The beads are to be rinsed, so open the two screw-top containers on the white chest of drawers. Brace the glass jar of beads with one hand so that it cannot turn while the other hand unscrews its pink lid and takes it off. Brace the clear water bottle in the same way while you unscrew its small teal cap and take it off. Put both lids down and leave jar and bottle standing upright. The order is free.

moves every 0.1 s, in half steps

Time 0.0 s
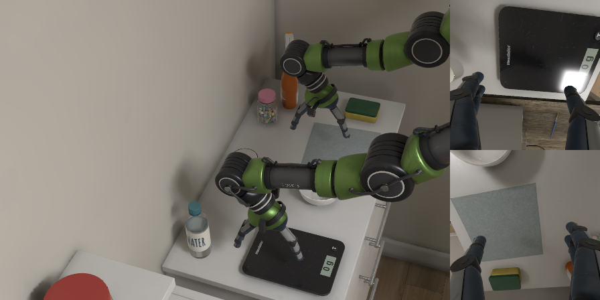C544 R547817601500600500407500537126t500425646i512574647m488574647e606731578 L506817499500600500593500463126t500575645i512426647m488426647e566731475

R503498499t500501500i500499500m500499500 L503498499t500499500i500501500m500501500
R498498499500502504500t500509500i500491500m500491500 L507500505504506500500t500491500i500509500m500509500
R491498501500502511500t500512500i500488500m500488500 L513502512509514499500t500488500i500512500m500512500
R477498504498506525500t500511499i500489499m500489499 L523506529520532499500t500489500i500511500m500511500
R462498508499510539500t500510499i500490499m500490499 L533510546530550499500t500489500i500511500m500511500
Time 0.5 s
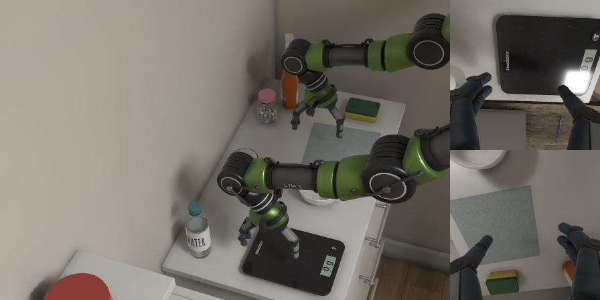C544 R544817602493600500408494538105t500438646i512560647m488560647e608732577 L507818501501600506589502455106t500562646i512439647m488439647e567732475

R450496512499514551500t500504501i500497501m500497501 L541510564539568501500t500489500i500511500m500511500
R439492516497518561500t500520501i500485501m500485501 L544506576545580505500t500489500i500511500m500511500
R439484518495520565500t500505500i500496500m500496500 L544498583546588508500t500489500i500511500m500511500
R438478520494524567500t500518499i500485500m500485500 L541490584547592513500t500495500i500504500m500504500
R443470522494526567500t500494499i500504499m500504499 L541480584545594516500t500481498i500515499m500515499
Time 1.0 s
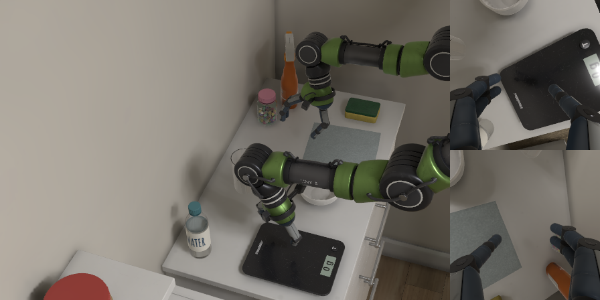C544 R532815605457590501422462550074t500455646i512547647m488547647e618740576 L515818516507595532554523419077t500548646i512453647m488453647e576739475

R447466524493528566500 L540474583542596519500t500496500i500503500m500503500
R455460525491530565500 L542468582538596522500t500482498i500514499m500514499
R463458526489532565500 L540462581536598523500t500507500i500495500m500495500
R472456527488534562500t500498500 L541456579533598526500
R477456530486536561500 L541452579527598528500
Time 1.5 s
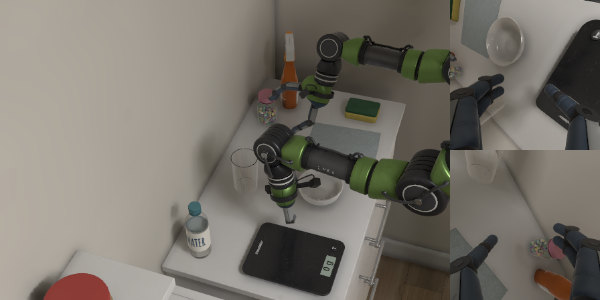C544 R523808610425566508454440566091t500445646i512554647m488554647e630747574 L522812533520587546493548412070t500543645i512457647m488457647e585744476

R483456530485540559500 L539446579524598531500i500497500m500497500
R488456530483542558500 L539444579521598534500
R495458528482544555500 L539440579519598538500
R499462528481544553500 L537436578516596541500
R505466526477546551500 L537432580514596545500
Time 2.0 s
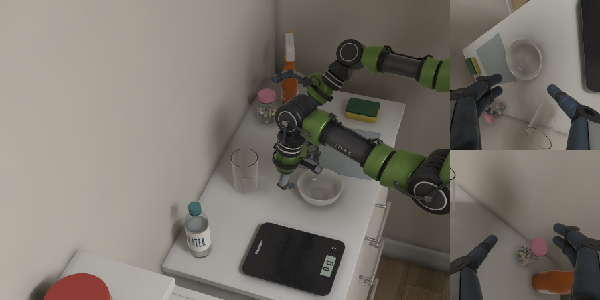C544 R520800615411540523493438578092t500445646i512554646m488554646e641752570 L529802546528586542439550439073t500546645i512455647m488455647e592746479

R508468523476548548500 L534426581511594548500
R510472519475548546500 L531422582510592549500
R510474517474550543500 L531416584509590553500
R510476513470550542500 L527410587507588557500
R509476510469552539500 L528402589506586561500
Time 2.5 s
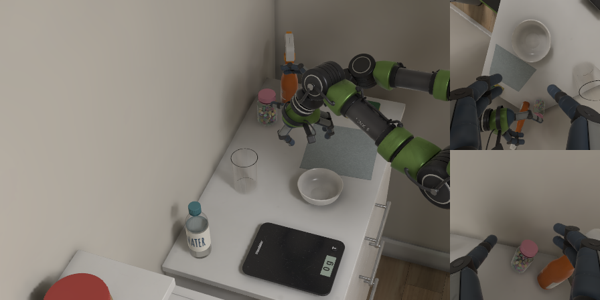C544 R521794620413519546535456583092t500445646i512554646m488554646e648755565 L535788562521592532404525491073t500546645i512455647m488455647e598747483

R509476506468552537500 L528394591504582564500
R505474504466552536500 L527384593504580569500
R502474501465550533500 L528378591505574571500
R500474500466548529500 L527374589505568571500
R498476499469542524500 L526386575507558563500
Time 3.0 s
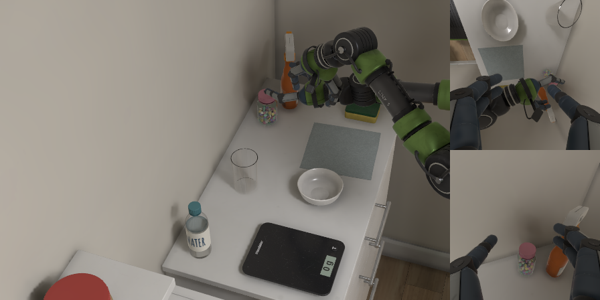C544 R522789622431515571570489570092t500445646i512554646m488554646e649756561 L539765581491595530413478545073t500546645i512455647m488455647e603747488

R498480499475534518500 L522404558505544552500
R499484497482522512500 L515434538503528534500
L509462521503516519500
R502494496497506503500
hold
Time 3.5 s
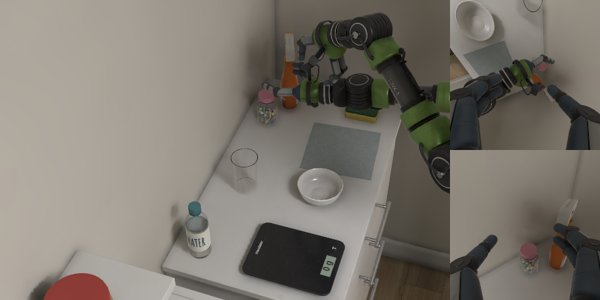C544 R522787622439518577579500562092t500445646i512554646m488554646e648755560 L541754588479592534427462557073t500546645i512455647m488455647e605746490

hold
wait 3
L502498496
R502494496 L502498494
hold
hold
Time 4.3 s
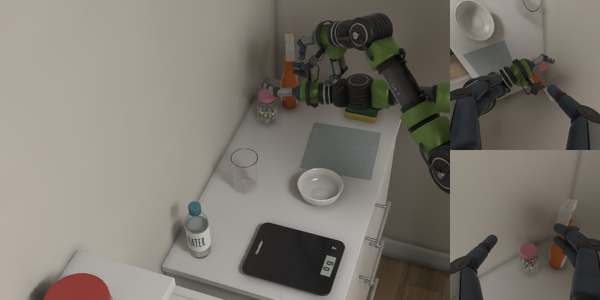C544 R522787622440517578579500561092t500445646i512554646m488554646e648755560 L541754588479591535428462557073t500546645i512455647m488455647e605746490

hold
hold
R502498496 L503498497
R502502496 L503502497
R502514496e497516501 L503514497e499516502
R503532497e497534501 L502532496e499534502
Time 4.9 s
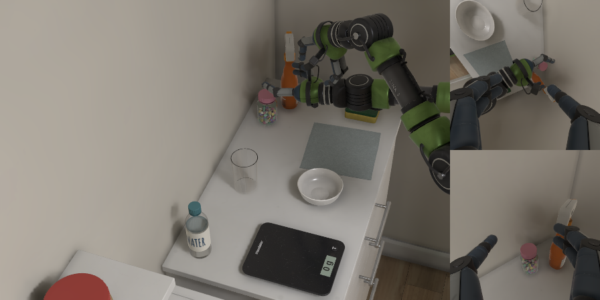C544 R522787622440517578579500561092t500445646i512554646m488554646e648756560 L541755588479591535428462557073t500546645i512455647m488455647e605746490

R503552497e497550501 L502552496e500550500
R501566498e495556502 L501564498e501558498
R501568498e495558502 L501568498e501560498
R501564498e495558502 L501566498e501560498
R501558498e497558501 L501560498e500560500
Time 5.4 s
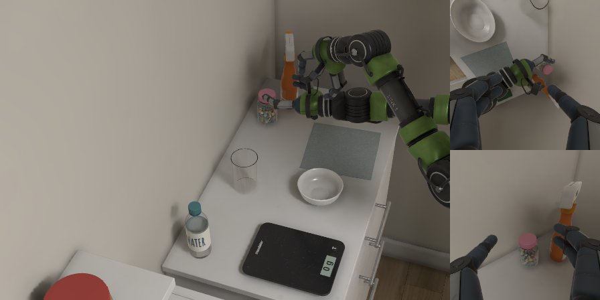C544 R522799622440517578579500561092t500445646i512554646m488554646e648766560 L541766588479592534428462557073t500546645i512455647m488455647e605757489

R502558496e497558501 L502558496e500560500
R501556498e497560501 L502556496e499558502
R501554498e497560501 L502554496e499558502
R501546498e500560500 L501546498e498556506
Re502546501 L501530498e498542506
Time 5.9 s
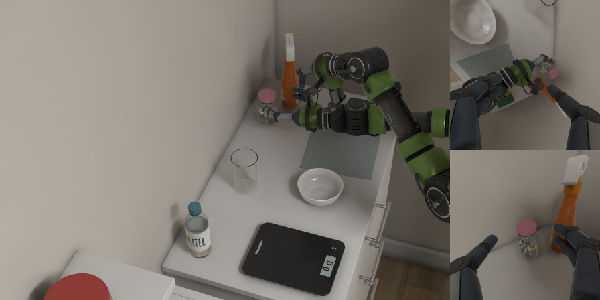C544 R522810622440517578579500561092t500445646i512554646m488554646e648777560 L541777588479591534428462557073t500546645i512455647m488455647e605768489

hold
hold
R503500497
hold
hold
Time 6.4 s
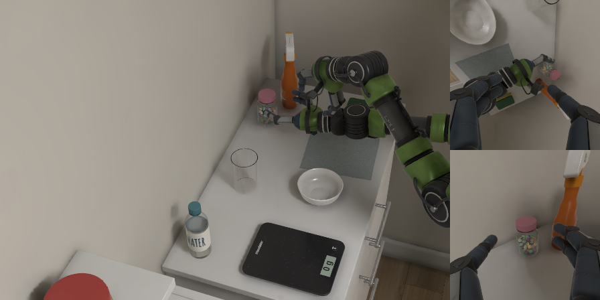C544 R522812622440517578579500561092t500445646i512554646m488554646e648780560 L541779588479591535428462557073t500546645i512455647m488455647e605771490

hold
R496508505t500502500i500497500m500497500
R490518513t500504500i500495500m500495500
R481540527500498500500t500504500i500495500m500495500
R471556540t500504500i500495500m500495500
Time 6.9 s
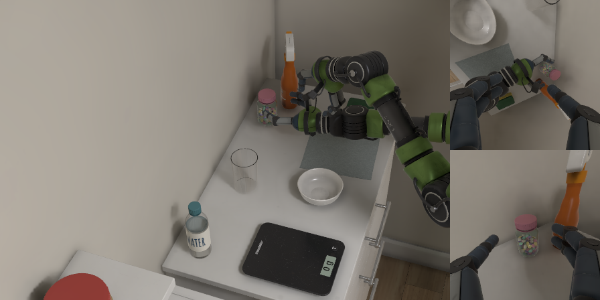C544 R521814623439518578579500562085t500448646i512550646m488550646e646780561 L541779588479591535428462557073t500546645i512455647m488455647e605771490

R464568550t500504500i500495500m500495500
R460568555t500504500i500495500m500495500
R464556550t500505500i500495500m500495500
R472540543t500505500i500495500m500495500
R482524527t500505500i500495500m500495500
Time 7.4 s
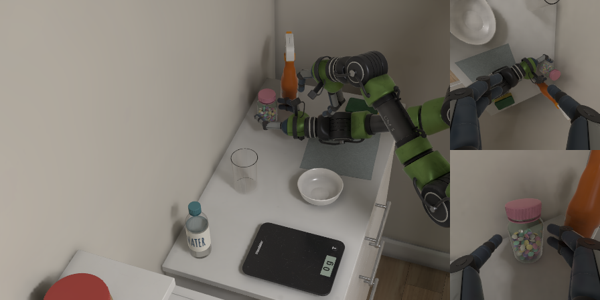C544 R514826633439517577578500562071t500454646i512543646m488543646e630773570 L541779588479591534428462557073t500546645i512455647m488455647e605771490

R491512516t500505500i500495500m500495500
R497504507t500505500i500495500m500495500
Rt500505500i500495500m500495500
Rt500505500i500495500m500495500
Rt500505500i500495500m500495500
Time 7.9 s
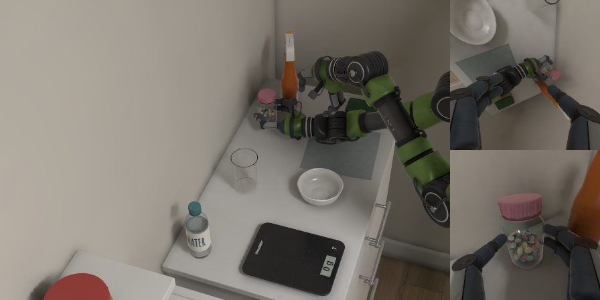C544 R512828635439517577578500562058t500462646i512536646m488536646e626771573 L541779588479591534428462557073t500546645i512455647m488455647e605771490

Rt500501500i500499500m500499500
Rt500514497i500489498m500489498
Rt500529491i500478495m500478495
Rt500539484i500469491m500469491
hold
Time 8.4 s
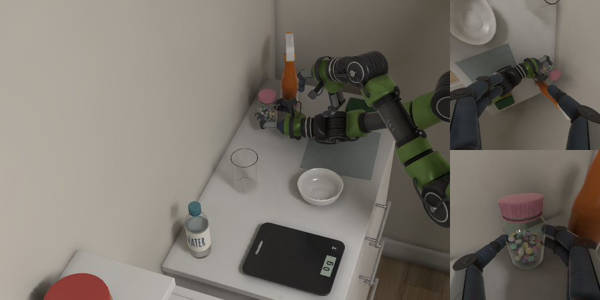C544 R512828635439518577578500562051t500466644i512535646m488535646e626770573 L541779588479591534428462557073t500546645i512455647m488455647e605771490

Rt500537485i500467490m500467490
hold
hold
hold
R504498500
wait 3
R504490495502500501500 L497498507
R508482490504498502500 L489498517
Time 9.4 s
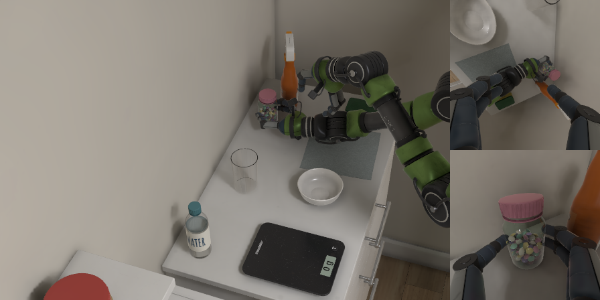C544 R512828636439518577578500562051t500466644i512535646m488535646e626771573 L541779588479591534428462557073t500546645i512455647m488455647e605771490

R519466475509492504500 L481500531499500502500
R527452459515484506500 L473500539
R543442438524476510500 L473500539
R555436419532468511500 L477498534
R562434406538462513500
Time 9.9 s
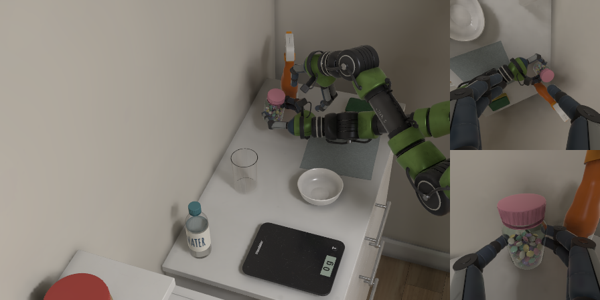C544 R517821628431508572572496569050t500467644i512534646m488535646e639777567 L537780595478592534428462558073t500546645i512455647m488455647e601767496

R564432401540460514500 L494498510
R562436402539460516500
R557442409535462514500
R547454426530470512500
R535464445522478509500
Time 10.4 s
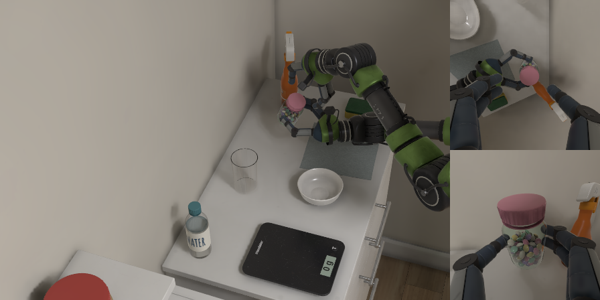C544 R528809610416487552554484583050t500467644i512534646m488535646e656782559 L536779596478592534428462558073t500546645i512455647m488455647e601766497

R521476465515486506500
hold
hold
hold
hold
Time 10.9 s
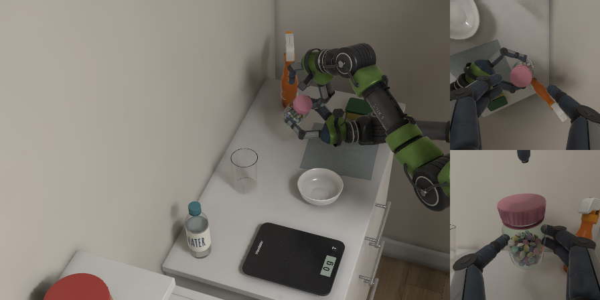C544 R530806606413481546549480585050t500467644i512534646m488535646e659782558 L536780596478591534428461558073t500546645i512455647m488455647e601766497

L502498496
hold
hold
hold
hold
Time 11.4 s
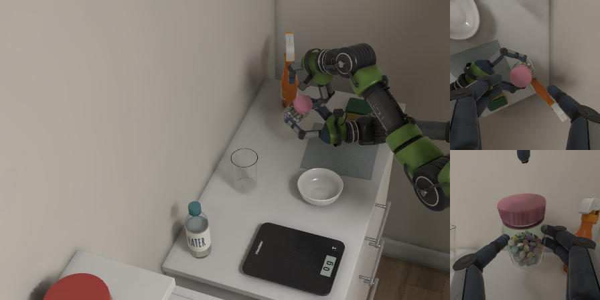C544 R530806606413481546549480585050t500467644i512534646m488535646e659782558 L536779596478591534428461558073t500546645i512455647m488455647e601766497

L502510501t500498500i500502500m500502500
L500522504t500495500i500505500m500505500
L500542511502498501500t500495500
L498556516t500495500i500505500m500505500
L497558518t500495500i500505500m500505500
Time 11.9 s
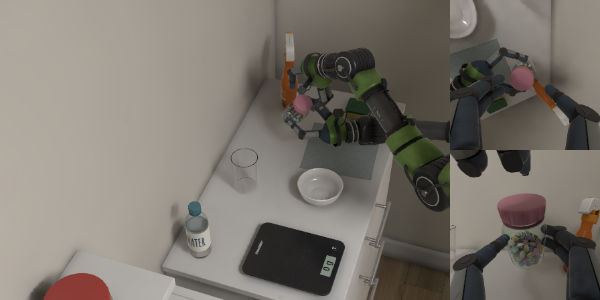C544 R530806606413481546549480585050t500467644i512534646m488535646e659782558 L535785598478591534428461557064t500541645i512460647m488460647e601766497

L498552516t500495500i500505500m500505500
L498534510t500495500i500505500m500505500
L500520506t500495500i500505500m500505500
Lt500495500i500505500m500505500
Lt500495500i500505500m500505500
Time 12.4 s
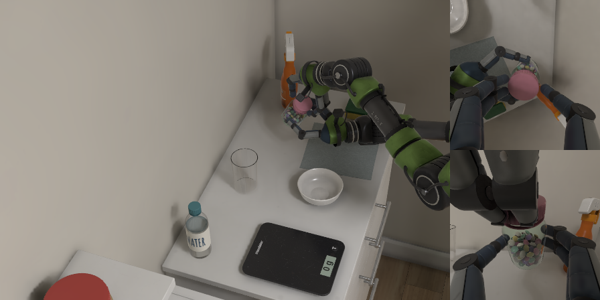C544 R530806606413481546549480585050t500467644i512534646m488535646e659782558 L535792601478591534428461557049t500533645i512467647m488467647e601766497

L502500496t500495500i500501500m500505500
Lt500495500m500500499
R502498496 Lt500487497i500511498m500511498
Lt500473490i500524494m500523494
Lt500464482i500533489m500532489
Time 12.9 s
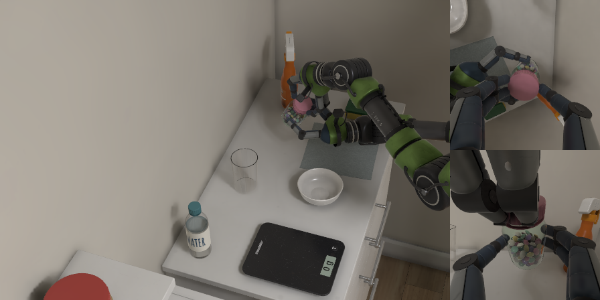C544 R530807606413481546549479585050t500467644i512534646m488535646e659782558 L535792601478591535428461557042t500529645i512469647m488469646e601766497

hold
L501498498t500465483i500533488m500533488
hold
L498496499
L496494500
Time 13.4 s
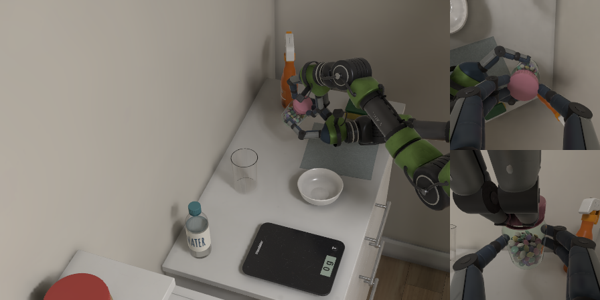C544 R530807606413481546549479585050t500467644i512534646m488535646e659782558 L535792601478591534428461557041t500527644i512469647m488469646e601766497

L493494501
L491492501
L493494501
L493494501
hold
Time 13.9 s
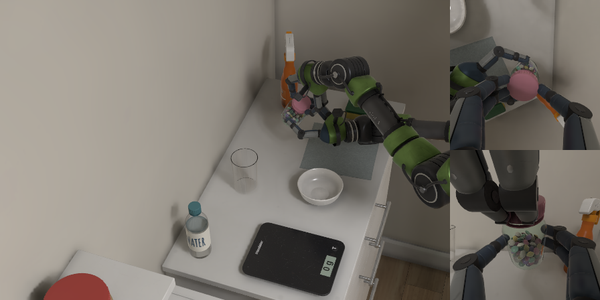C544 R530806606413481546549479585050t500467644i512534646m488535646e659782558 L534792601479592534428462557041t500527644i512469646m488469646e600765498

hold
hold
hold
L496494498504492500500
L496494498506484496500
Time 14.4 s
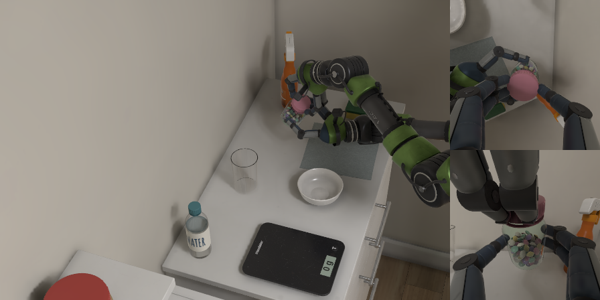C544 R530806606413482546549479585050t500467644i512534646m488535646e659782558 L533792601479592534427462557041t500527644i512469646m488469646e600765499

L496494498510468491500
L496494498512454486500
L496494498516440481500
L497496497518430477500
L497496497522418472500
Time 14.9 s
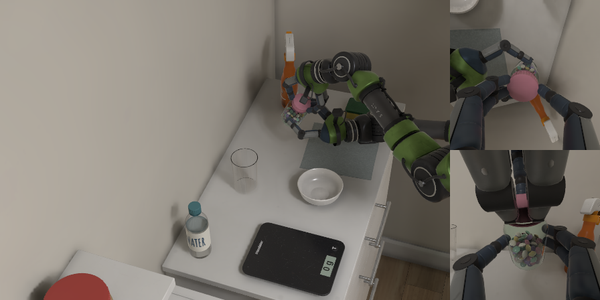C544 R530806606412482545548479585050t500468643i512536647m488536647e659782558 L533792601479592534412468534041t500527644i512470646m488469646e600763501

L497494497524406469500
L497494497526390463500
L497494497528376457500
L497494497530366454500
L498494495530360452500
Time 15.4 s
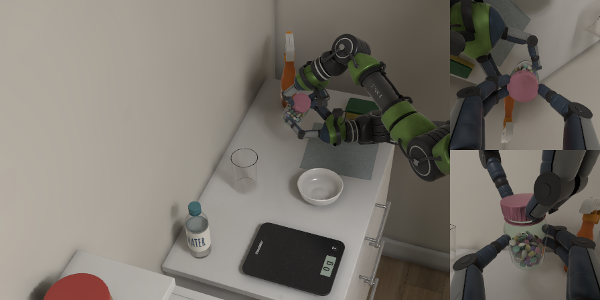C544 R530807606413482545549480585050t500468643i512535647m488536647e659782558 L533792601480592535406493466041t500527644i512469646m488469646e598755511

L498494495531358450500
L499494493531358450500
L499494493529358449500
L499494491529358449500
L499494491528358447500
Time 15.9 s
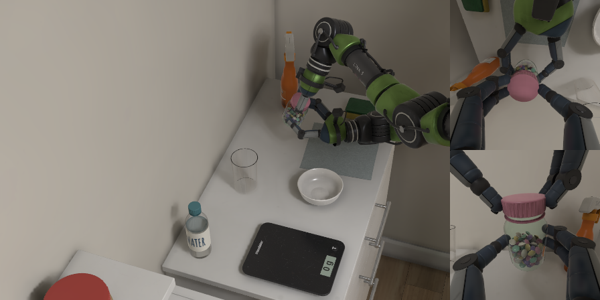C544 R530807606413482546549480585050t500468643i512536647m488536647e659782558 L533792601479591536463527411041t500528644i512470646m488469646e591740520

L501496492528358447500
L501496492529358445500
L503496493529360445500
L501496492531360446500
L503496493531360446500
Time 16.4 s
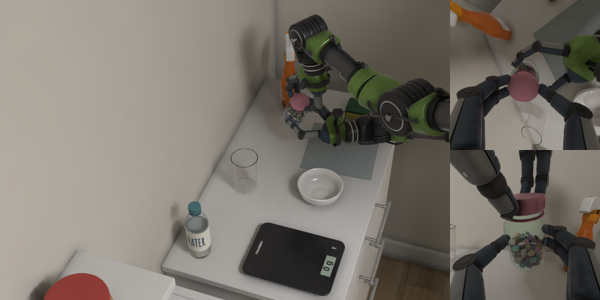C544 R530807606413482546549480585050t500468643i512535647m488536646e659782558 L534791601478591535555542427041t500528644i512470646m488469646e582734520

L503496493532360444500
L502494494532360444500
L502496494534360443500
L502496494534360443500
L504496495536360443500
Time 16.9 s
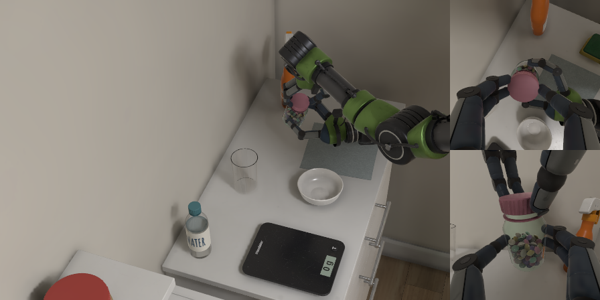C544 R530807606413482546549479585050t500467643i512535647m488535646e659782558 L534791601477591534597521509041t500528644i512470646m488469646e582746510

L503494497536360443500
L503494497535360445500
L502494496537362446500
L502494496537364446500
L502492496537368450500
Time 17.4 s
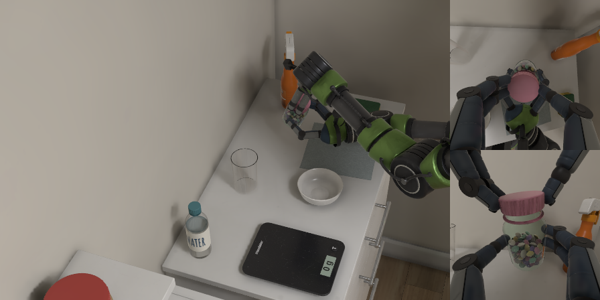C544 R530807606413482546549478584050t500467643i512534647m488535646e659782558 L534791601478592532552483584041t500528644i512470646m488470646e590760500

L502488496533384457500
L504482495527408466500
L504478495520438478500
L505480493512464487500
L504484495
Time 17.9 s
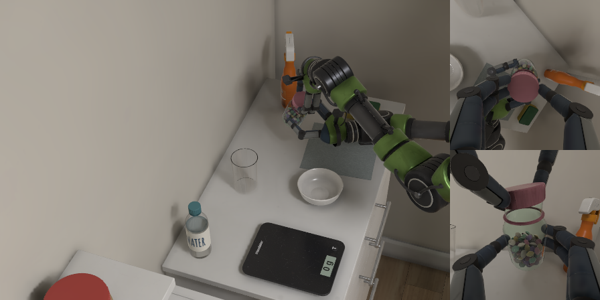C544 R530806606413482546549479585050t500467643i512534647m488535646e659782558 L534789601479592534485462591041t500528644i512470646m488470646e596765496

hold
hold
hold
hold
hold
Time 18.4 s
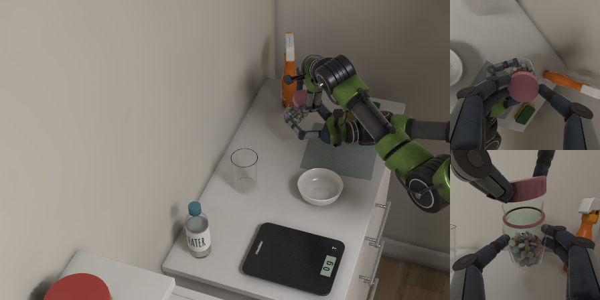C544 R530807606413481546549480585050t500467643i512534647m488535646e659782558 L534787600478591535480461590041t500528644i512470646m488470646e597765496

hold
hold
hold
hold
hold
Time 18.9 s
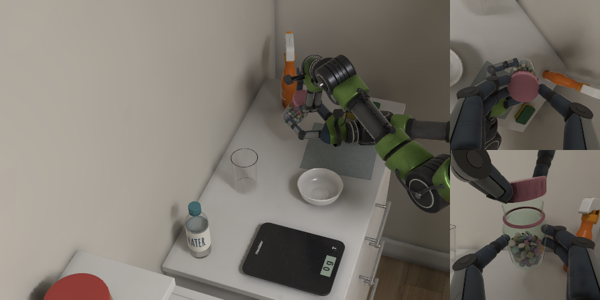C544 R530807606413481546549480585050t500467643i512534647m488535646e659782558 L534787600478591535480461590041t500528644i512470646m488470646e597766496

hold
hold
hold
L502496496
L501492492
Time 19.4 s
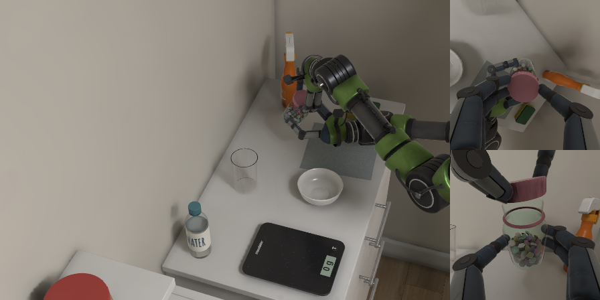C544 R530807606413481546549480585050t500467643i512534647m488535646e659782558 L534787600479591535480461590041t500528644i512470646m488470646e597766496

R500498500500502500500 L502490486498500499500
R492506510494506498500 L494498467494502498500
R484514524489512495500 L486514449490504494500
R469526544480520492500 L471542423480506490500
R460534561472528489500 L456568406474508485500
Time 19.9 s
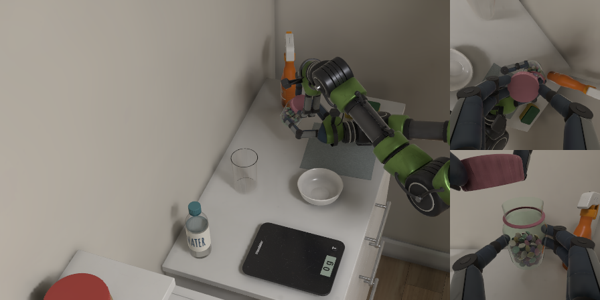C544 R529809609415485551553482583050t500467643i512534647m488535646e657782559 L533789594481593531480466592041t500528644i512470646m488470646e596766493

R450542575466534488500 L447590392470508483500
R446548584464538488500 L442600388470510483500
R443550587464538488500 L442606383472510484500t500465485i500531489
R444552585467536486500 L442608383474508485500
R449552578470532488500 L442608383476508486500
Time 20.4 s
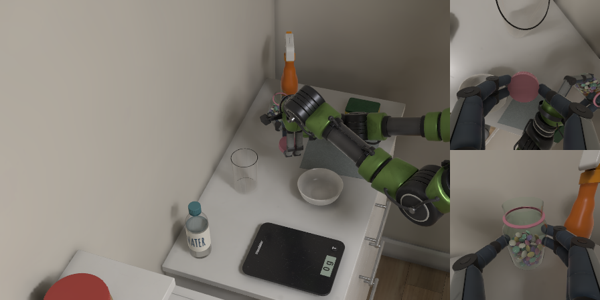C544 R520817624427502568568494573050t500467643i512534647m488535646e642778565 L523805576491598515483484597041t500528644i512470646m488470646e590767488

R456550566474526489500 L446610389477506486500
R468546547481520492500 L454608406480506490500
R480538528487512495500 L464604425486504492500
R492528514 L477590450491504496500
R498516506 L489572469494502498500
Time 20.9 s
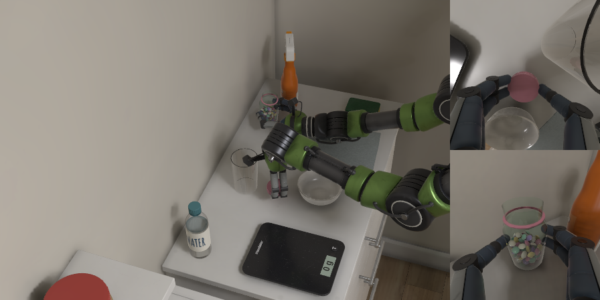C544 R512828635439517577578500562050t500467643i512534647m488535646e627771572 L513828557500600502486498599041t500528644i512470646m488470646e584765485

L497548486
R504504500 L500530494
hold
hold
hold
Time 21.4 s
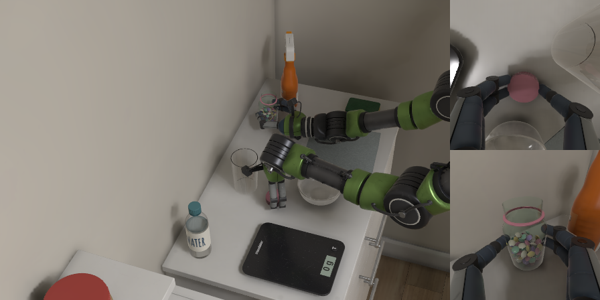C544 R512828635439517577578500562050t500467643i512534647m488535646e625770573 L512834555500600500487500599041t500528644i512470646m488470646e582764485

hold
hold
hold
hold
hold
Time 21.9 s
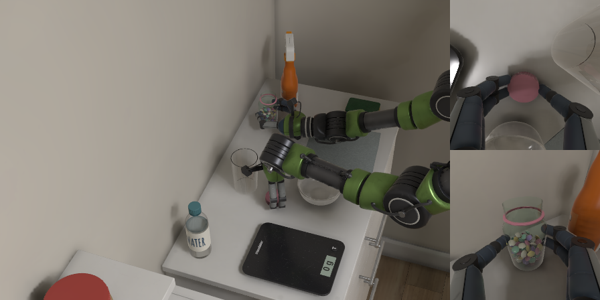C544 R512828635439517577578500562050t500467643i512534647m488535646e625770573 L512834555500600500487500599041t500528644i512471646m488470646e582764485

hold
hold
Rt500536486 Lt500471489i500525493m500527492
Rt500527492i500476493m500475494 L503504497t500488497i500510498m500511498
Rt500506500i500494498m500493499 Lt500501500i500499500m500499500
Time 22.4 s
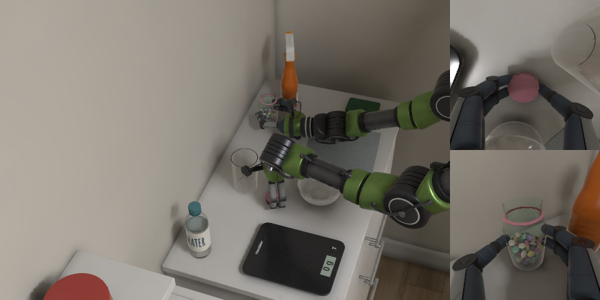C544 R512828635439517577578500562051t500467643i512534647m488535646e625770573 L512834555500600500487500599042t500529644i512470646m488470646e582764485

R505502498t500489502i500509499m500508500 Lt500502500i500498500m500498500
R506500496t500486501i500512499m500511500 L503498499t500502500i500497500m500497500
R508496490t500485501i500513500m500512500 L503486497502500501500t500503500i500496500m500496500
R518488477t500493500i500506500m500506500 L502468496505502504500t500512501i500488501m500488501
R529480460m500501500 L499446493506504511500t500521501i500481501m500480501
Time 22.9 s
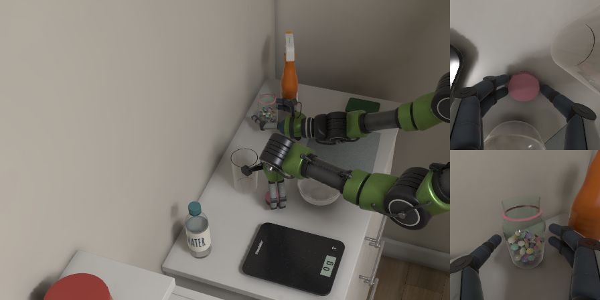C544 R512829635439518577578500562078t500452645i512547647m488547646e627771572 L512833555500600500487499599054t500535645i512464646m488464646e583765485

R538464438495496507500t500501500i500499500 L493430484514510523500m500484500
R537442420490490513500 L487418473523516540500t500510500
R521414405479478524500 L483412456530522558500
R503390393470466531500 L478406442535524573500m500499500
R482372385461456532500 L474400425535524583500
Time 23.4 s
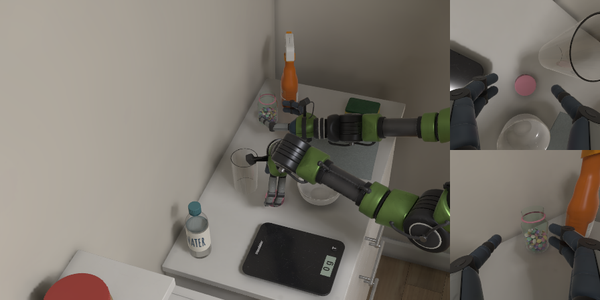C544 R517818620431518570572513568077t500452645i512546647m488546647e644779563 L509818550475596516499483599087t500553646i512449647m488448646e594774474

R466366376455448525500 L471396413530522590500
R455366372453444513500 L460396397524516596500
R448370369455442503500 L449400386516510599500
R439380363457444489500 L430416381507500600500
R433388358460446477500 L414436378499494597500
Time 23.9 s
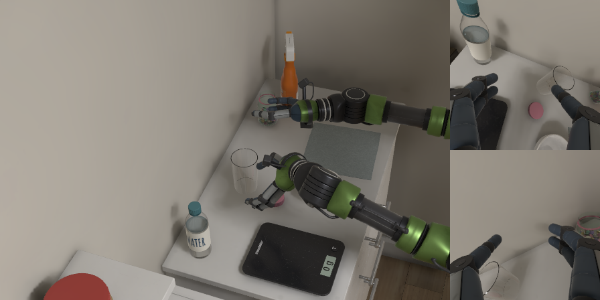C544 R508793596410526536544540580077t500452645i512546647m488546647e647780561 L500799533429562534524476594087t500553646i512448647m488448646e612781458

R427400351463452463500 L400462386489488591500
R422410347465460449500 L393486396483484579500
R420424342466470436500 L406500418481482563500
R421438338466482424500 L425506439484484545500
R429452341468496414500 L455506462489490528500
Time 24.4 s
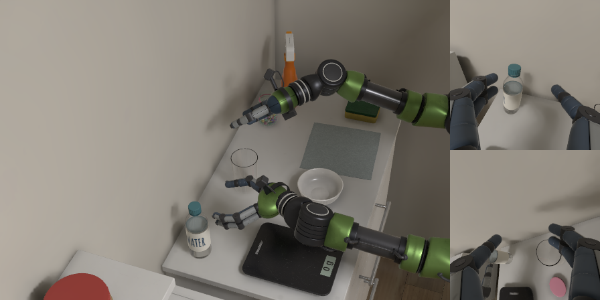C544 R493778566419558504537547580077t500452645i512546647m488546647e628773561 L481794515406523524523496597087t500553646i512448647m488448646e612781456

R442464347469510405500 L478502480494494515500
R459472358473526403500
R477476372477540402500
R491478389483550409500 L503498499
R504480405489556416500
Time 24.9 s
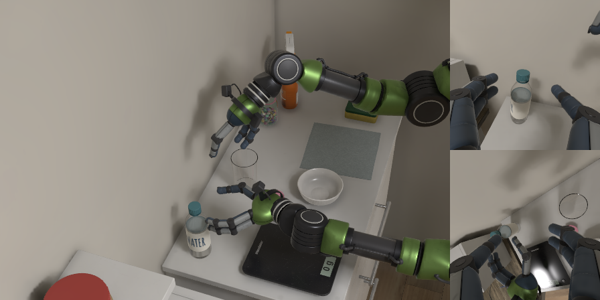C544 R485774539467594498571526565077t500452645i512546647m488546647e599753553 L478795512404517521521500598087t500553646i512448647m488448646e610781456

R511482427495550433500
R512484449498540452500
R512488470499526471500
hold
hold
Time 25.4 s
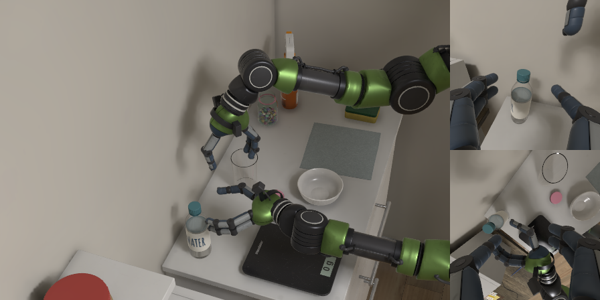C544 R487772529499600500590501544077t500452645i512546647m488546647e588737545 L478795512404517521521499598087t500553646i512448647m488448646e610781456

R504496500501502498500
hold
hold
hold
hold
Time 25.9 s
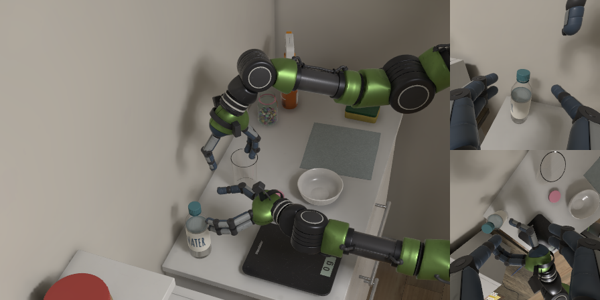C544 R487772529500600500590500543077t500452645i512546647m488546647e587737545 L478795512404517521521500598087t500553646i512448647m488448646e610781456

R503500503 L503496503
R504500506 L504496506
hold
R505500504
hold
hold
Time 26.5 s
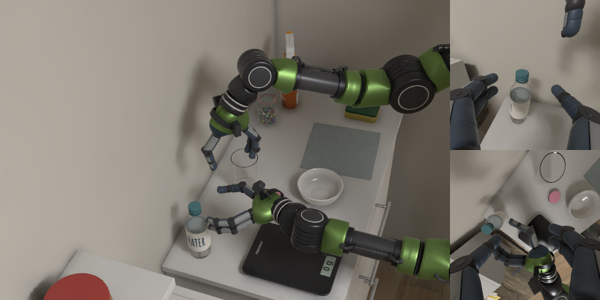C544 R487772530500600500590500543077t500452645i512546647m488546647e587737545 L478795513404517521521499598087t500553646i512448647m488448646e610781456

hold
Rt500503500i500497500m500497500 L497508501t500497500i500503500m500504500
Rt500512500i500488500m500488500 L488522502t500495500i500505500m500505500
Rt500510500i500493500m500493500 L475544503i500505500m500505500
Rt500502500i500498500m500498500 L462562504t500495500i500505500m500505500
Rt500502500i500499500m500499500 L453572505t500495500i500505500m500505500
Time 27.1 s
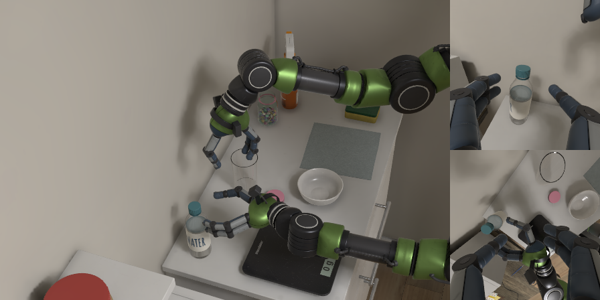C544 R487772530500600500590500543060t500462645i512538647m488538647e587737545 L476799513404517521521500598078t500548646i512453647m488452646e607780457

Rt500516497i500487498m500487498 L448572505t500495500i500505500m500505500
Rt500503500i500497500m500497500 L455558505t500495500i500505500m500505500
Rt500509498i500492499m500492499 L463542506t500495500i500505500m500505500
Rt500494501i500503501m500503501 L476524505t500495500i500505500m500505500
L485512505t500495500i500505500m500505500
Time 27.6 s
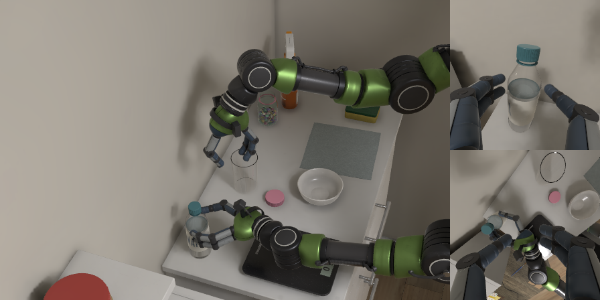C544 R487772530500600500590500543044t500470644i512531646m488531646e587737545 L466811514404517521521499598062t500540646i512461647m488460646e596777460

Lt500495500i500505500m500505500
Lt500495500i500505500m500505500
Lt500495500i500505500m500505500
Lt500495500i500501500m500501500
Lt500492498i500506499m500505499
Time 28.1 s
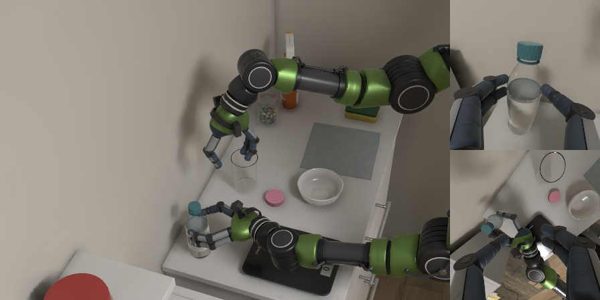C544 R487772529500600500590500543053t500464645i512534647m488534647e587737545 L465812514404517521521500598052t500534646i512465647m488465647e594776461

Lt500478493i500518496m500517496
Lt500465486i500529492m500529492
Lt500464484i500532490m500532490
Lt500464484i500533489m500533490
hold
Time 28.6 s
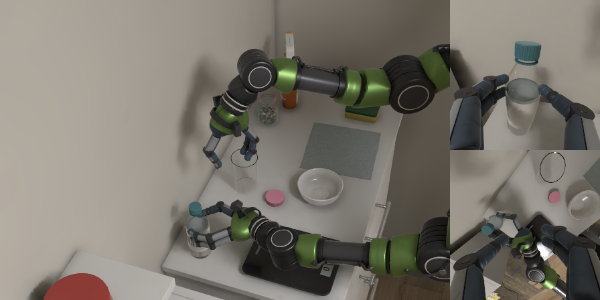C544 R487772530500600500590500543053t500464645i512534647m488534647e587737545 L465812514404517521521499598047t500530644i512466646m488465646e594776461

Lt500465485m500534490
hold
R504504502 L506494500
R504512502 L510488502
R504524502 L524482510
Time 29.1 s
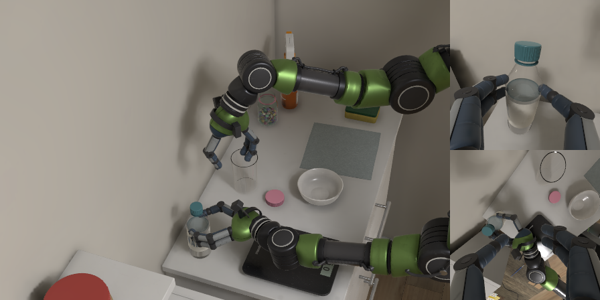C544 R487773530500600500590500543053t500464645i512534647m488534647e587737545 L465812514404518521521499598047t500530644i512466646m488465646e595777461

R504536500 L544476524499502502500
R504540500 L571476542499504502500
R506538500 L596480561500506500500
R506530500 L607490567500506500500
L603502566
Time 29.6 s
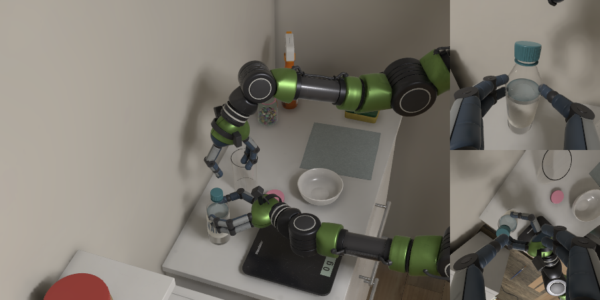C544 R487780529500600500590500543053t500464645i512534647m488534647e589739545 L480809523404518523523500597047t500530644i512466646m488465646e605780459

L584514554499504502500
L558522537
L534524523
R502498501 L517522511500502500500
hold
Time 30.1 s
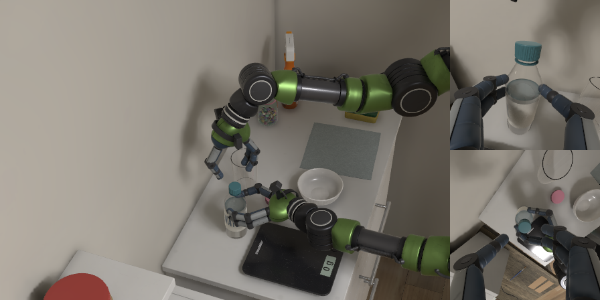C544 R487781529500600500590500543053t500464645i512534647m488534647e589739545 L488812529404517524525500597047t500530644i512466646m488465646e612781459

hold
L506510500
hold
hold
hold
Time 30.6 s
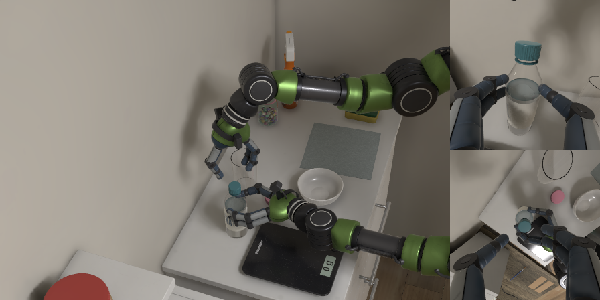C544 R487781529500600500590500543053t500464645i512534647m488534647e589739545 L488812529405517525525500597047t500530644i512466646m488465646e611781459

R500512500t500504500i500496500m500496500
R500526500t500505500i500495500m500495500 L506510500
R498550499498500499500t500505500i500495500m500495500
R498566499t500505500i500494500m500495500
R498570499t500505500i500494500m500495500
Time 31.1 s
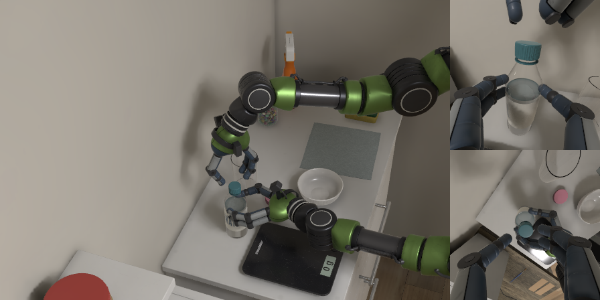C544 R487787529500600500590500543042t500470645i512529647m488529647e589739545 L488812529405517525525500597047t500530644i512466646m488465646e611781459

R500562500t500505500i500494500m500495500
R500544500t500505500i500494500m500495500
R502526501t500505500i500494500m500495500
Rt500505500i500494500m500495500
Rt500505500i500494500m500495500
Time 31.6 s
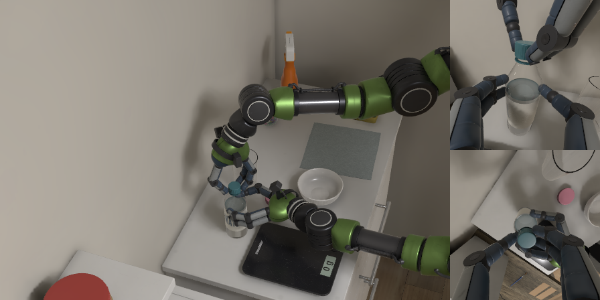C544 R487795529500600499590500543025t500478645i512519647m488522647e589739545 L488812529405517525525500597047t500530644i512466646m488465646e611781459

Rt500505500i500494500m500500499
Rt500505500i500500499m500501500
R502500501t500513495i500489496m500488497
Rt500523488i500480491m500478492 Lt500466486i500534489m500534489
Rt500524487i500477490m500476491
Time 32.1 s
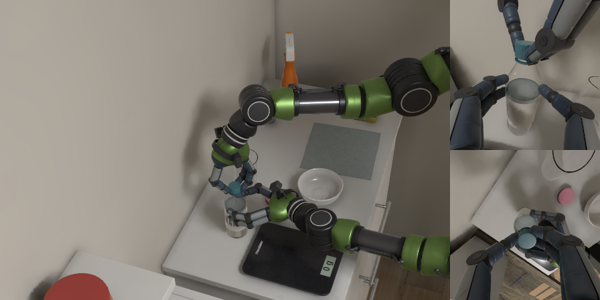C544 R487796529500600500590500543019t500483644i512517646m488520646e589739545 L488812529405517525525500597047t500530644i512466646m488465646e611781459

Rt500524488
R502498501500498500500t500525487i500477490m500476490
R502498501499484502500t500528485i500474489m500473489
R503498499499464502500t500531482i500472487m500470487
R503498499500432500500t500533481i500471486m500469486
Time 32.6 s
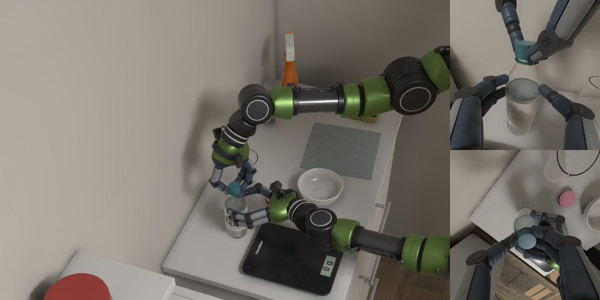C544 R487796529500600500588500548018t500483644i512516646m488520646e588738546 L488812529404517524525500597047t500530644i512466646m488465646e611781459

R503498499500410500500
R503498499499408502500
R503498497497422501500i500475488m500468485
R503498497497444501500
hold
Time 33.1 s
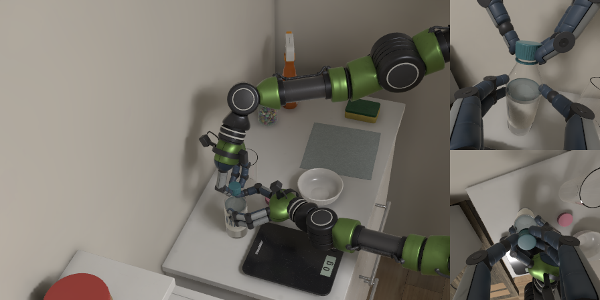C544 R486796529501600500554499584017t500483644i512514646m488520647e581724548 L488812529404517523523500597047t500531644i512466646m488466646e611781459

hold
hold
Ri500480490m500466484
hold
Rt500529483i500482491m500469485
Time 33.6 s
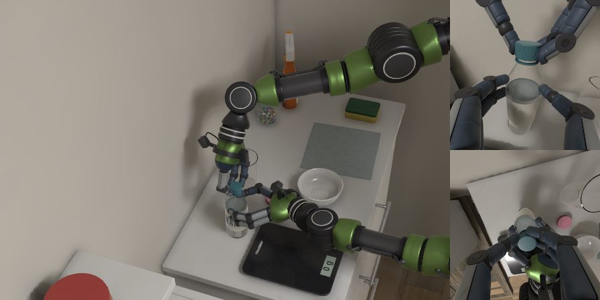C544 R486796529501600500548500588015t500484644i512511645m488521647e578717549 L489812529404517523524500597047t500531644i512466646m488466646e612781459

R504496500t500514494i500492497m500485495
R504494500t500499500i500501500m500500501
R504494500500500500500t500498500i500501500m500501500
R504496500500506500500t500497500i500502500m500502500
R504496500500522500500t500497500i500502499m500503499
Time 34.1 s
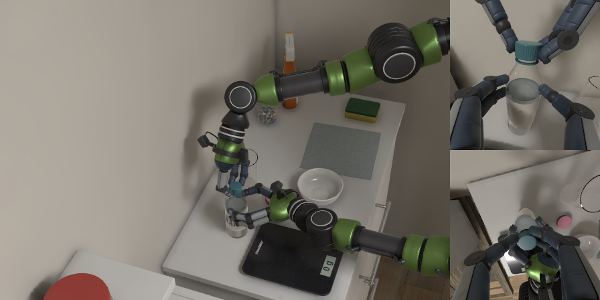C544 R486795529501600500549500587022t500481644i512515646m488524648e578718549 L488812529404517524525500597047t500531644i512466646m488466646e612781459

R506498500499544502500t500493501i500510500m500505499
R506498502499568502500i500512500
R507498503499586502500i500513501m500502500
R504496502499586502500t500498501i500506501m500499500
R504496502499574502500t500498501i500501501m500498500
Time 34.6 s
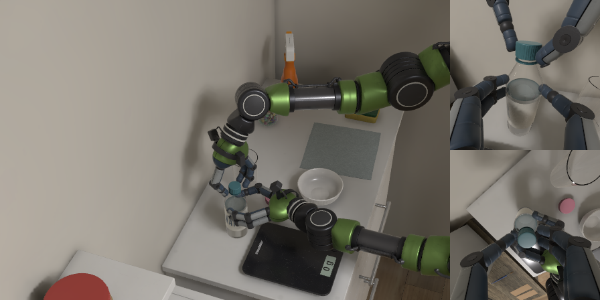C544 R487795529501600499582500558037t500474645i512528646m488528647e587736547 L488812529405517525525500597047t500531644i512466646m488466646e611781459

R502496501499550502500
R502498501i500498500
hold
hold
hold
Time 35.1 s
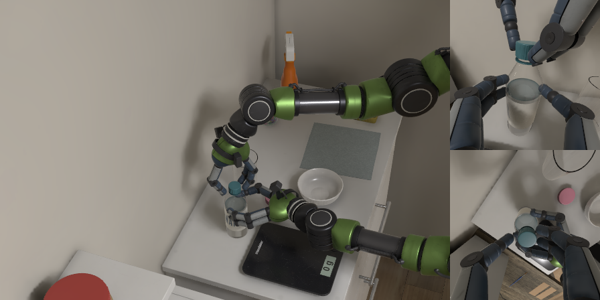C544 R487795529500600499590501543036t500473646i512526647m488526647e589740545 L488812529405517525525500597047t500531644i512466646m488466646e611781459

hold
R502500501t500502500i500498500m500498500
R502502501t500506500i500495500m500495500
Ri500495500m500495500
Rt500506500i500495500m500495500
Rt500506500i500495500m500495500
Rt500506500i500499500m500499500
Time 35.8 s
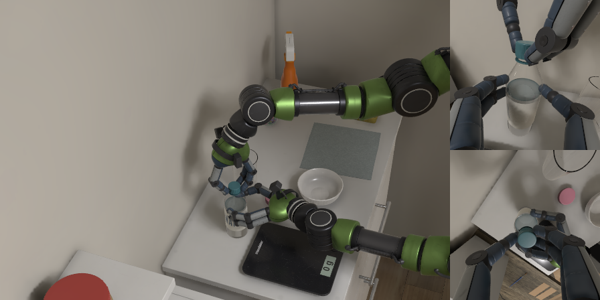C544 R487796529500600499590501544024t500480646i512521647m488521647e589739545 L488812529405517525525500597047t500531644i512466646m488466646e611781459

Rt500502499i500499499m500498499
Rt500514494i500488496m500487496
Rt500527485i500476490m500476490
Rt500535478i500470486m500469486
hold
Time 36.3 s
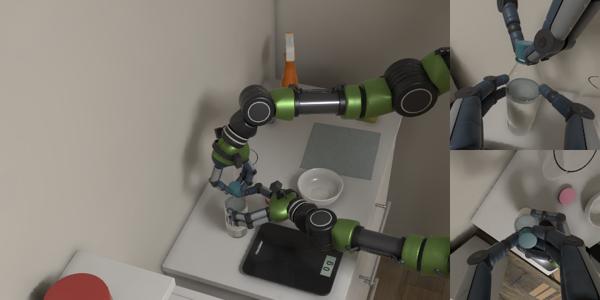C544 R487796529500600499590500544018t500484644i512519646m488520646e589739545 L488812529405517525525500597047t500531644i512466646m488466646e611781459

Rt500533480
Rm500469486
hold
R502496501500500500500
hold
hold
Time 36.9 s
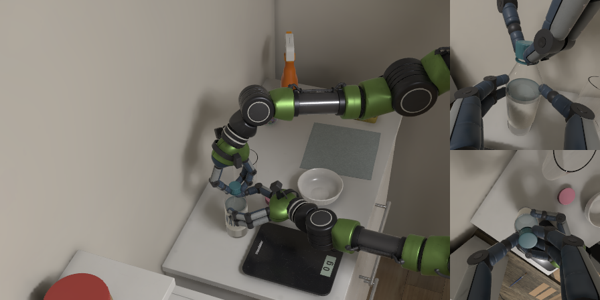C544 R487796529500600499590500543018t500484644i512519646m488520646e589739545 L488812529405517525525500597047t500531644i512466646m488466646e611781459

hold
R502496501500484500500
R502496501500464500500
R503496499500432500500
R503496499499410502500
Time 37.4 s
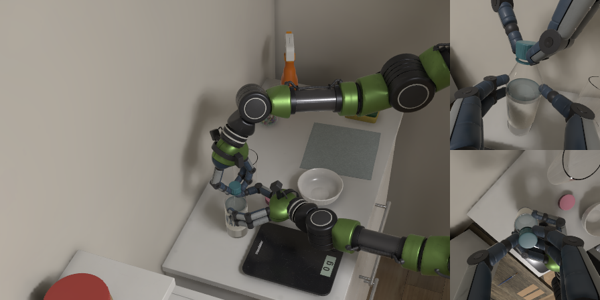C544 R487796529501600500580499560018t500484644i512519646m488520646e587737546 L488812529404517524524500597047t500531644i512467646m488466646e611781459

R503496499499408502500
R502496501497420503500
R502496501497444501500t500532481i500468486m500473487
R504496502e473428508
Ri500465484m500477489e487462505
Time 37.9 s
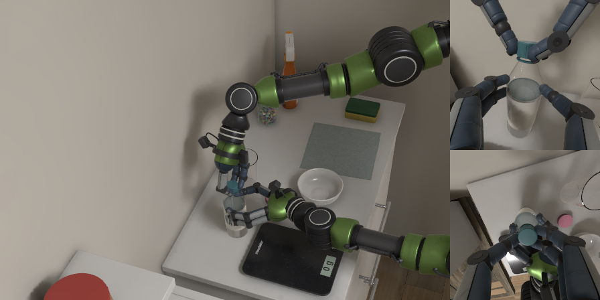C544 R486796528501600500549500587016t500485644i512522647m488515645e579720548 L487812529404517523524500597048t500532645i512467646m488467645e611781459

R506496502e500494504
R506496502499496502500e499498502
hold
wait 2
R503494503t500524488i500472489m500484493
Rt500509497i500490498m500494498
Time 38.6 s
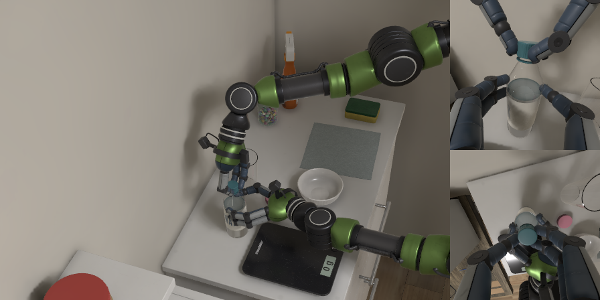C544 R487796528501600500548500588017t500485644i512522647m488514645e579720548 L488812529404517524524500597048t500532645i512467646m488467645e611781459

R503492503499502502500t500499500i500501500m500501500
R503494503499508502500t500498500i500502500m500502500
R503494503499528502500t500497500i500502500m500502500
R502494505500550500500t500496500i500503500m500503500
R502496505500574500500t500493501i500504500m500507500
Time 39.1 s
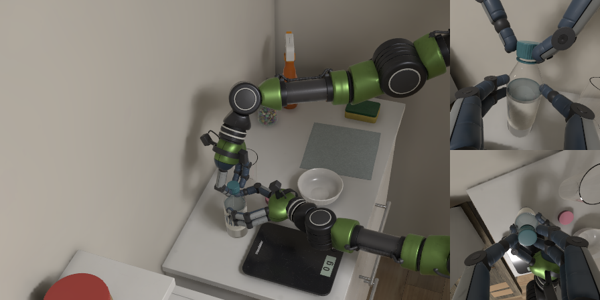C544 R487795528501600499561500580027t500480644i512527647m488521646e582728548 L488812529404517524525500597047t500532645i512467646m488467645e611781459

R502498505500588500500t500493501i500502500m500507500
R501500503499582502500i500499500m500506500
R501500503499566502500i500498499m500503500
R502498501501542503500t500498500m500501500
R502498501m500499500
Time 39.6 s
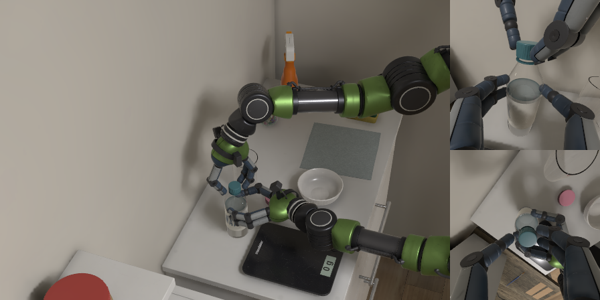C544 R486795529500600499589500545036t500473645i512526646m488527646e588738546 L488812529405517525525500597047t500532645i512467646m488467645e611781459

hold
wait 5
R504500502
hold
hold
R504500502
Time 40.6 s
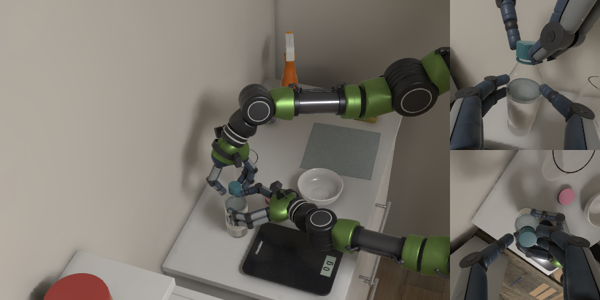C544 R487795529500600500590500543036t500473645i512526646m488526646e589739545 L488812529405517525525500597047t500532645i512467646m488467645e611781459

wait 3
R502500501t500504500i500496500m500496500
R502502501
Rt500504500i500496500m500495500
Rt500504500i500496500m500495500
Rt500504500i500496500m500499500
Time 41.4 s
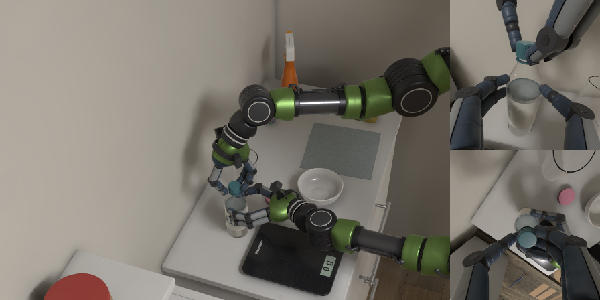C544 R487796529500600500590500543027t500478645i512522646m488522647e589739545 L488812529405517525525500597047t500532645i512467646m488467645e611781459

Rt500504500i500501500m500501500
Rt500504500i500501500
Rt500504500
Rt500501500i500499500m500499500
Rt500513494i500488496m500487496 Lt500464486i500532488m500531490
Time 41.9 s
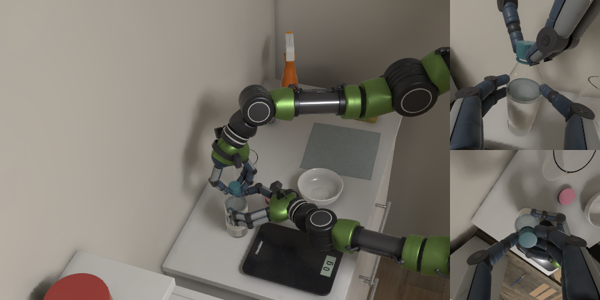C544 R486796529500600500590500543024t500482645i512523647m488523647e589739545 L488812529405517525525500597047t500532645i512467646m488467645e611781459

Rt500526486i500477491m500477491
Rt500533479i500470487m500470487
Rt500525486i500478491m500478491
R502496501t500508497i500493498m500492498
R502494501t500498501i500502500m500501500
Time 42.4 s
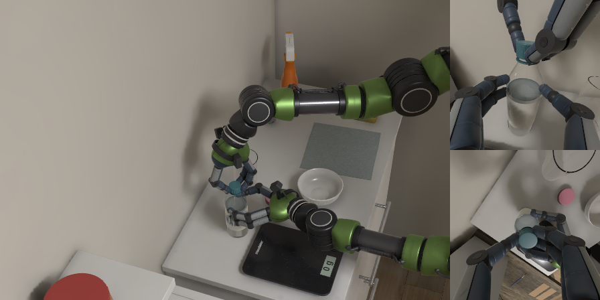C544 R487796529500600500590500543020t500483644i512520646m488521646e589739545 L488812529405517525525500597047t500532645i512467646m488467645e611781459

Rt500497501i500503500m500503500
Rt500497500i500504500m500504500
R503496503t500497500
Rt500498500
Rt500496500m500499500
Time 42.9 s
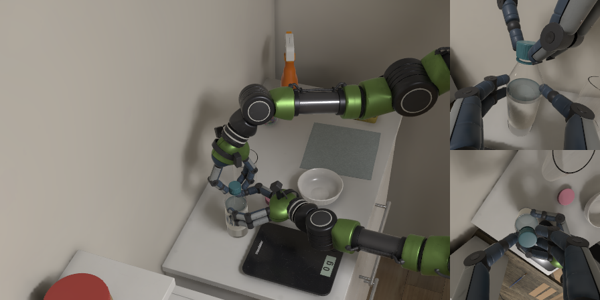C544 R487795529500600500590500543029t500479645i512525646m488525646e589739545 L488812529405517525525500597047t500532645i512467646m488467645e611781459

Rt500496500i500499500
Rt500496501i500500501
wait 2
R502500501t500504500i500495500m500496500
R502502501t500505500
Rt500505500i500494500m500496500
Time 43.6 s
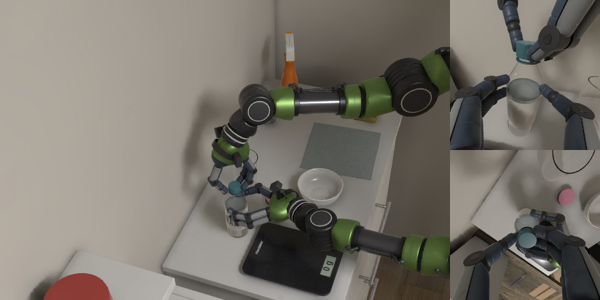C544 R487795529500600500590500543026t500479645i512521647m488522646e589739545 L488812529405517525525500597047t500532645i512467646m488467645e611781459

Rt500505500i500495500m500501500
Rt500505500i500499500
Rt500502500
Rt500512495i500488496m500488497
Rt500525487i500476490m500476492
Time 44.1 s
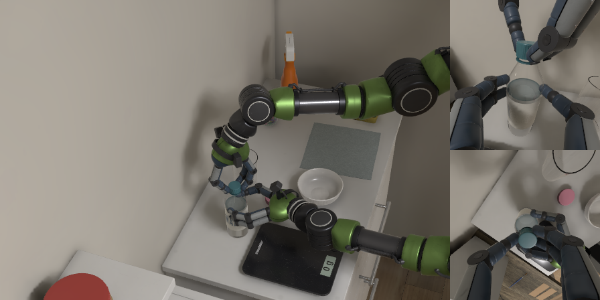C544 R486796529500600500590500543020t500483645i512519647m488522646e589739545 L488812529405517525525500597047t500532645i512467646m488467645e611781459

Rt500534479i500468485m500469487
Rt500531481i500472487m500472488
Rt500525486i500477490m500477491
Rt500522489i500479492m500479492
hold
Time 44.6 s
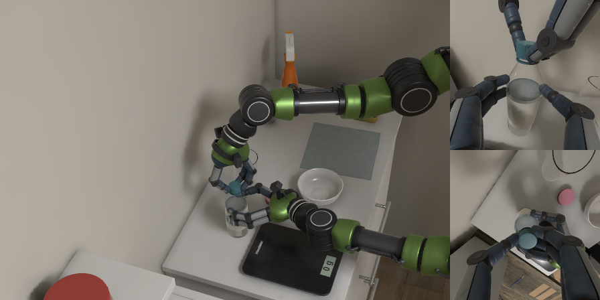C544 R487796529500600500590500543018t500484644i512518646m488521646e589739545 L488812529405517525525500597047t500532645i512467646m488467645e611781459

hold
hold
R501496498
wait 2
Rt500524487i500478490m500477491
Rt500527485i500475489m500475490
Rt500530482i500472487m500472488
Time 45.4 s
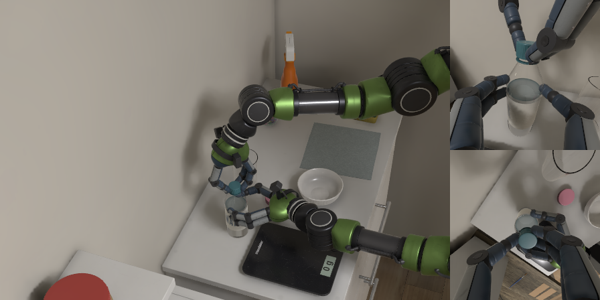C544 R486796529500600500590500543018t500484644i512518646m488521646e588739545 L488812529405517525525500597047t500532645i512467646m488467645e611781459

Rt500532481i500471486m500471487
R502496501497492501500
R503496499497476501500
R503496499500450500500
R503498497500420500500t500528484i500474488m500473488
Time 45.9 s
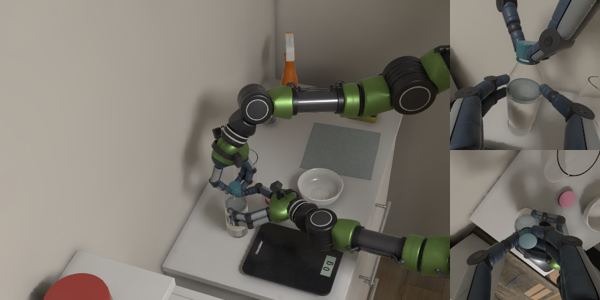C544 R487796529501600500586500552018t500484644i512518646m488521646e588738546 L488812529404517524525500597047t500532645i512467646m488467645e611781459

R502496496499408502500t500531482i500471486m500471487
R502496496497416501500
R503496499497432501500
R504496500497456501500 Lt500462485m500530492
hold
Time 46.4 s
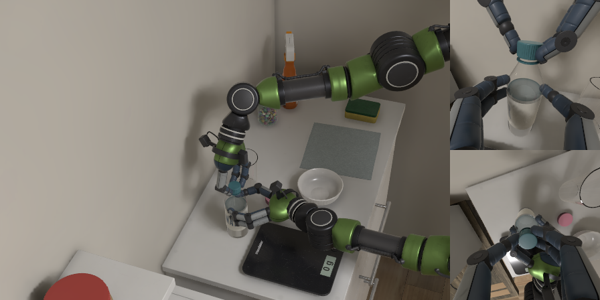C544 R486796529501600500552499585018t500484644i512517646m488521646e579721548 L488812529404517524524500597047t500532645i512468645m488467645e611781459

hold
hold
hold
hold
R506490500499488502500 L504500502
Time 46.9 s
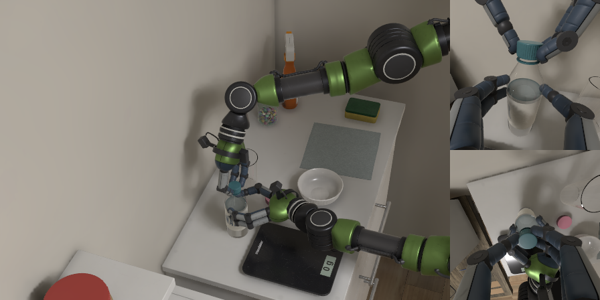C544 R486796529501600500548500588018t500484644i512517646m488521646e578718549 L488812529404517524525500597047t500532645i512468645m488467645e611781459

R506480500500474504500e492478503 L502488501498502504500
R503462499501448513500e498492506 L496468500497500512500
R499442497501428524500e506526507 L486446498497500523500
R499430497505408536500 L477432497495500535500
R503428497509398547500m500470486 L471430497495502545500
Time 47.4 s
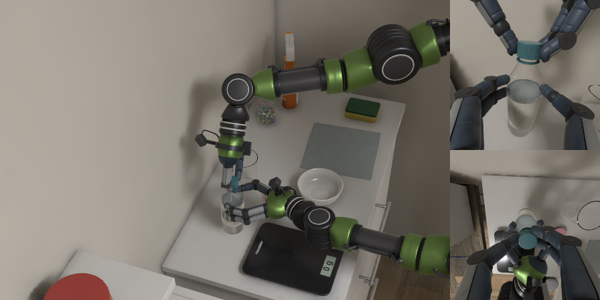C544 R485790528492600500518502598018t500484644i512517646m488521646e579721549 L486806529403509524525503597047t500532645i512468646m488467645e611781459

R505440498516392552500 L467440495491502553500
R507456499521390554500 L465454495493500555500
R504472500529386551500 L467466495492500551500
R504482500538384544500 L474476496493500543500
R506490500547378532500 L483484495496500531500
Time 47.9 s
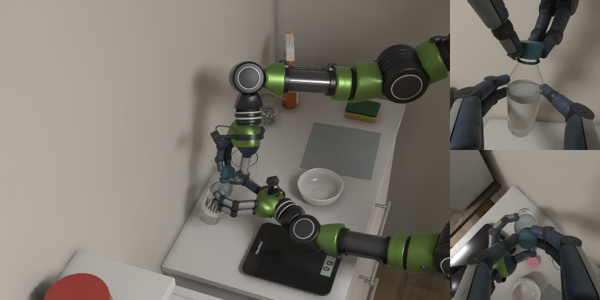C544 R485782528463593496456486589017t500484644i512517646m488521646e585733549 L480798528405483525523514596047t500532645i512468646m488467645e603779462

R508494501556372523500 L491488496
R509496504563368515500 L499492497500500511500
R509496504569366511500
R509496506572366510500 L504496502498500504500
R509498506572366510500
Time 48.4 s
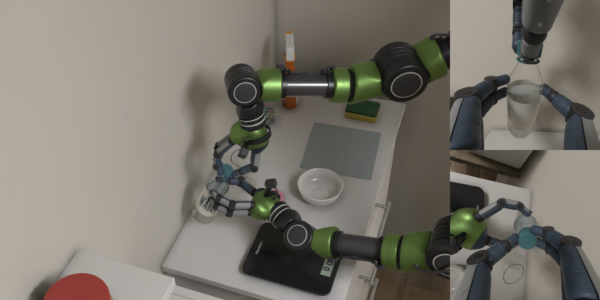C544 R485781528453588493412454509017t500484644i512517646m488521646e582726543 L478796528407473525521517596048t500532645i512468646m488467645e600778463

R508496507572368508500
R505496509574368509500
R503494508573368511500
R503494508575366511500
R504494506575366511500
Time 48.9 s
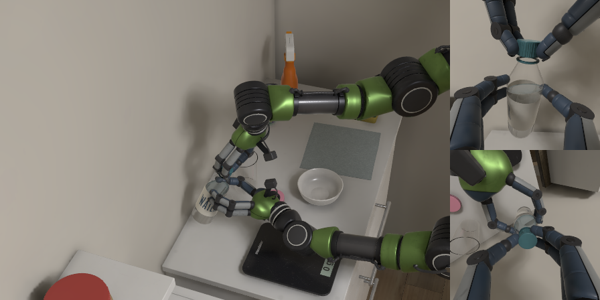C544 R485781529454588492440462429017t500484644i512517646m488521646e587734537 L478796528407473525521517596048t500532645i512468646m488467645e600778463

R502494505575366511500
R502494505575366513500
R500492504573366512500
R500492504572366514500
R499492502572366514500
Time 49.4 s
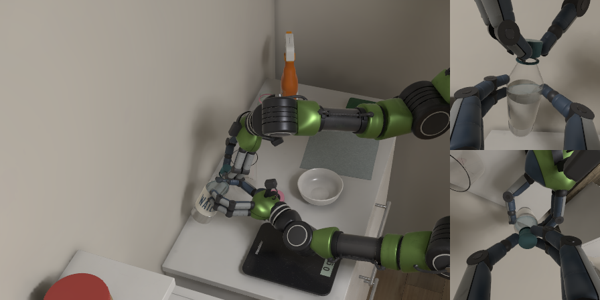C544 R485781529455589492531507405017t500484644i512517646m488521646e598750537 L478796527407473525521517596047t500532645i512467646m488467645e600778463

R499492502572368514500
R500490500569372515500
R504484502559390513500
R506480502547412513500
R507476503530442510500
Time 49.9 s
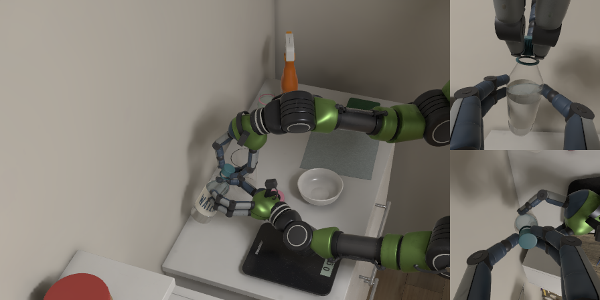C544 R485779529455589493584540464017t500484644i512517646m488521646e607760542 L478796528407473525521517596047t500532645i512467646m488467646e600778463

R510480502517466507500
Rt500528485i500474488m500471487
R506492502504494502500t500529484m500471486
Rt500524488i500478490m500474489
Rt500521491i500481492m500477491
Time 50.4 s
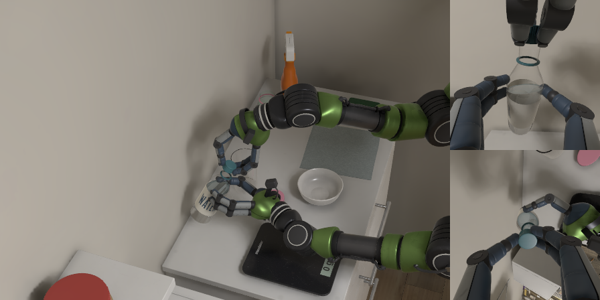C544 R485777529453588493587545480018t500484644i512517646m488521646e609761543 L478796528407473525521518596047t500532645i512468646m488467646e600778463

R504498502
hold
hold
R508494501 L503496499
R514492502499500497500 L501498498501500498500
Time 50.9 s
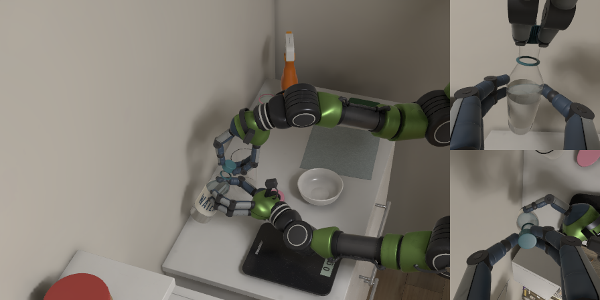C544 R485777530453588494587545480018t500483644i512517646m488521646e609761543 L478796528407473525521518596047t500532645i512468646m488467646e600778463

R528500505499506493500 L495502491501498492500
R545516507499510487500 L490510483503498482500
R562548512498518478500 L477518471506496470500
R576578514498524469500 L468528461507496457500
R584604517498530462500 L458532450508494449500
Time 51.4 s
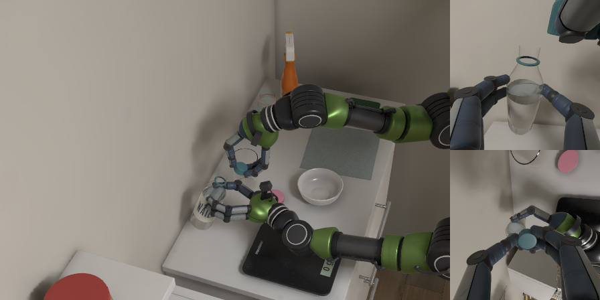C544 R493782531461592496589536474018t500483644i512517646m488521646e612764543 L475799524404485524522513597047t500532645i512468646m488467646e601778462

R588616517499532461500 L453538446509494447500
R590626517499532461500t500522490m500478490 L455542447507494451500
R592626518498530462500t500524488i500480491m500476489 L461546454507496457500
R594628519498528467500t500523489m500477490 L472544467504498469500
R591626520498524469500t500522490i500481492m500478491 L482538480504498480500
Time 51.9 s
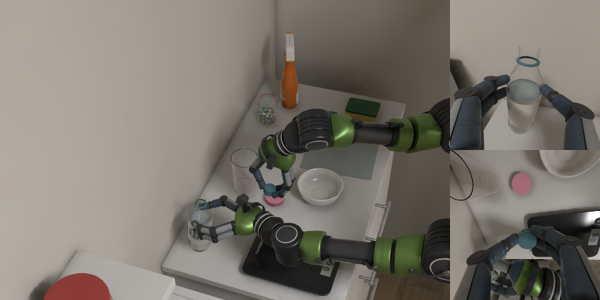C544 R510805534484599500588514455018t500483644i512517646m488520646e618768543 L466808515403513521521502598047t500532645i512468646m488467646e596777461

R586626518498522473500 L491526490
R573622517498518478500 L499518497
R554610511500512485500 L502508501
R536594508500508489500
R520570504
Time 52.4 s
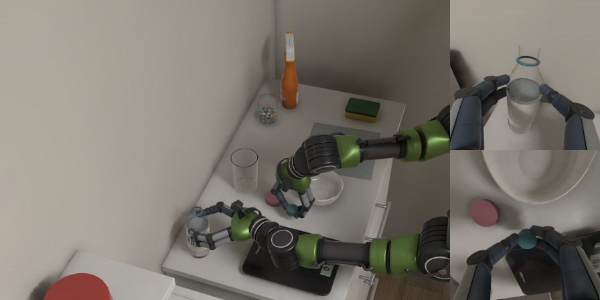C544 R523828537498600500584501446018t500483644i512517646m488520646e624771544 L465812514404517520521500598047t500532645i512468646m488467646e594776461

R510546502
R504526502
R502514501
hold
hold
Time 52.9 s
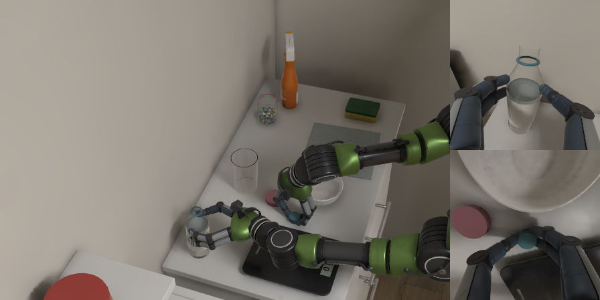C544 R524834537500600500583500445018t500483644i512517646m488520646e624771544 L465812514404517520521500598047t500532645i512468646m488467646e594776461

Rt500526487i500479491m500475489
Rt500529484i500476489m500473487
Rt500532482i500474487m500470485
hold
Rt500524488i500480492m500477490 L504504502t500471490i500524493m500524494
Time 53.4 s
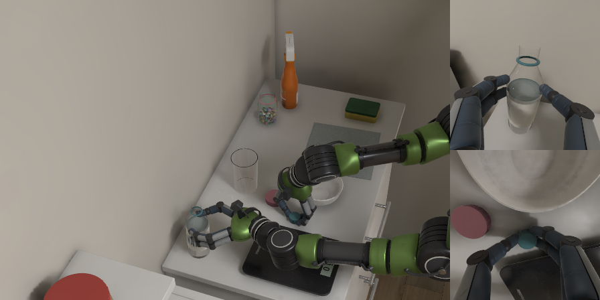C544 R524834537500600500583500445018t500484644i512516646m488520646e624771544 L465812514404517520521500598047t500532645i512468646m488467646e594776461

R502500501t500509497i500493498m500492498 Lt500490498i500509499m500508499
R502498501t500499500i500501500m500501500 L504502502t500501500i500499500m500499500
Rt500498500i500502500m500502500 Lt500502500i500498500m500498500
Rt500497500i500503500m500503500 Lt500503500i500497500m500497500
R504494502t500497500i500504500m500504500 L507498499t500503500i500497500m500497500
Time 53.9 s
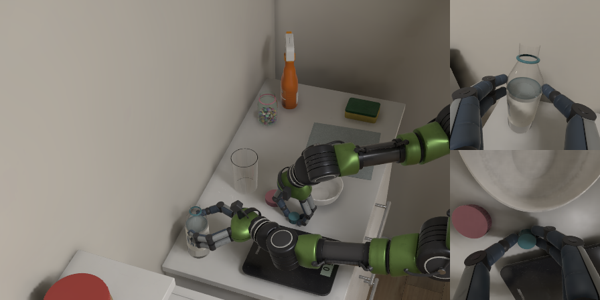C544 R524834537500600500583500445024t500480645i512519646m488523646e624771544 L465812514404517520521500598055t500535645i512464646m488464646e594776461

R504488502t500486500i500515500m500513500 L512494498t500514500i500488500m500489500
R502470501t500476500i500524500m500522500 L526490495t500520500i500481500m500481500
R502452501t500481500i500519500m500515500 L544484492t500518500
R502432501t500490500i500510500m500507500 L565472488m500490500
R503422499 L585460483
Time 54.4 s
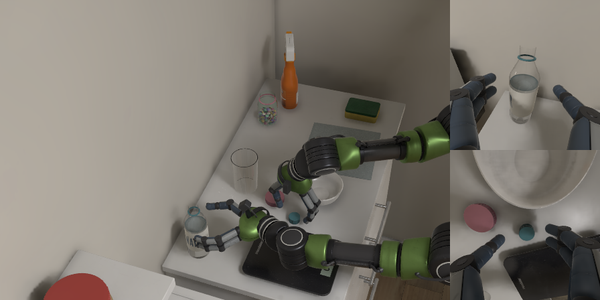C544 R524827537500600500583500445066t500458645i512541646m488541646e624772544 L471810513404518520521500598094t500556645i512445646m488445646e600778459

R503426499 L594444480
R503440499 L596434481
R502460501 L580434483
L561444488
L537462494
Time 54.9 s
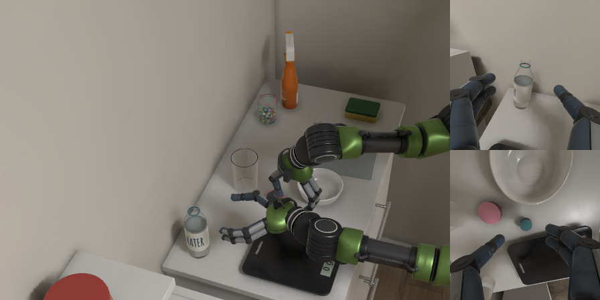C544 R524818537500600500583500445066t500458645i512541646m488541646e624771544 L486800510404518520521500598095t500557645i512445646m488444646e618782454

L520480498
hold
hold
hold
hold
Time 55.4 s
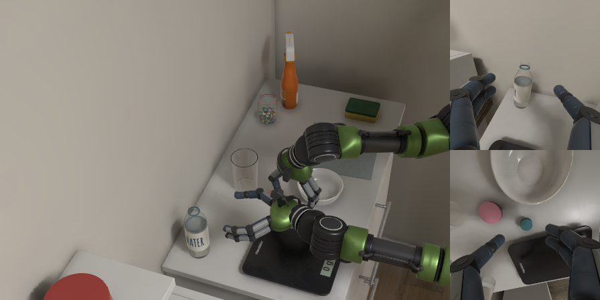C544 R524818537500600500583500445066t500458645i512541646m488541646e623771544 L488798509404517520521500598095t500557645i512445646m488444646e620782453

hold
hold
hold
hold
hold
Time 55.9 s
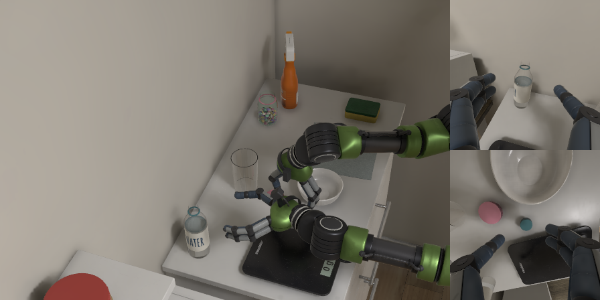C544 R524818537500600500583500445066t500458645i512541646m488541646e623771544 L488798509404517520521500598095t500557645i512445646m488444646e620782453

done
